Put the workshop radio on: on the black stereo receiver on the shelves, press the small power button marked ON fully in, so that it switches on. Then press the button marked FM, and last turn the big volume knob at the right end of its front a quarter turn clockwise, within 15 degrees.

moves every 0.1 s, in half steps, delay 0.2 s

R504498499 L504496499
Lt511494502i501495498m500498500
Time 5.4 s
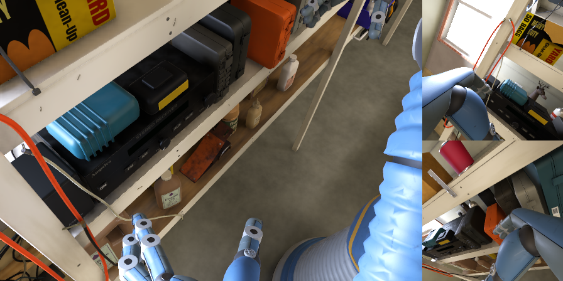C555 R585631434447547430430523568154t526483696i537667699m507668700r478668694e752595482 L500634300493547588600506505154t527517696i537333698m507332700r478331694e570552318

Lt558458501i503476489m500486498r499494498
Lt591411479i506455473m500464493r498481493
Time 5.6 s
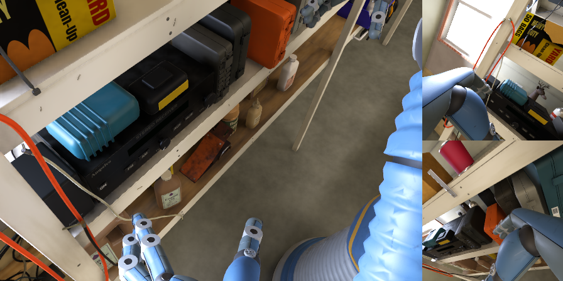C555 R585631434447547430430523568154t526483696i537667699m507668700r478668694e752595482 L500634300493547588600506505154t527517696i537333698m507332700r478331694e570552318

Lt576374447i508448462m501438473r494454477
Lt512369427i506466472m501445468r494455474
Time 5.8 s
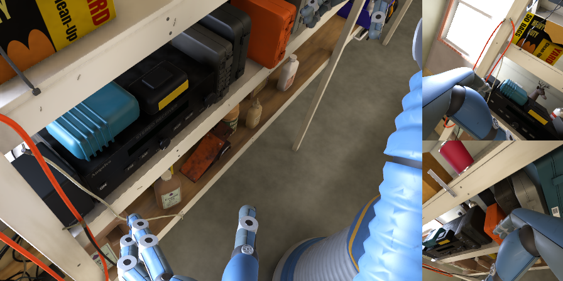C555 R585631434447547430430523568154t526483696i537667699m507668700r478668694e752595482 L500634300493546588600505505136t591473695i540309688m507313697r477323691e570552318

Lt469408445m501468475r494465473
Lt472460476i502492491m500488488r497486487
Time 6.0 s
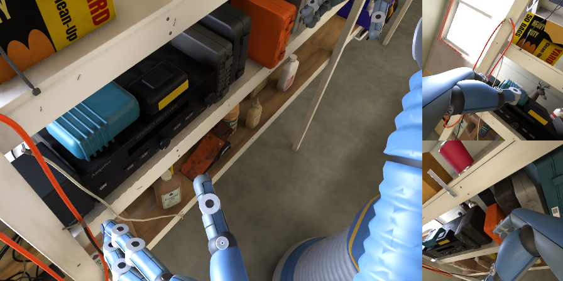C555 R585631434447547430430523568154t526483696i537667699m507668700r478668694e752595482 L500634300493546588600505505079t628380646i545282667m508268675r472286672e570552318

Lt487491496i499497497m500499499r499495495
Lt497514512i489534526m499542529r501518515
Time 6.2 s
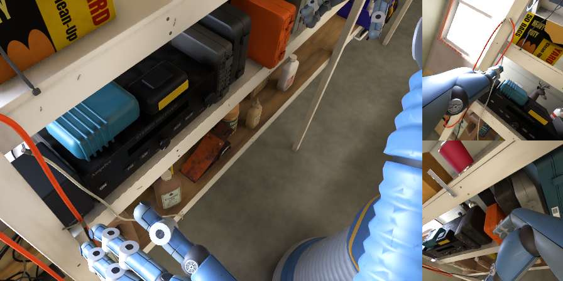C555 R585631434447547430430523568154t526483696i537667699m507668700r478668694e752595482 L500634300493547588600505505048t604342622i546278663m508258666r470274661e570552318

Lt488535519i485589543m499616531r504580534
Lt472556516i489626531m502655474r509642499
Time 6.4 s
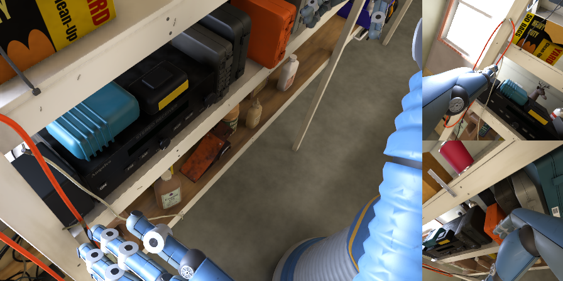C555 R585631434447547430430523568154t526483696i537667699m507668700r478668694e752595482 L500634300493547588600505505039t596342626i542286671m508270676r470277664e569552318

Lt453566498i497602507m504613426r510630435
Lt458553492m504546437r507568418
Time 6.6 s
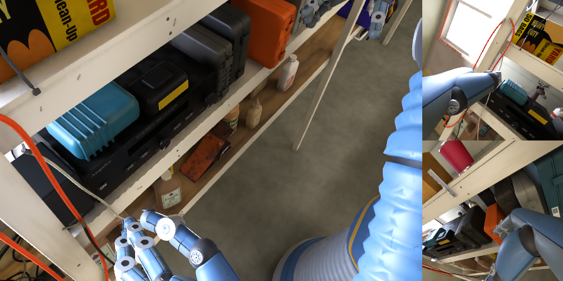C555 R585631434447547430430523568154t526483696i537667699m507668700r478668694e752595482 L500634300494547588600505504000t588364639i532343701m506350699r473333691e569552318

Lt475529490
R504496499 Lt486508491i501505499m500502491
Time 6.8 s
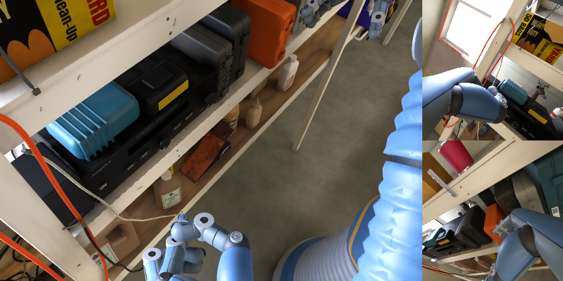C555 R585631434447547430430523568154t526483696i537667699m507668700r478668694e752595482 L501634300494547588600505504000t553417638i531418700m510428629r481435622e570552318

Lt495503494i501505499r500500496
R504494501 L504494501t498501497m500500496
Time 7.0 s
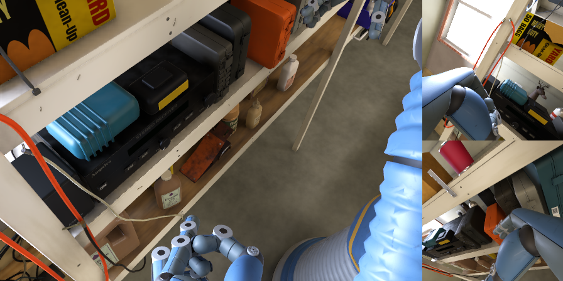C555 R585631434447547430430523568154t526483696i537667699m507668700r478668694e752595482 L500634300493547588600506505000t541428633i531419700m510430624r482435609e569552318

R504484501e495488503 L504484501t498501497i500502499e498490507
R504470499e495474503 L504468501i500503499e498474507
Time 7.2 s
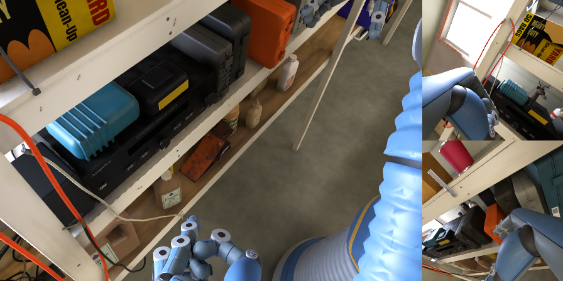C555 R585631434447547430430523568154t526483696i537667699m507668700r478668694e752595482 L500634300493547588600505505000t540429631i531420699m510430621r482435607e569552318

R504452499e495456503 L504450499t498499498e498458507
R506440498e494448502 L506438498e503450510
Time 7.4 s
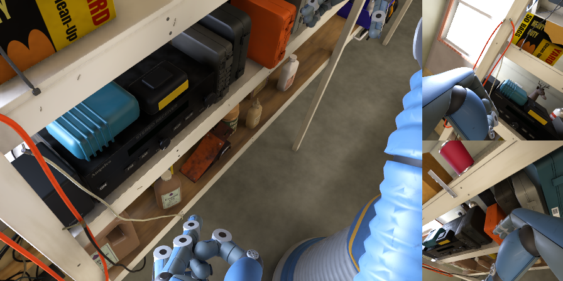C555 R585629435447547429430523568154t526483696i537667699m507668700r478668694e752594482 L500632300493546588600505505000t538430629i532423698m510430620r482435607e570550318

R506432498e494446502 L506432498e505448511
R504434499e494448502 L504434501e505448511
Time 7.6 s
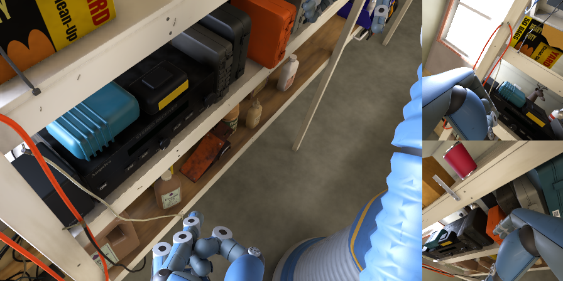C555 R585626434447547429430523568154t526483696i537667699m507668700r478668694e752592482 L500629300493546588600506505000t538430629i532423698m510430620r482435607e570548318

R504440499e493450504 L504440501e500450508
R504446499e493450504 L504444501e498450507
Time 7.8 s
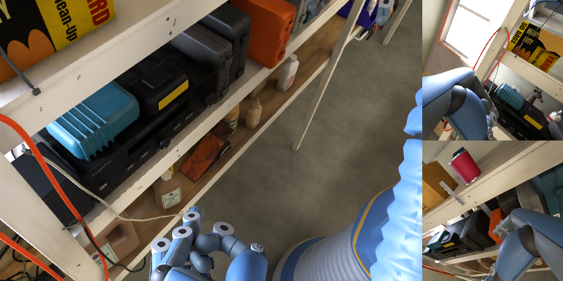C555 R585620434447547430430523568154t526483696i537667699m507668700r478668694e752587481 L501623300493547588600505505000t537430629i532423698m510430620r482435607e570543319

R504448499e495450503 L504446499e497450505
R504448499e495450503 L504446499e497450505
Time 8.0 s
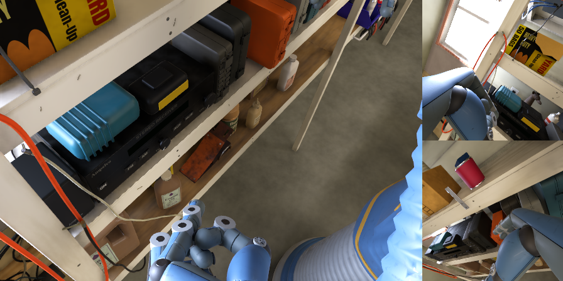C555 R585615434447547430430523568154t526483696i537667699m507668700r478668694e752582481 L501618300493547588600505505000t537430629i532423698m510430620r482435607e571539319

R504446499e495450503 L504446499e497450505
R504444499e495450503 L504444499e497450505
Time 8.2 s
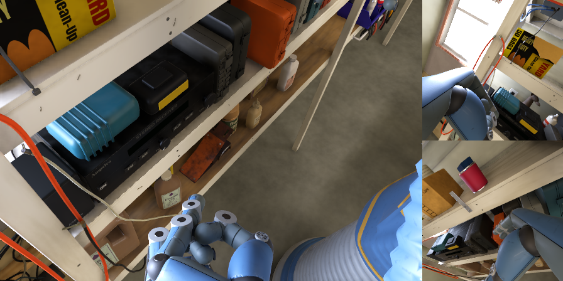C555 R585611434447547430430523568154t526483696i537667699m507668700r478668694e752577481 L500614300493547588600505505000t537430629i532423698m510430620r482435607e571534319

R504444501e495450503 L504444499e498450507
R504446501e495450503 L504444499e498450507
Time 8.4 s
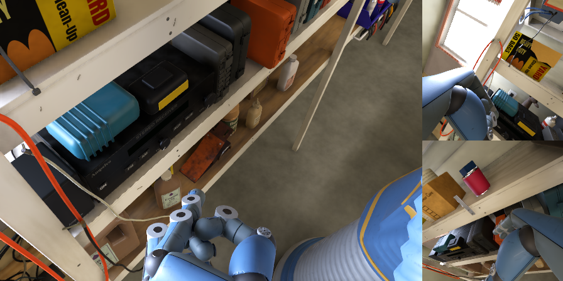C555 R585605434447547430430523568154t526483696i537667699m507668700r478668694e752571481 L500608300493547588600505505000t537430629i532423698m510430620r482435607e571527319

R504446499e495450503 L504444499e498450507
R504450499e495450503 L504450501e495452505
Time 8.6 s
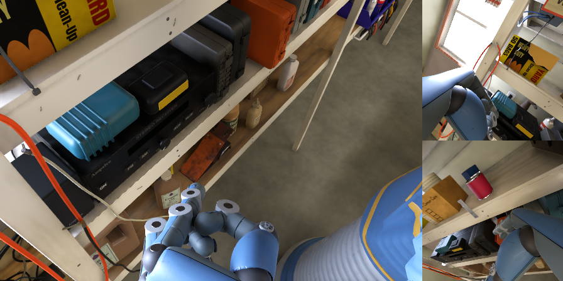C555 R585601434447547430430523568154t526483696i537667699m507668700r478668694e752568481 L500605300493547588600505505000t537430629i532423698m510430620r482435607e571525319

R504460499e493454504 L504460501e490456503
Re495470503 L506476498e490472503
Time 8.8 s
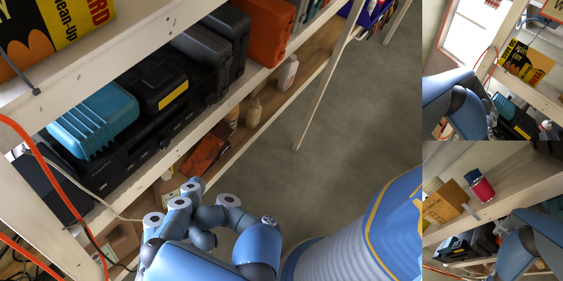C555 R585597434447547430430523568154t526483696i537667699m507668700r478668694e752564481 L500600300493547588600505505000t537430629i532423698m510430620r482435607e571521319

hold
hold
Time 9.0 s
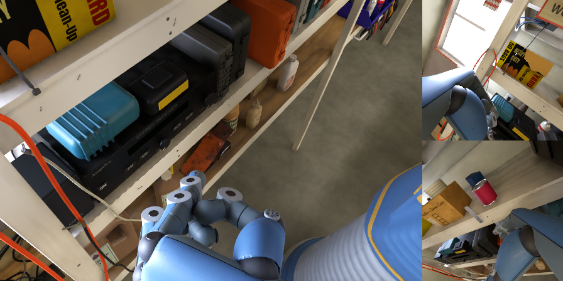C555 R585594434447547430430523568154t526483696i537667699m507668700r478668694e752560481 L500597300493547588600505505000t537430629i532423698m510430620r482435607e570516319

L504496501
R506494500 L504494501
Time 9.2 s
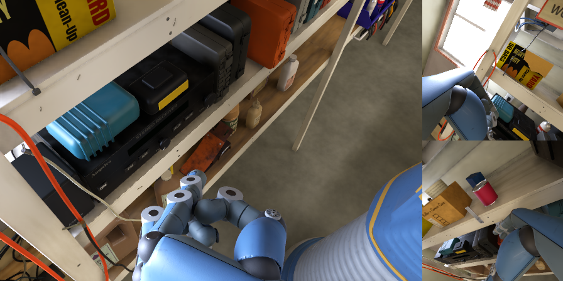C555 R585594434447547430430523568154t526483696i537667699m507668700r478668694e752558481 L500597300493547588600505505000t537430629i532423698m510430620r482435607e569515318

hold
hold
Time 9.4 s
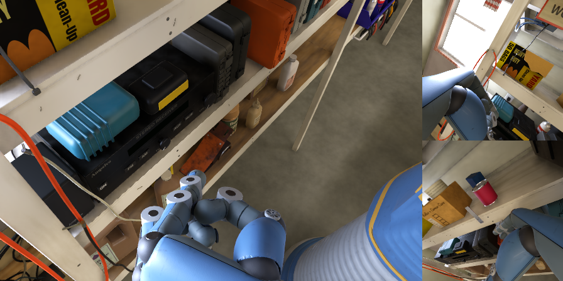C555 R585594434447547430430523568154t526483696i537667699m507668700r478668694e752558481 L500597300493547588600505505000t537430629i532423698m510430620r482435607e570515318

L504498499499502502500
L502500499500504506500
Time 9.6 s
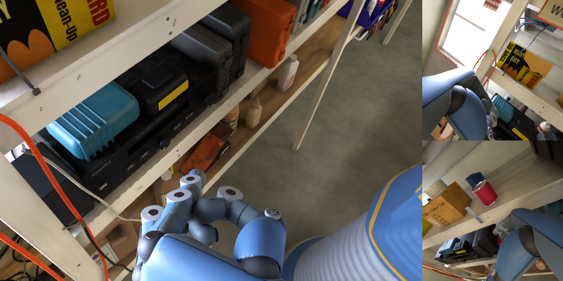C555 R585593435447547430430523568154t526483696i537667699m507668700r478668694e752558481 L500597300493547588600505505000t537430629i532423698m510430620r482435607e570515318

L500506500497506513500
L498512501497510519500
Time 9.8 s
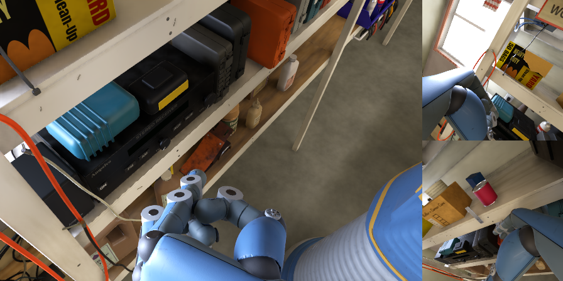C555 R585593434447547430430523568154t526483696i537667699m507668700r478668694e752558481 L500597300494547588600506504000t537430629i532423698m510430620r482435607e570515318

L498520501495514526500
L496526501494516533500
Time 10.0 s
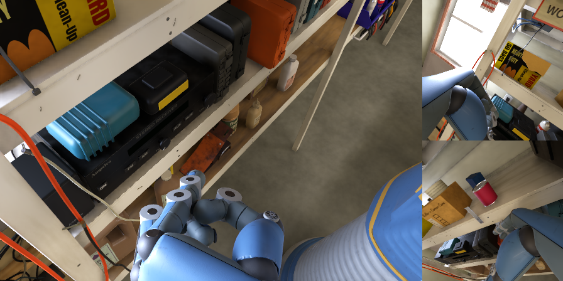C555 R585593434447547430430523568154t526483696i537667699m507668700r478668694e752558481 L500598300493547588599510502000t537430629i532423698m510430620r482435607e569515317

L492532500493518537500
L490536503492518541500
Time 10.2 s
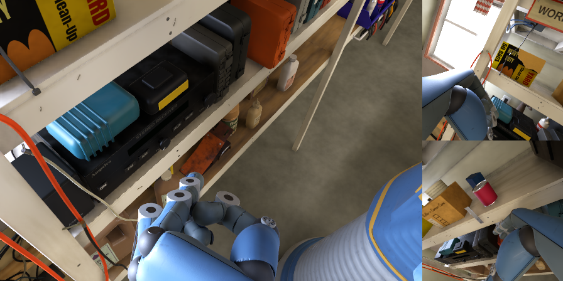C555 R585593434447547430430523568154t526483696i537667699m507668700r478668694e752558481 L499601300493549587598521496000t537430629i532423698m510430620r482435607e566515310

R504498499 L491538504490518542500
L491540504491516544500
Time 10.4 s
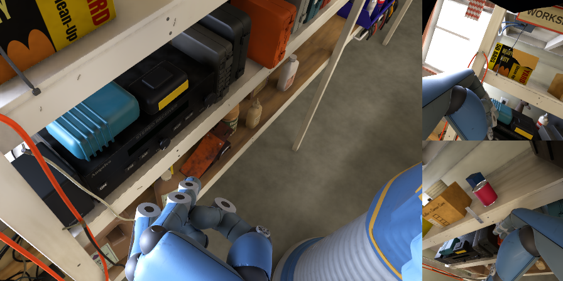C555 R585593434447547430430523568154t526483696i537667699m507668700r478668694e752558481 L498603300493550587595529491000t537430629i532423698m510430620r482435607e564515308

L489542507491514544500
L487546507491514544500
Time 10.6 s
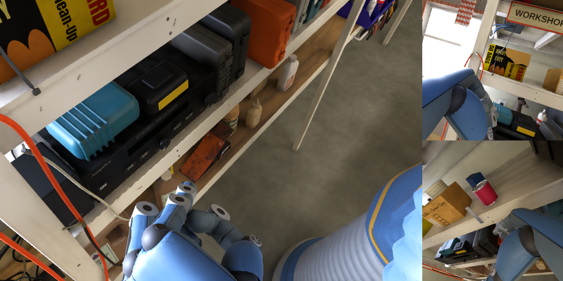C555 R585593434447547430430523568154t526483696i537667699m507668700r478668694e752558481 L496608301491551585588544483000t537430629i532423699m510430620r482435607e558517299

L486548508490512542500
L484550508488512542500
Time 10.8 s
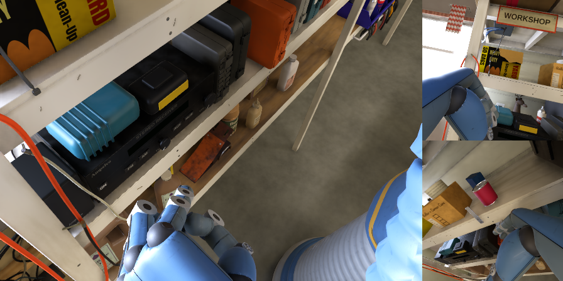C555 R585593434447547430430523568154t526483696i537667699m507668700r478668694e752558481 L495612301487552584581555478000t537430629i532423698m510430620r482435607e554520293

L482552511489510544500
L483554513489508544500
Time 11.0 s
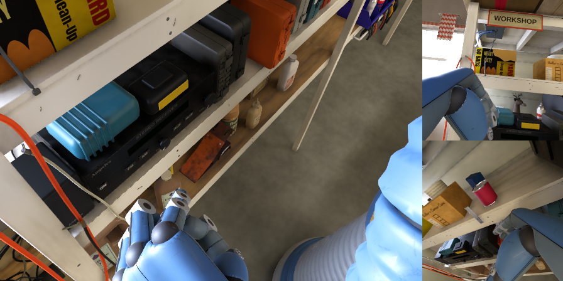C555 R585593434447547430430523568154t526483696i537667699m507668700r478668694e753558481 L493617302484553583572564473000t537430629i532423699m510430620r482435607e550523289

L481556515489506544500e459538440
L480558518489506544500e469536430
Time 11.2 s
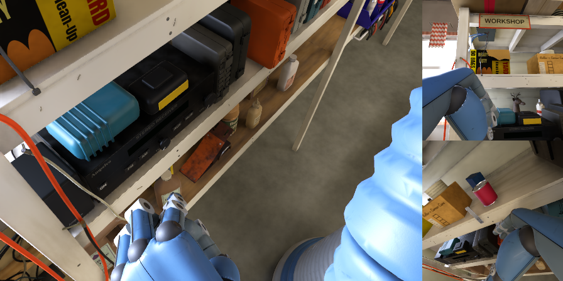C555 R585593434447547430430523568154t526483696i537667699m507668700r478668694e753558481 L491620303480553582565570470000t537430629i532423699m510430620r482435607e548525287

L478560518487504545500e466540434
L476562519487504545500e458548451
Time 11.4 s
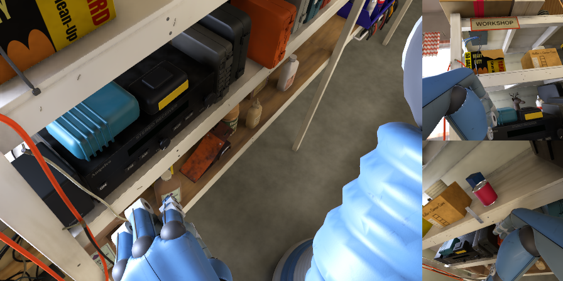C555 R585593434447547430430523568154t526483696i537667699m507668700r478668694e753558481 L489626304475553581554577466000t537430629i532423699m510430620r482435607e544528282

L475562521485502545500e453552465
L473562524487500545500
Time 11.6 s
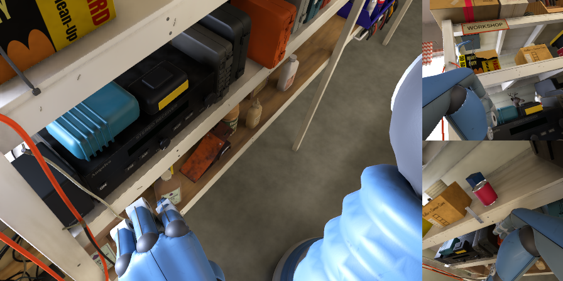C555 R585593434447547430430523568154t526483696i537667699m507668700r478668694e753558481 L486631306469552580542583463000t537430629i532423699m510430620r482435607e541531275

L471562524487500545500
L473562524486498543500
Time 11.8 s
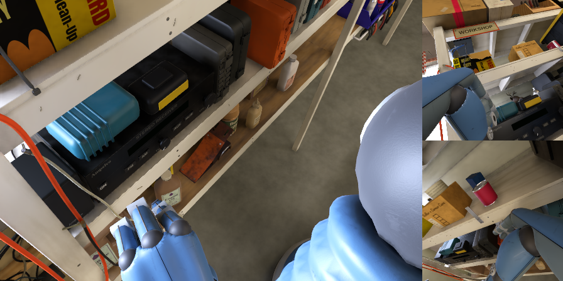C555 R585593434447547430430523568154t526483696i537667699m507668700r478668694e753558481 L482638308461550577527587458000t537430629i532423699m510430620r482435607e535538270

L473560524486498543500
L475556523486498543500
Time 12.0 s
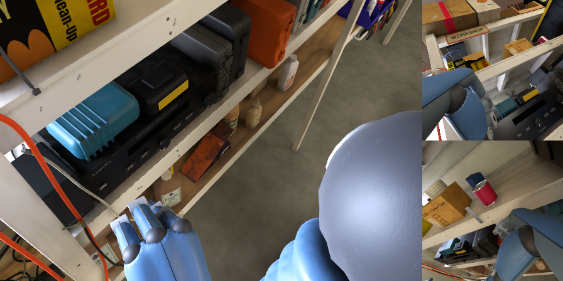C555 R585593435447547430430523568154t526483696i537667699m507668700r478668694e753558481 L480642310455547576518588456000t537430629i532423699m510430620r482435607e533541268

L479548522489500538500
L484540517490500534500
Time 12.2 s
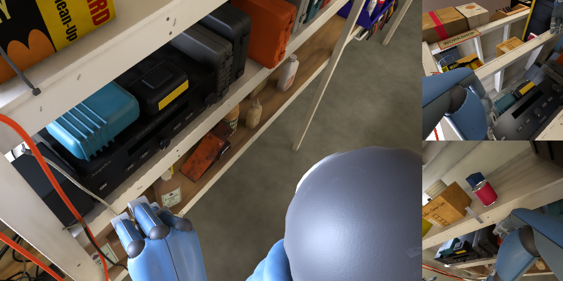C555 R585593434447547430430523568154t526483696i537667699m507668700r478668694e753558481 L477648312449544574507588453000t537430629i532423699m510430620r482435607e529547266

L489528513494500524500
L494518508496498516500
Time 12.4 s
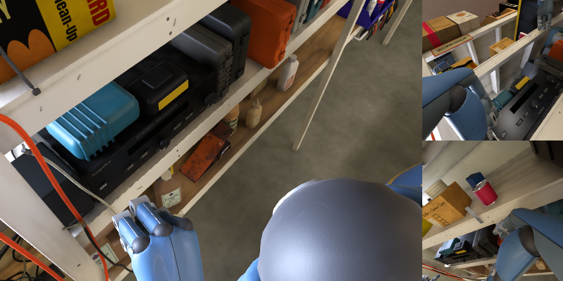C555 R585593434447547430430523568154t526483696i537667699m507668700r478668694e753558481 L474653314443538573494586450000t537430629i532423699m510430620r482435607e525554263

L499508504498500507500
L502500501
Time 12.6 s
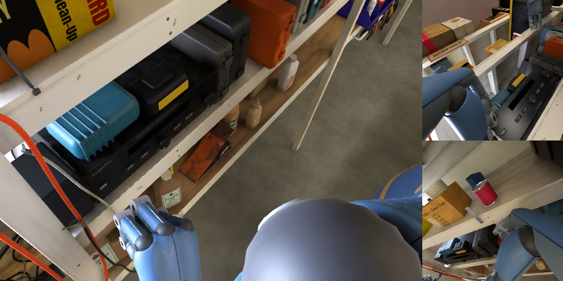C555 R585593434447547430430523568154t526483696i537667699m507668700r478668694e753558481 L473655315441536572490586449000t537430629i532423699m510430620r482435607e524556262

L504496499498500501500
L504496499
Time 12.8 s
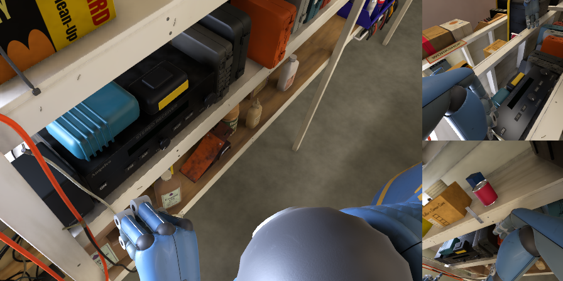C555 R585593434447547430430523568154t526483696i537667699m507668700r478668694e753558481 L472656315440535572488585449000t537430629i532423699m510430620r482435607e523558261

hold
hold
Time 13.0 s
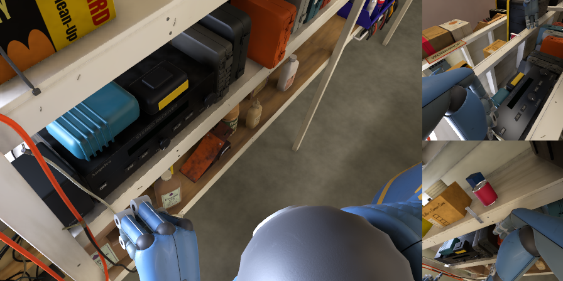C555 R585593434447547430430523568154t526483696i537667699m507668700r478668694e753558482 L472656315440535572488585449000t537430629i532423699m510430620r482435607e523558261

L501500502499500502500
L493504506499500504500
L481512513499502511500
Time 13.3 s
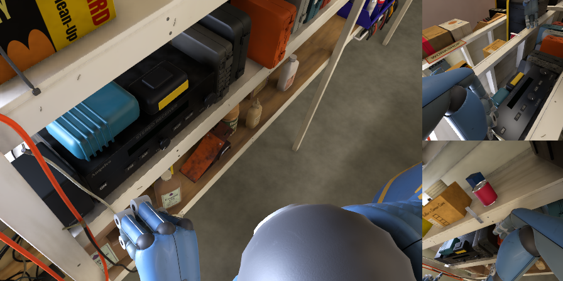C555 R585593434447547430430523568154t526483696i537667699m507668700r478668694e753558482 L472656315440535572488585448000t537430629i532423699m510430620r482435607e523557262

L468522521500502516500e488546462
L452530531500504525500e489562437
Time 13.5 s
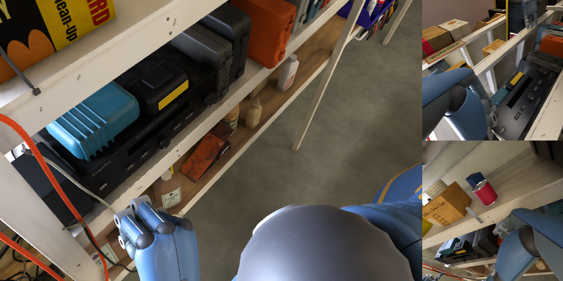C555 R585593434447547430430523568154t526483696i537667699m507668700r478668694e753558482 L471656315440535572487584448000t537430629i532423699m510430620r482435607e523558262

L442532540499504529500e487574435
L440526541498504532500e484570457
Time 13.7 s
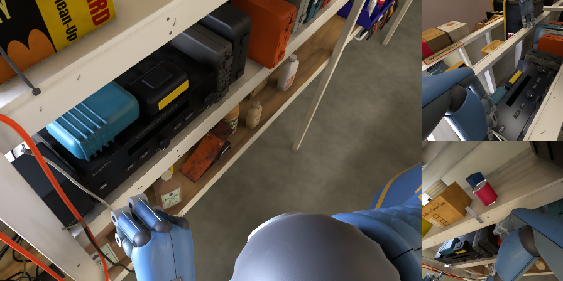C555 R585593435447547430430523568154t526483696i537667699m507668700r478668694e753558481 L468659318438532572482583448000t537430629i532423699m510430620r482435607e521564256

L447516541497502528500e482562478
L454506539497500519500e487542489
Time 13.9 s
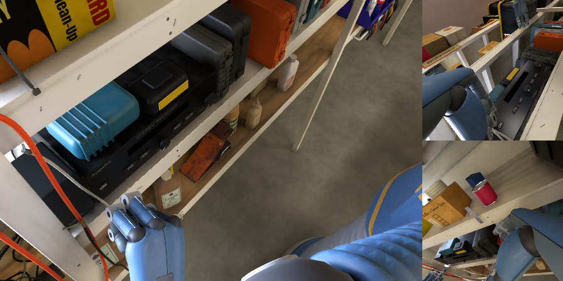C555 R585593434447547430430523568154t526483696i537667699m507668700r478668694e753558481 L464661321437527573476582449000t537430629i532423699m510430620r482435607e521567253

L462498535
L476494525
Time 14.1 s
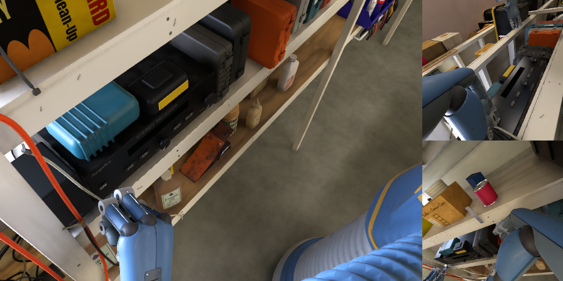C555 R584594434447547430430523568154t526483696i537667699m507668700r478668694e753558481 L458663324436521574467579449000t537430629i532423699m510430620r482435607e519573251

hold
hold
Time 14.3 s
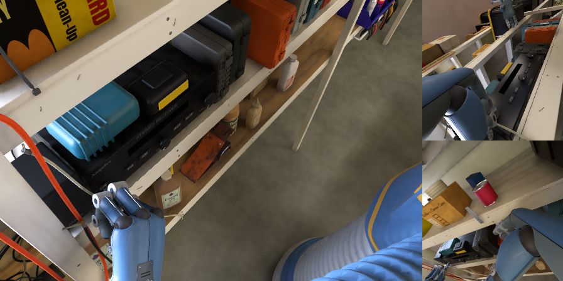C555 R585593434447547430430523568154t526483696i537667699m507668700r478668694e753558481 L454663328435519574464578449000t537430629i532423698m510430620r482435607e518576250

R500498500 Li500499500
L493498506
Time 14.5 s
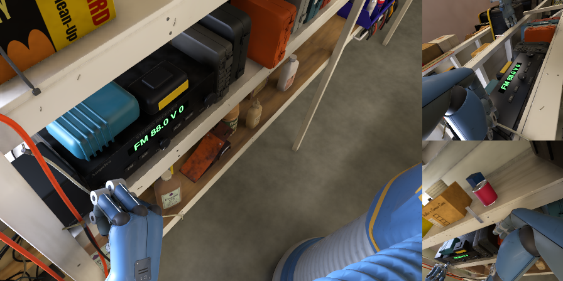C555 R585593434447547430430522568154t526483696i537667699m507668700r478668694e753558482 L454663328435519574464578448000t537430629i532424698m510430620r482435607e518576250

hold
L501496502i499497501
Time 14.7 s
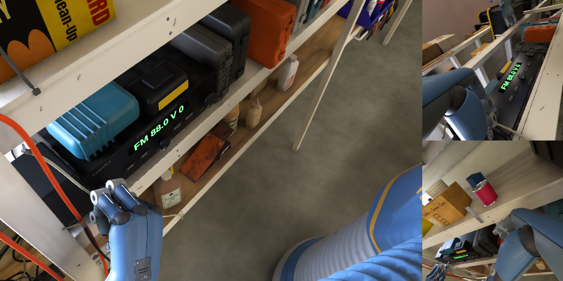C555 R585593434447547430430522568154t526483696i537667699m507668700r478668694e753558482 L453663328435519574464578448000t537430629i532424698m510430620r482435607e518576250

L507496496
L528498497503498497500
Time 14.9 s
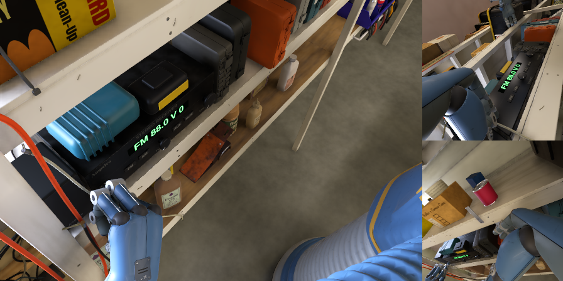C555 R585593434447547430430523568154t526483696i537667699m507668700r478668694e752558482 L453663328435519574464578448000t537431629i532424698m510430620r482435607e518576250

L552502501508498492500
L572508520513496488500i500499500
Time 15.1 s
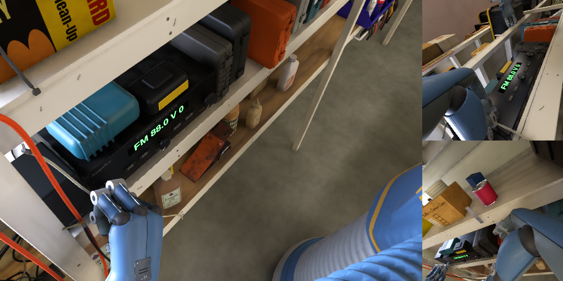C555 R585593434447547430430523568154t526483696i537667699m507668700r478668694e752558482 L454663328435519574464578448000t537430629i532423699m510430620r482435607e518575250

L580512543519494485500i500501500
R508496500 L563512564519494485500i500501500
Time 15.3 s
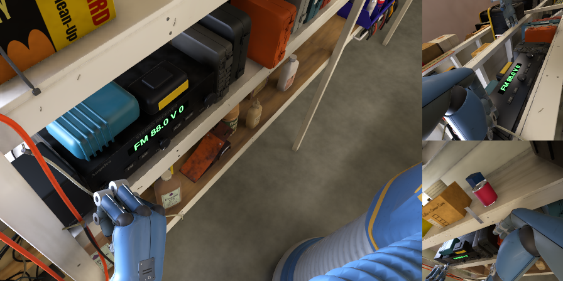C555 R584594435447547430430523568154t526483696i537667699m507668700r478668694e753558482 L458664328435519573467580450000t537430629i531422699m510430620r482435607e518575250

R506496500 L535510569517496487500e495562466
L502506562512498491500
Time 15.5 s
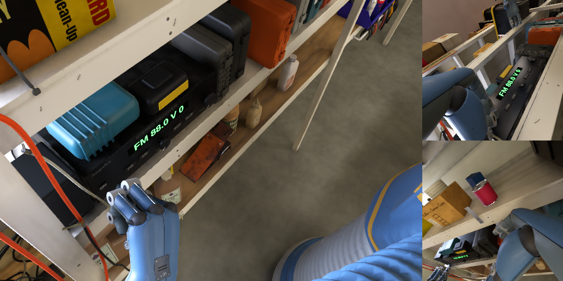C555 R585593434447547430430523568154t526483696i537667699m507668700r478668694e753558481 L464665332434518573472584454000t537430629i532422699m510430620r482435607e518579248

L479500547
L478496526
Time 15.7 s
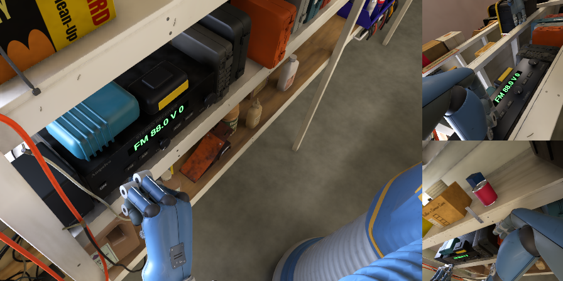C555 R585593434447547430430523568154t526483696i537667699m507668700r478668694e753558482 L467667339433517572476587457000t537430629i532423699m510430620r482435607e518584244

R504498499
Lt500499500
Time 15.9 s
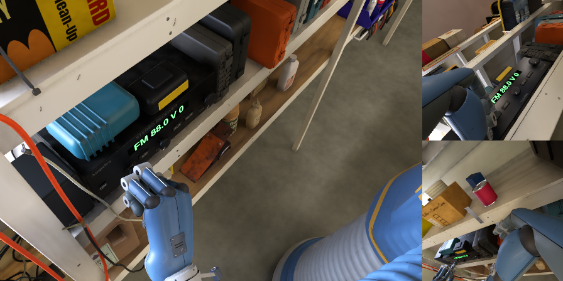C555 R585593434447547430430523568154t526483696i537667699m507668700r478668694e753558482 L465667342432516572477588459000t537430629i532423698m510430620r482435607e518586244

L489496507
hold
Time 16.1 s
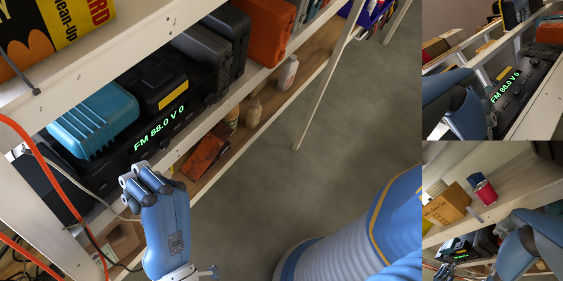C555 R585593434447547430430523568154t526483696i537667699m507668700r478668694e752558482 L465667342433516573477589459000t537430629i532425698m510430620r482435607e518586243

R502498501 Li500497501
L497498503
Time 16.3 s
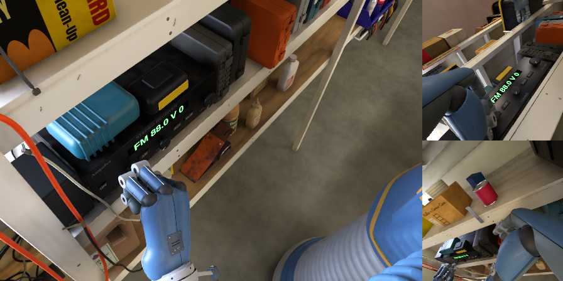C555 R585593434447547430430523568154t526483696i537667699m507668700r478668694e752558482 L465667342434516573477588459000t537430629i532425698m510430620r482435607e518586244

L503498497
L520496489503498497500i499497501
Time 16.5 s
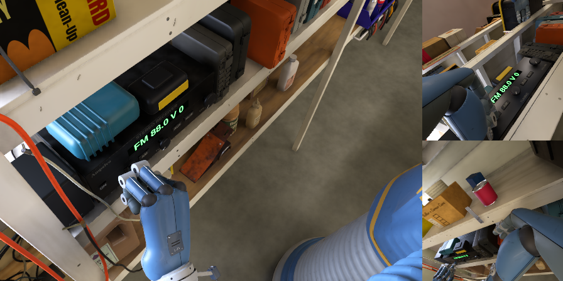C555 R585593434447547430430523568154t526483696i537667699m507668700r478668694e752558482 L465667342434516573477588459000t537430629i532425698m510430620r482435607e518586244

L538496480510496491500i499497501
L558494476519494485500
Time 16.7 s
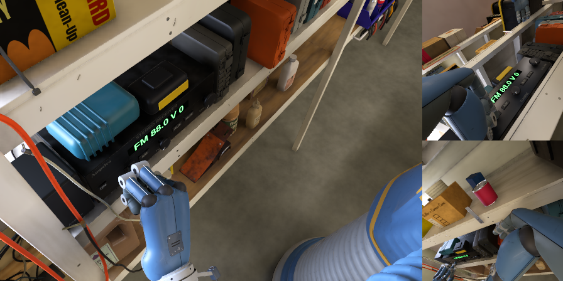C555 R585593434447547430430523568154t526483696i537667699m507668700r478668694e752558482 L465667342433517573477588459000t537430629i532424698m510430620r482435607e518586244

R510496497 L573492479526492481500i500501500
L575492486528492480500i500502499
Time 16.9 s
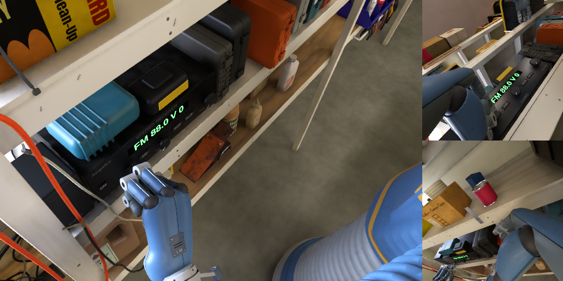C555 R584594435447547430430523568154t526483696i537667699m507668700r478668694e753558482 L468667340433517572481590461000t537430629i531421699m510430620r482435607e518586243

L569492496526492481500
L552494501521496484500
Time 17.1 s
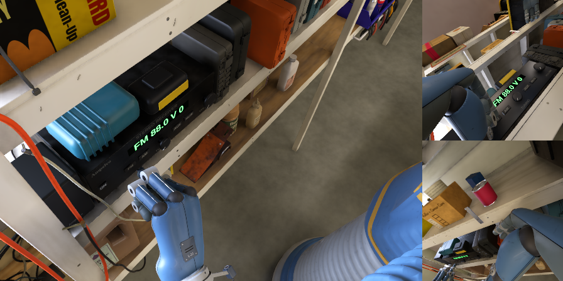C555 R585593435447547430430523568154t526483696i537667699m507668700r478668694e753558482 L474667338432515572488594468000t537429629i531422699m510430620r482435607e519589240

L536496503514498490500i500501500
L519496501509500496500i500502500
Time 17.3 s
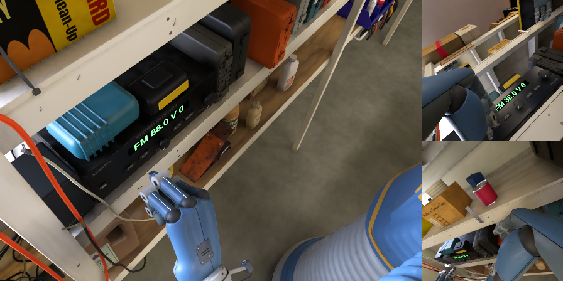C555 R585593434447547430430523568154t526483696i537667699m507668700r478668694e753558482 L478666338431514571493596474000t537429629i532423698m510430620r482435607e519591239

L511496501i500501500
hold
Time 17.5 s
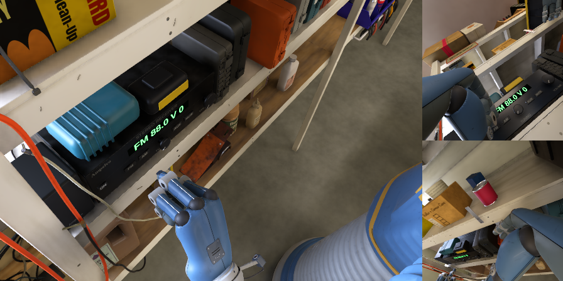C555 R585593434447547430430523568154t526483696i537667699m507668700r478668694e753558482 L482666338430514570497598478000t537429629i532423698m510430620r482435607e519594237

hold
hold
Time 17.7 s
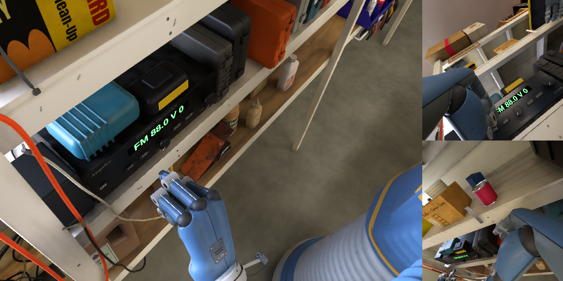C555 R585593435447547430430523568154t526483696i537667699m507668700r478668694e753558482 L483666338430513571498598480000t537429629i532422699m510430620r482435607e520596236

hold
hold
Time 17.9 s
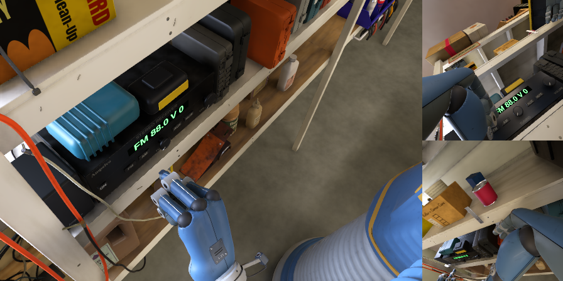C555 R585593434447547430430523568154t526483696i537667699m507668700r478668694e753558482 L483666338431512571498598480000t537430629i532423699m510430620r482435607e520596236

L506494500
L508492500
hold
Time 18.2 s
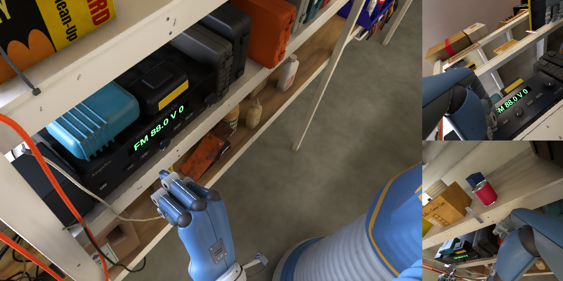C555 R585593434447547430430523568154t526483696i537667699m507668700r478668694e753558482 L483666338431512571497598480000t537430629i532423699m510430620r482435607e520596236

hold
hold
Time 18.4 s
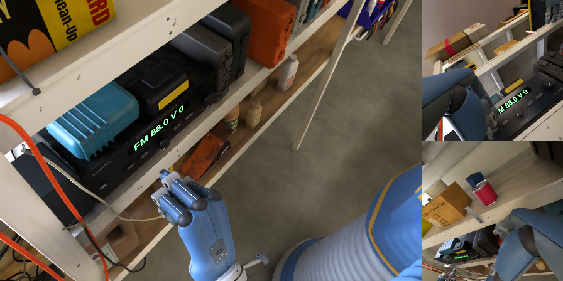C555 R585593434447547430430523568154t526483696i537667699m507668700r478668694e753558482 L483666338431512571497598480000t537430629i532423699m510430620r482435607e520595236

Li500499500
Lt500500508i499489503
Lt497510542i496462507
Lt493545566i495432503
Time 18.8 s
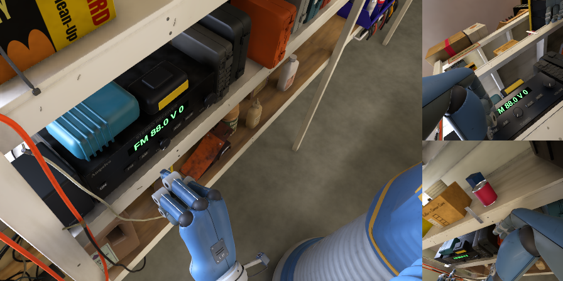C555 R585593434447547430430523568154t526483696i537667699m507668700r478668694e753558482 L483666338431512571497598480000t537430629i532423699m510430620r482435607e520595236

Lt492574554i497433498
Lt493573522
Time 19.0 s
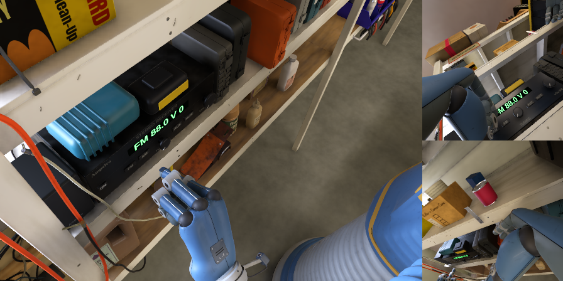C555 R585593434447547430430523568154t526483696i537667699m507668700r478668694e753558482 L483666338431512571497598480000t536430645i530409702m510430620r482435607e520595236

Lt497539501i500479496
Lt499515497i500485495
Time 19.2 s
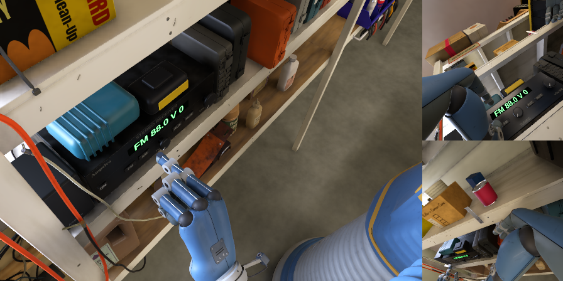C555 R585593434447547430430523568154t526483696i537667699m507668700r478668694e753558482 L483666338431512571497598480072t529489700i527353703m510430620r482435607e520595236

Lt500506499i500489497
Lt500504499
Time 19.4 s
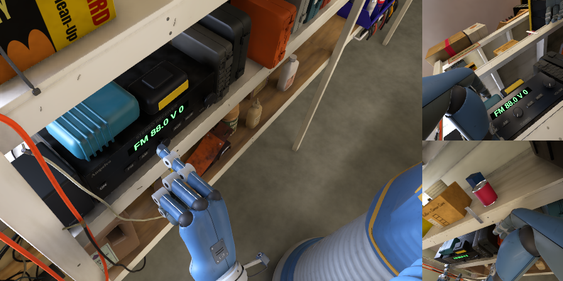C555 R585593434447547430430523568154t526483696i537667699m507668700r478668694e753558482 L483666338431512571497598480101t527513698i527342700m510430620r482435607e520595236

hold
hold
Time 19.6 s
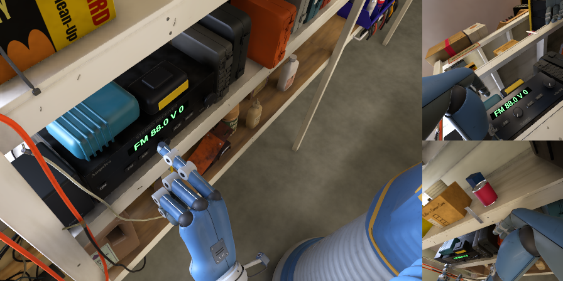C555 R585593434447547430430523568154t526483696i537667699m507668700r478668694e753558482 L483666338431512571497598480107t527515697i527335698m510430620r482435607e520595236

hold
hold
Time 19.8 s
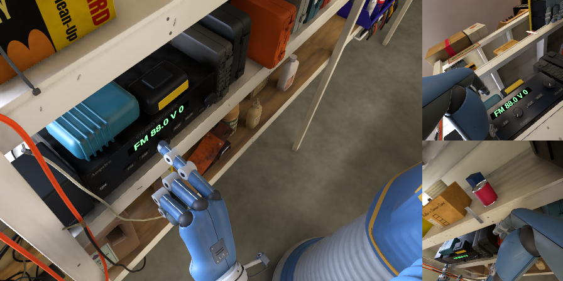C555 R585593434447547430430523568154t526483696i537667699m507668700r478668694e753558482 L483666338431512571497598480110t527518696i527333697m510430620r482435607e520595236

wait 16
Le491496515
Le485492529
Le482490534
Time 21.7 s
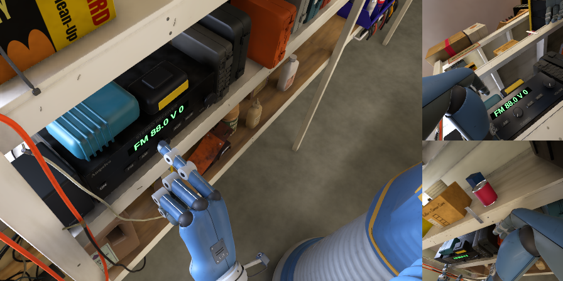C555 R585593434447547430430523568154t526483696i537667699m507668700r478668694e753558482 L483666338431512571497598480110t527518696i527333697m510430620r482435607e519595237

Le483490536
Le483490536
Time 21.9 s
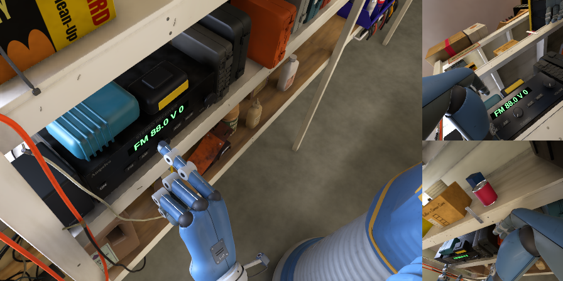C555 R585593434447547430430523568154t526483696i537667699m507668700r478668694e753558482 L483666338431513571497598480110t527518696i527333697m510430620r482435607e518594238

Le482490540
Le481490544
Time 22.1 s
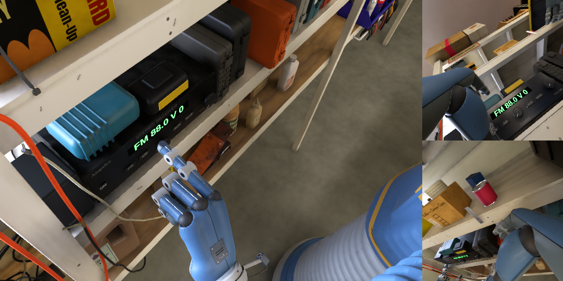C555 R585593435447547430430523568154t526483696i537667699m507668700r478668694e753558482 L483666338431512571497598480110t527518696i527333697m510430620r482435607e516593243

L505496503500500500500t499493502i499515503
L508496506501500498500t499489502i499520503
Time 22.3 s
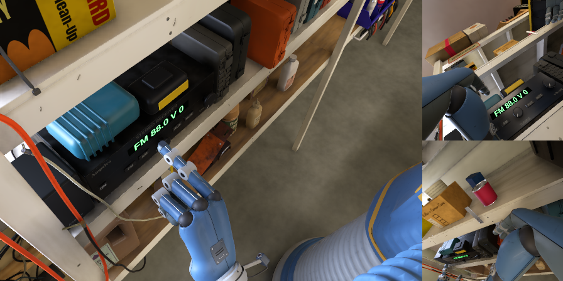C555 R585593435447547430430523568154t526483696i537667699m507668700r478668694e753558482 L483666338431513571498598480110t527518696i527333697m510430620r482435607e515592245

L511496511505498497500t500489501i500516501
L519494518509498494500t500489500i500510500
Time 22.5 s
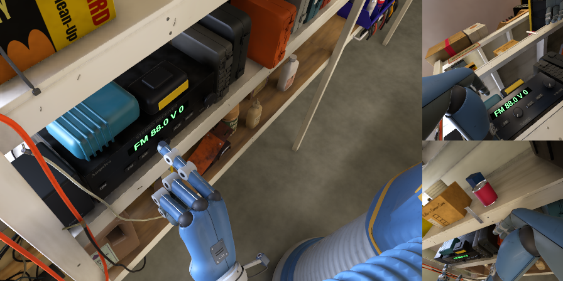C555 R585593434447547430430523568154t526483696i537667699m507668700r478668694e753558481 L483666338431513571498598480106t527516697i527338699m510430620r482435607e514591249

L526496528514496492500t500491499i500510499
L535496540517496487500t500489500i500511500e507570463
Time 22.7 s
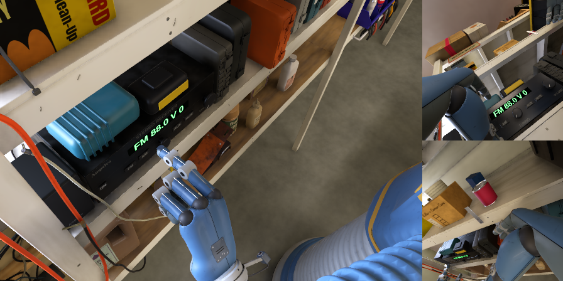C555 R585593435447547430430523568154t526483696i537667699m507668700r478668694e753558482 L484666339431513571499598481089t526506699i526352700m510430620r482435607e514592249

L536498544519496487500t500489500i500511500e512584451
L535496538517498487500t500488500i500512500e515578455
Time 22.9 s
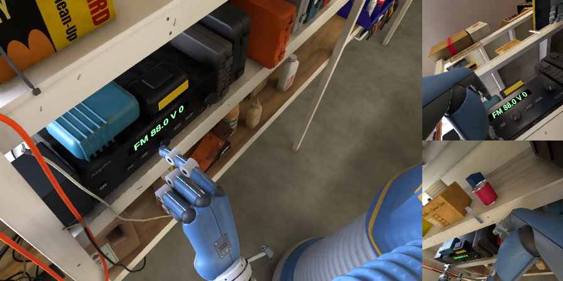C555 R585593434447547430430523568154t526483696i537667699m507668700r478668694e753558481 L485666341430512571501599485080t526500698i526358700m510430620r482435607e514595246

R504498499 L529496532514500490500t500489500i500512500e513566463
L526496526512502491500t500490500i500512500e499542496
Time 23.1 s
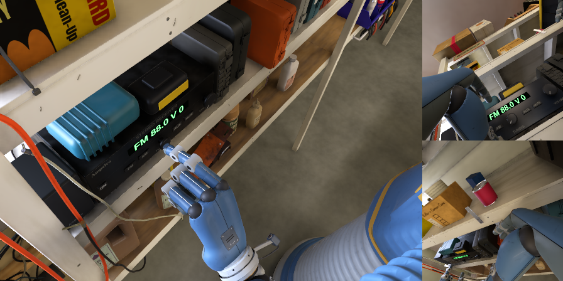C555 R585593434447547430430523568154t526483696i537667699m507668700r478668694e753558481 L488666345429510570505599491069t526493698i526366700m510430620r482435607e515603242

Re491504504 L526496528512502491500t500490500i500512500e480524534
L527496532512502491500t500490500i500510500e463516565
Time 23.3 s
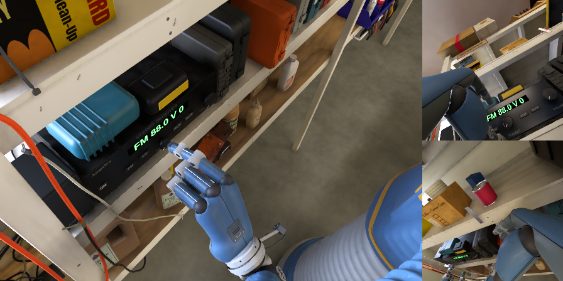C555 R585593434447547430430523568154t526483696i537667699m507668700r478668694e753558482 L491665349428509569509600497055t526484698i527376700m510430620r482435607e517612237

Re491498504 L529496538514500490500t500490500i500505500e460516583
L531496539516500490500t500490500i500503500e464524582
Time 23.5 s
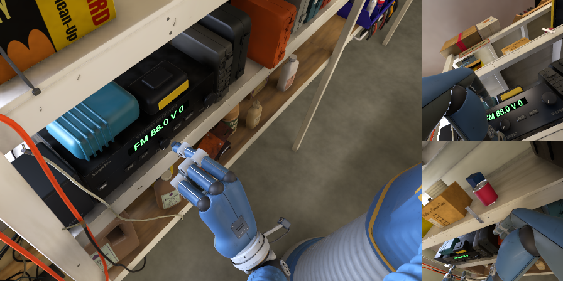C555 R585593434447548430430523568154t526483696i537667699m507668700r478668694e753558481 L492665350428508569512599500047t526479698i527381700m510430620r482435607e516613239

Re491506504 L531498537515498488500t500501500e476540558
L530498534514498490500t501493499i501510499m500500498r500500498e489550530
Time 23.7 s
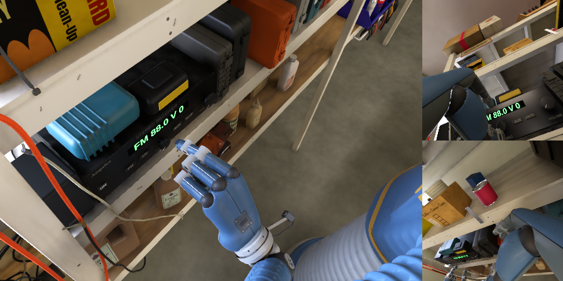C555 R585593434447547430430523568154t526483696i537667699m507668700r478668694e752558482 L494665353428507569514599504039t526473698i527386700m511430620r482435607e513614245

L527496530514498490500t500494500i500501500m500499500r500500499e499558513
L529496530514500490500t501490499i501506499m500500499r500500499e503560505
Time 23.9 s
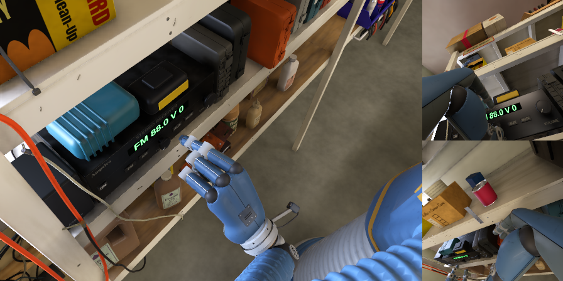C555 R585594435447547430430523568154t526483696i537667699m507668700r478668694e752559482 L497665358428506569519598511036t526470698i527387700m511430620r482435607e510620253

L527496530514500490500t500498500i500497500m500500501r500500501e505562505
L527496532512500491500i499497500m500500501e507562504
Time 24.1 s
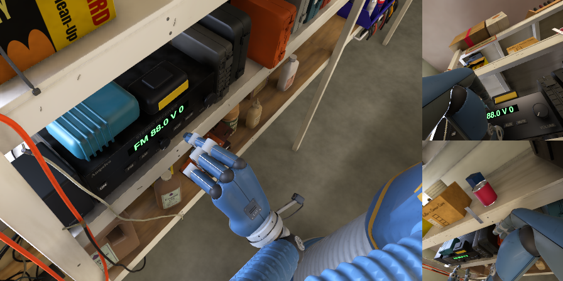C555 R585593434447547430430523568154t526483696i537667699m507668700r478668694e753558482 L499665360427505568522596515028t527464698i528390700m511430619r482435606e510625254

L525496533512500491500e510564506
L528494534514500490500e511568510
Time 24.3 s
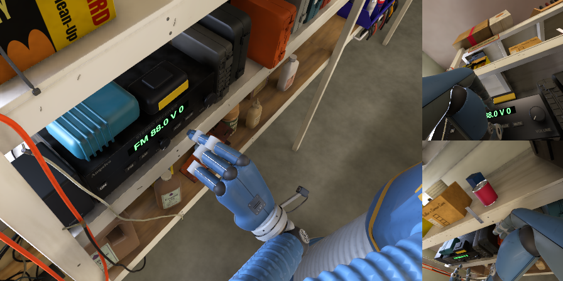C555 R585593434447547430430523568154t526483696i537667699m507668700r478668694e753558482 L501665363427505568525595520026t527462697i528390699m511430619r482435606e510631255

L528496536516498490500e510574516
L529496538516498490500e514580521
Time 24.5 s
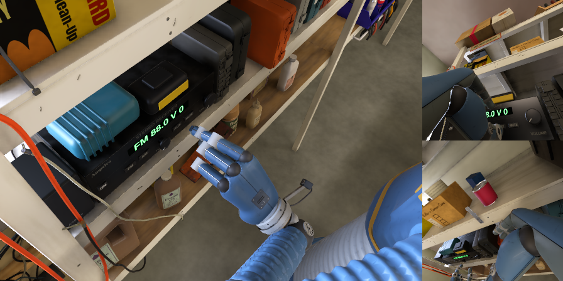C555 R585593435447547430430523568154t526483696i537667699m507668700r478668694e752558482 L503665366426505567527593523028t527463698i527388700m511430620r482435606e511637255

L532496543518498489500e517588526
L534496549520498489500e523598533
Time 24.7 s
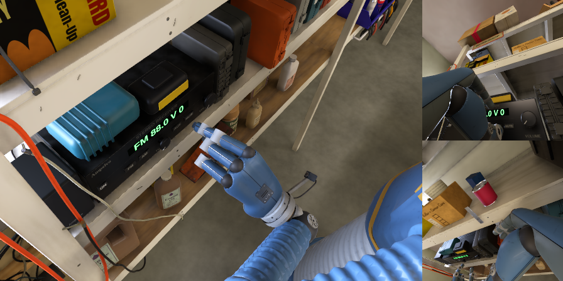C555 R585593434447547430430523568154t526483696i537667699m507668700r478668694e752558482 L505665369426504567530591528028t527463698i527388700m511430620r482435607e512644257

L535494555523498486500e528606544
L534496557523498486500e532606551
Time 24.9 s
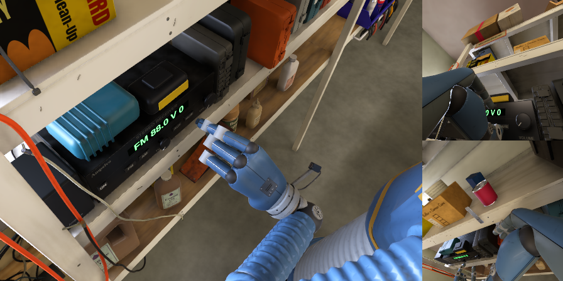C555 R585593434447547430430523568154t526483696i537667699m507668700r478668694e752558482 L506665372425504566533589532028t527463698i527388700m511430620r482435607e513647258

L531496554523496486500e533600555
L525496547520498489500e530582552
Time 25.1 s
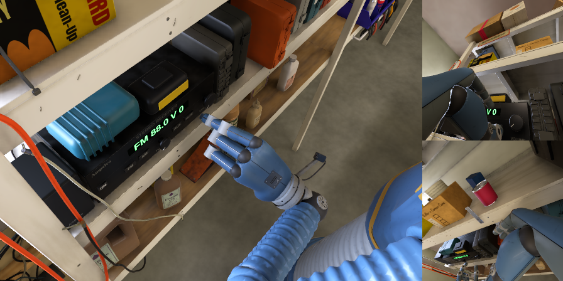C555 R585593434447547430430523568154t526483696i537667699m507668700r478668694e752558482 L509665376425502566536585538028t527463698i527388700m511430620r482435607e515656262

L518496537516498490500e526564543
L511496526511500493500e520542528
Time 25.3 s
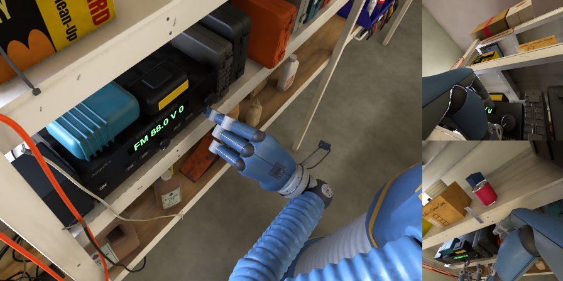C555 R585593435447547430430523568154t526483696i537667699m507668700r478668694e752558482 L511664381424502565539581544028t527463698i527388700m511430620r482435607e518666267

L508496516e516528514
hold
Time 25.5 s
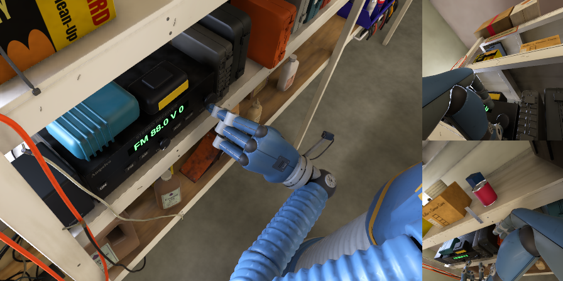C555 R585594435447547430430523568154t526483696i537667699m507668700r478668694e752558482 L513664386423501563542576550028t527463698i527388700m511430620r482435607e522674272

hold
hold
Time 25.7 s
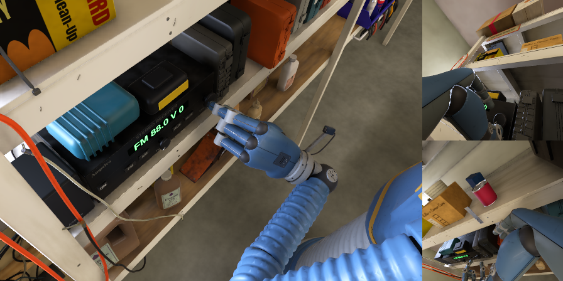C555 R585593435447547430430523568154t526483696i537667699m507668700r478668694e752558482 L513664387423501563543575551028t527463698i527388700m511430620r482435607e522675272

hold
L502496499502500499500
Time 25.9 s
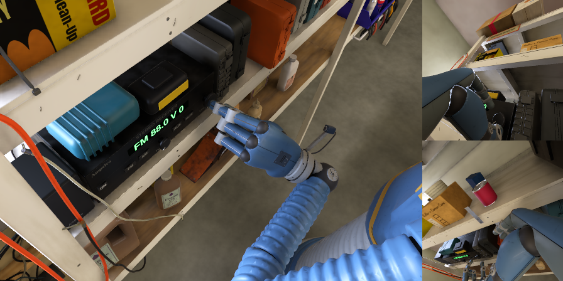C555 R585593435447547430430523568154t526483696i537667699m507668700r478668694e752558482 L514664387423501564543575551028t527463698i527388700m511430620r482435607e523676272

hold
L501496502
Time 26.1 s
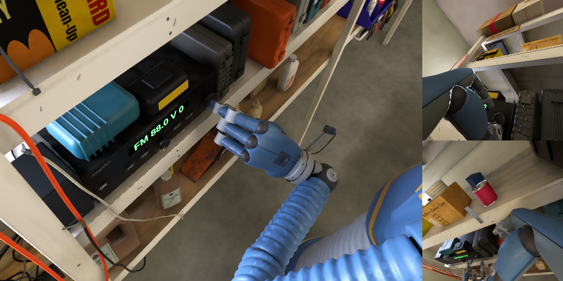C555 R585593435447547430430523568154t526483696i537667699m507668700r478668694e752558482 L514664387423500564543575551028t527463698i527388700m511430620r482435607e523676272

L497496503e506508498
L490496509e509512496
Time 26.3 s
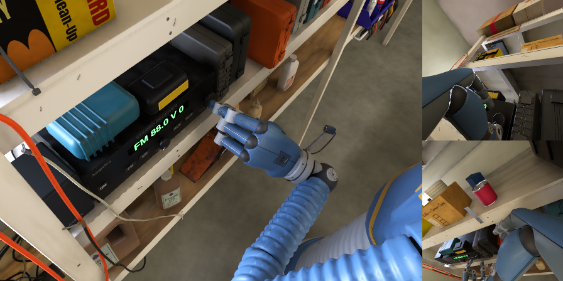C555 R585593435447547430430523568154t526483696i537667699m507668700r478668694e752558482 L513664387423500564543574552028t527463698i527388700m511430620r482435607e523676272

L483498513e510514497
L478498518e509514502
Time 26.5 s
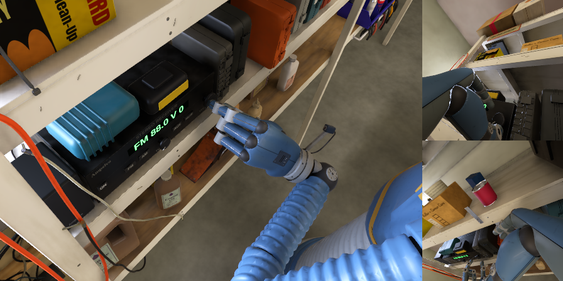C555 R585593435447547430430523568154t526483696i537667699m507668700r478668694e752558482 L513664388423500564543574552028t527463698i527388700m511430620r482435607e523676272

L476498521e507514504
L482496517e509514504
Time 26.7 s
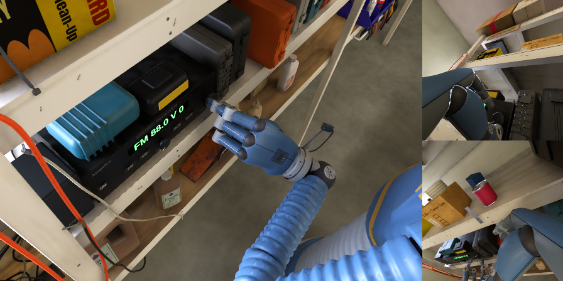C555 R585593435447547430430523568154t526483696i537667699m507668700r478668694e752558482 L512664389423500564543574552028t527463698i527388700m511430620r482435607e524677272

L489496511e511514501
L495496503e510512499
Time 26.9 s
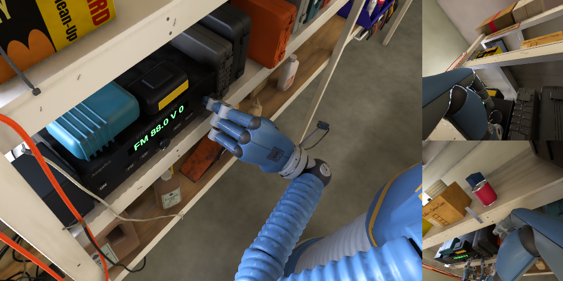C555 R585593435447547430430523568154t526483696i537667699m507668700r478668694e752558482 L509664391423500564543574552028t527463698i527388700m511430620r482435607e525679272

L500496500e506506500
hold
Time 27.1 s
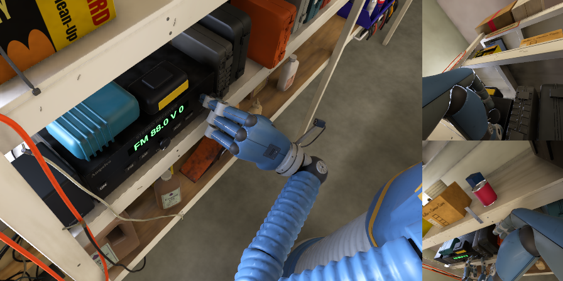C555 R585593435447547430430523568154t526483696i537667699m507668700r478668694e752558482 L507664392423500563543574552028t527463698i527388700m511430620r482435607e526680271

hold
hold
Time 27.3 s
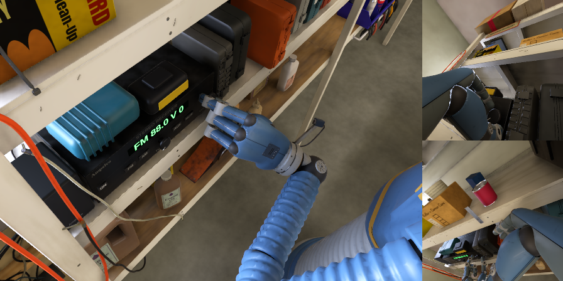C555 R585593434447547430430523568154t526483696i537667699m507668700r478668694e752558482 L507664392423500564543574552028t527463698i527388700m511430620r482435607e526680271

Lt500498500i500501500
Lt500490500i501510500
Lt500489500i501511500
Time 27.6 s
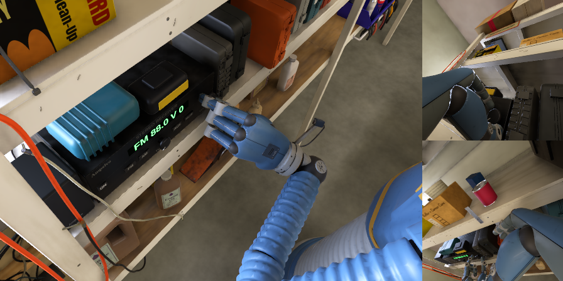C555 R585593435447547430430523568154t526483696i537667699m507668700r478668694e752558482 L507664392423500564543574552028t527463698i527388700m511430620r482435607e526680271

L502496499500500500500t500499500i500502500
Lt501488497i501510497m500500496r500500497
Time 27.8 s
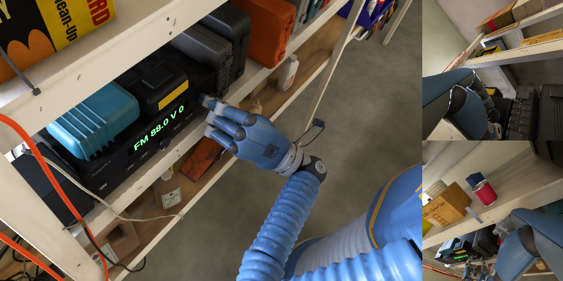C555 R585593435447547430430523568154t526483696i537667699m507668700r478668694e752558482 L507664392423500564543574552022t527459698i528393700m511430620r482435607e526680271

Lt502475493i503522493m500501495r500500495
Lt503469491i505527491m500501495r500500495
Lm500500495r500500495
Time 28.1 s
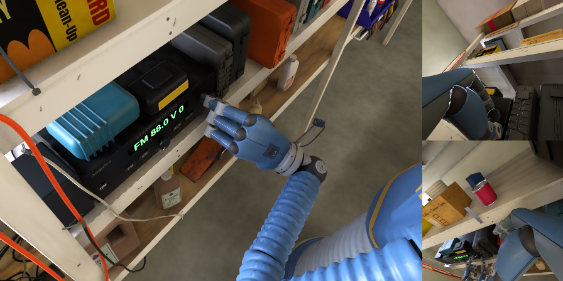C555 R585593435447547430430523568154t526483696i537667699m507668700r478668694e752558482 L507664392423500564543574552021t527459698i528394700m511430619r482435606e526680271

Lt503467490i505529491m500500495r500500495
L502494499492500508500m500500495r500499495e502500493
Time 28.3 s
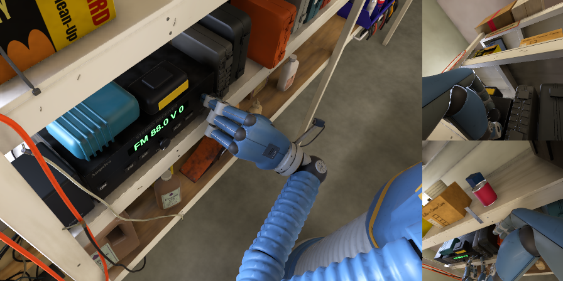C555 R585593435447547430430523568154t526483696i537667699m507668700r478668694e752558482 L507664392423500564543574552018t527457698i528395699m511431615r482435602e526680271

L502494499482500517500m500500495r500499496e506498476
L501494498463500532500m500500495r500499496
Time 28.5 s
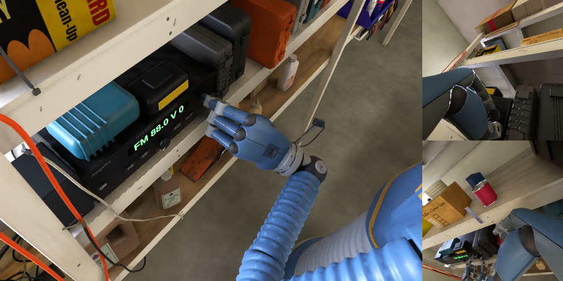C555 R585593435447547430430523568154t526483696i537667699m507668700r478668694e752558482 L507664392423500564543574552018t527457698i529395699m511430611r482435599e526680271

L502494499446500547500m500500495r500499496
L499494498426500563500
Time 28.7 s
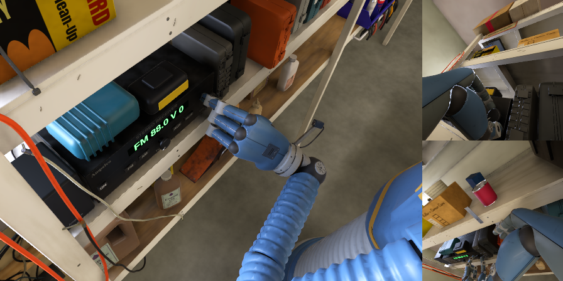C555 R585593435447547430430523568154t526483696i537667699m507668700r478668694e752558482 L507664392423500563540578549018t527457698i529395699m511430608r482434595e527680269

L499496498412502575500m500498497r500498498
L499496498403502579500e467364399
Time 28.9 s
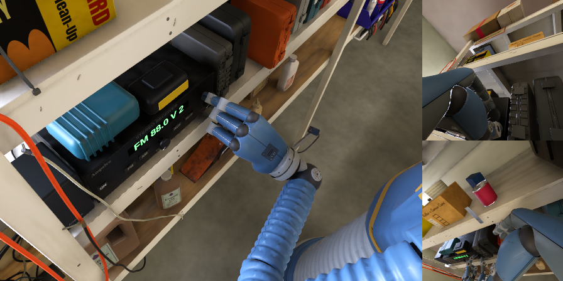C555 R585593435447547430430523568154t526483696i537667699m507668700r478668694e752558482 L507664392423500563531588537018t527457698i529396699m511430605r482434593e526677265

L499496498402502582500
L501496498408502576500
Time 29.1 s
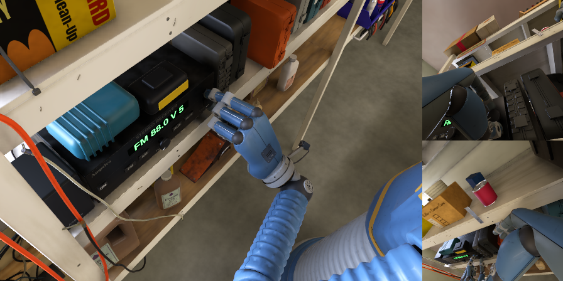C555 R585593435447547430430523568154t526483696i537667699m507668700r478668694e752558482 L507664392422500563511598514019t527457698i529396699m511430603r482433591e522667258

L501496498417504569500
L501496498434504555500
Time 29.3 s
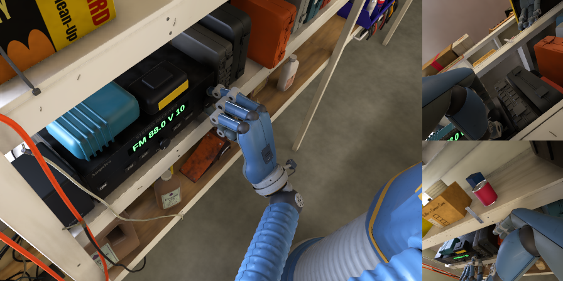C555 R585593434447547430430523568154t526483696i537667699m507668700r478668694e752558482 L507664392422500562482596477019t528457698i529395699m511428602r482432591e519650245

L501496498451504540500
L501496498471504524500
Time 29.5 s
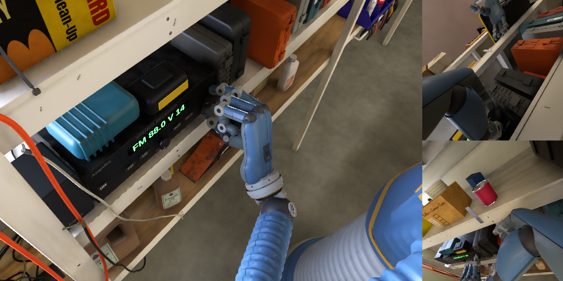C555 R585593434447547430430523568154t526483696i537667699m507668700r478668694e752558482 L507664392422500562468586460019t529457698i529395699m511428602r482432591e519645242

hold
L501498498495502503500
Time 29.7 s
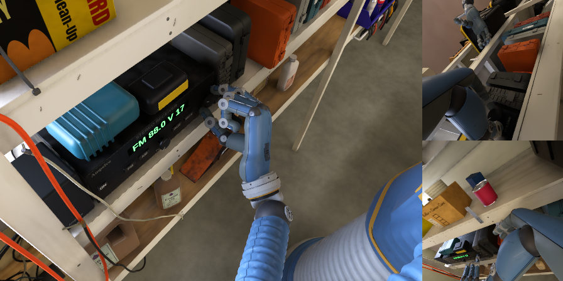C555 R585593434447547430430523568154t526483696i537667699m507668700r478668694e752558482 L507664392422500563455571445019t529457698i529395699m511428602r482432591e520636236

hold
hold
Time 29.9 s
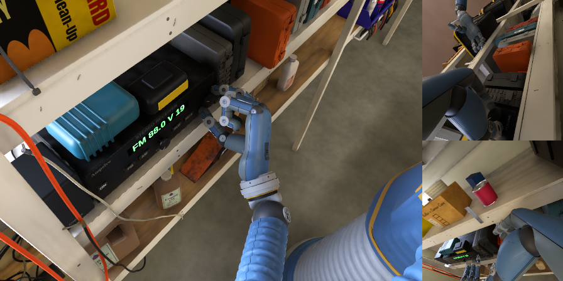C555 R585593434447547430430523568154t526483696i537667699m507668700r478668694e752558482 L507664392423499564453568443019t529457698i529395699m511428602r482432591e521635235

Lt499473492i503526492m500500499r500499499
Lt500489497i501511497r500500499
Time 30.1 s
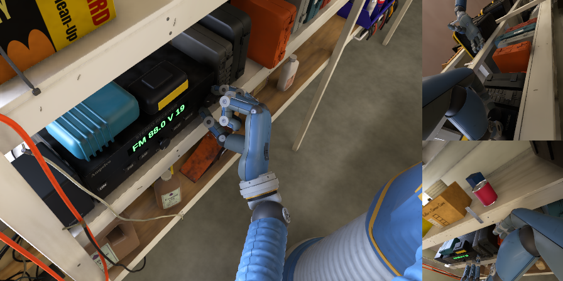C555 R585593434447547430430523568154t526483696i537667699m507668700r478668694e752558482 L507664392423500564453568443019t529456698i529395699m511428602r482432591e521634235

Lt500501500i500499500m500500501r500501500
L501496498t500502500i500498500m500500501r500501501
Lt500503500i500498500
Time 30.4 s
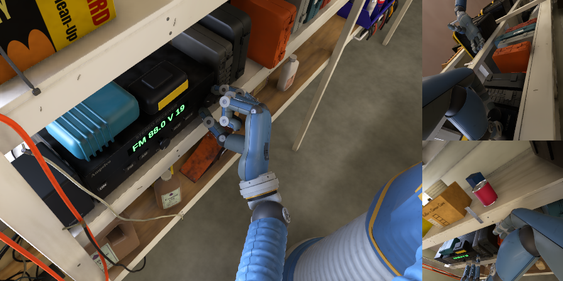C555 R585593434447547430430523568154t526483696i537667699m507668700r478668694e752558482 L507664392423500564453568443020t529457697i528394699m511428601r482431590e521634235

hold
Lt500501500
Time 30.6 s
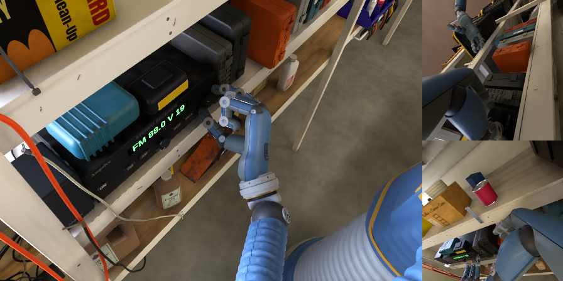C555 R585593434447547430430523568154t526483696i537667699m507668700r478668694e752558482 L507664392423500564453567443023t529459698i528391700m511428602r482432591e521634234

L506496498
L509496496
L519496487
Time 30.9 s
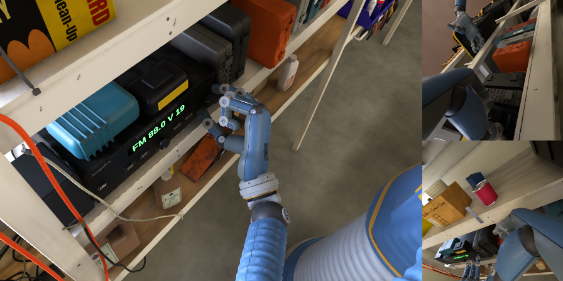C555 R585593434447547430430523568154t526483696i537667699m507668700r478668694e752558482 L507664392423500564453567443024t529460698i528391700m511428602r482432591e521634234

L529498478
L543498468t499500500m500501503r500501503
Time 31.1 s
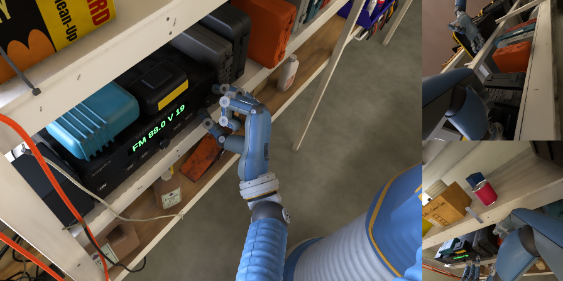C555 R585593434447547430430523568154t526483696i537667699m507668700r478668694e752558482 L507664392423500564453567443024t529460698i528391700m511428602r482432591e521634234

L554498461i500499500m500501509r500502508
L559496458t498501500i499499500m500500509r500502509
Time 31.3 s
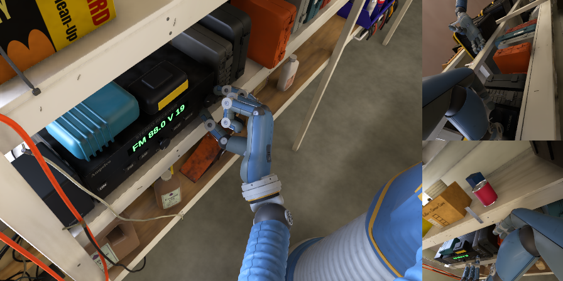C555 R585593435447547430430523568154t526483696i537667699m507668700r478668694e752558482 L509664390423500564453567443024t529460698i528391700m511428602r482432591e521633233

L557498456i499499500m500498507r500501509
L549496460m500498505r500501507
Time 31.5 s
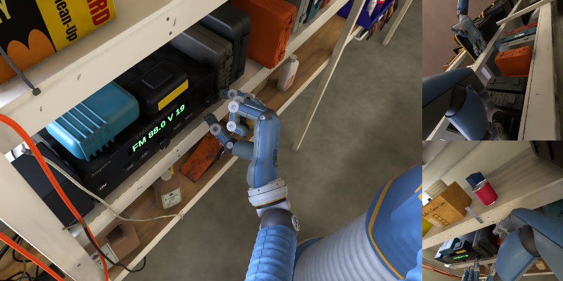C555 R585593434447547430430523568154t526483696i537667699m507668700r478668694e752558482 L514664386423500564453567443024t528460698i528390700m511430609r482434597e523631231

L543498466m500500503r500501505
L533498477m499500503
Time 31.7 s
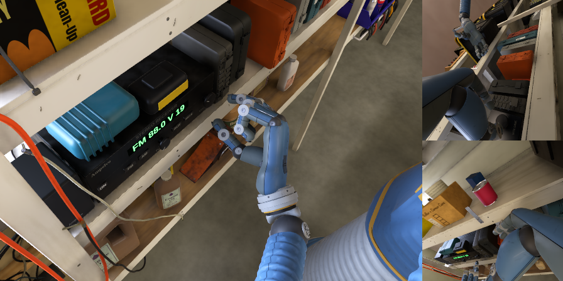C555 R585593434447547430430523568154t526483696i537667699m507668700r478668694e752558482 L518664383423500564453567443025t527461698i528390700m511429612r482435601e523631230

L523498486m499500503
L514498492m500500503
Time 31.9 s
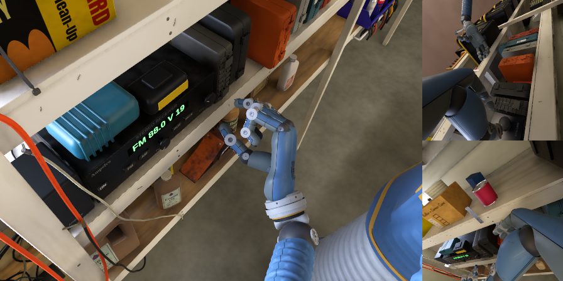C555 R585593434447547430430523568154t526483696i537667699m507668700r478668694e752558482 L522664380423500564453567443026t527461698i528390700m511428614r482435605e524630228

hold
L506496498m500501502
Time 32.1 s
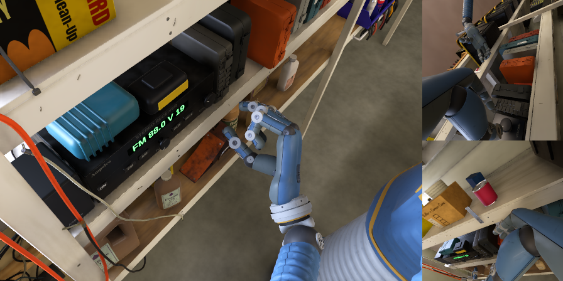C555 R585593434447547430430523568154t526483696i537667699m507668700r478668694e752558482 L524664378423500564453567443026t527461698i528389700m510429616r482436606e524629228

Lm500501502
hold
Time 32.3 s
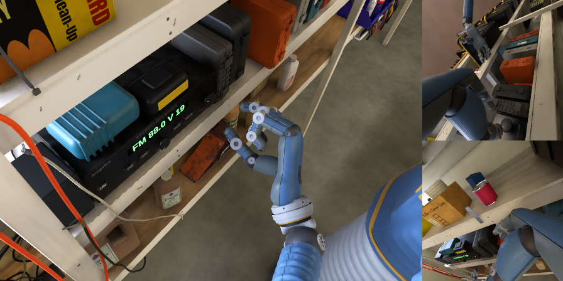C555 R585593434447547430430523568154t526483696i537667699m507668700r478668694e752558482 L524664378423500564453567443026t527461698i527389700m511429617r482436606e524629228

hold
hold
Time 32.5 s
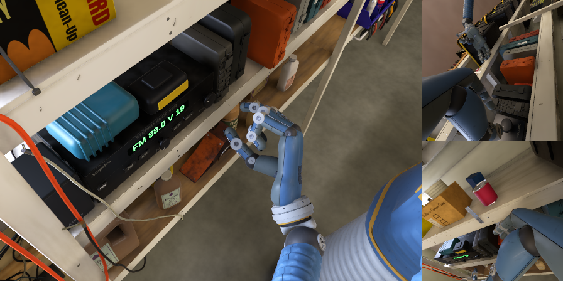C555 R585593434447547430430523568154t526483696i537667699m507668700r478668694e752558482 L524664378423500564453567443025t527461698i527389700m511430619r482436606e524629228

hold
hold
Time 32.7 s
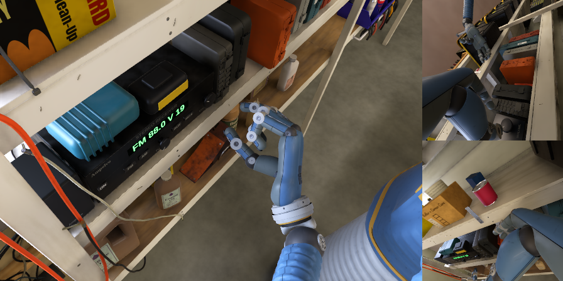C555 R585593434447547430430523568154t526483696i537667699m507668700r478668694e752558482 L524664378423500564453567443025t527461698i527389700m511430619r482436606e524629228

hold
hold
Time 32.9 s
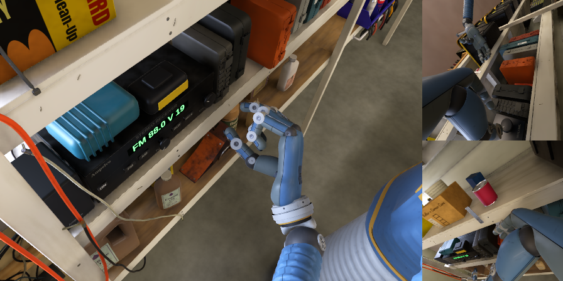C555 R585593434447547430430523568154t526483696i537667699m507668700r478668694e752558482 L524664378423500564453567443025t527461698i527389700m511430619r482436606e524629228

hold
hold
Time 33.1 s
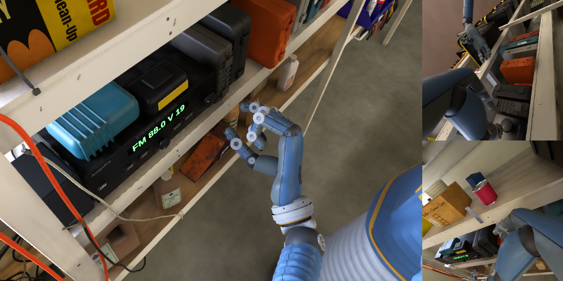C555 R585593434447547430430523568154t526483696i537667699m507668700r478668694e752558482 L524664378423500564453567443025t527461698i527389700m511430619r482436606e524629228

done
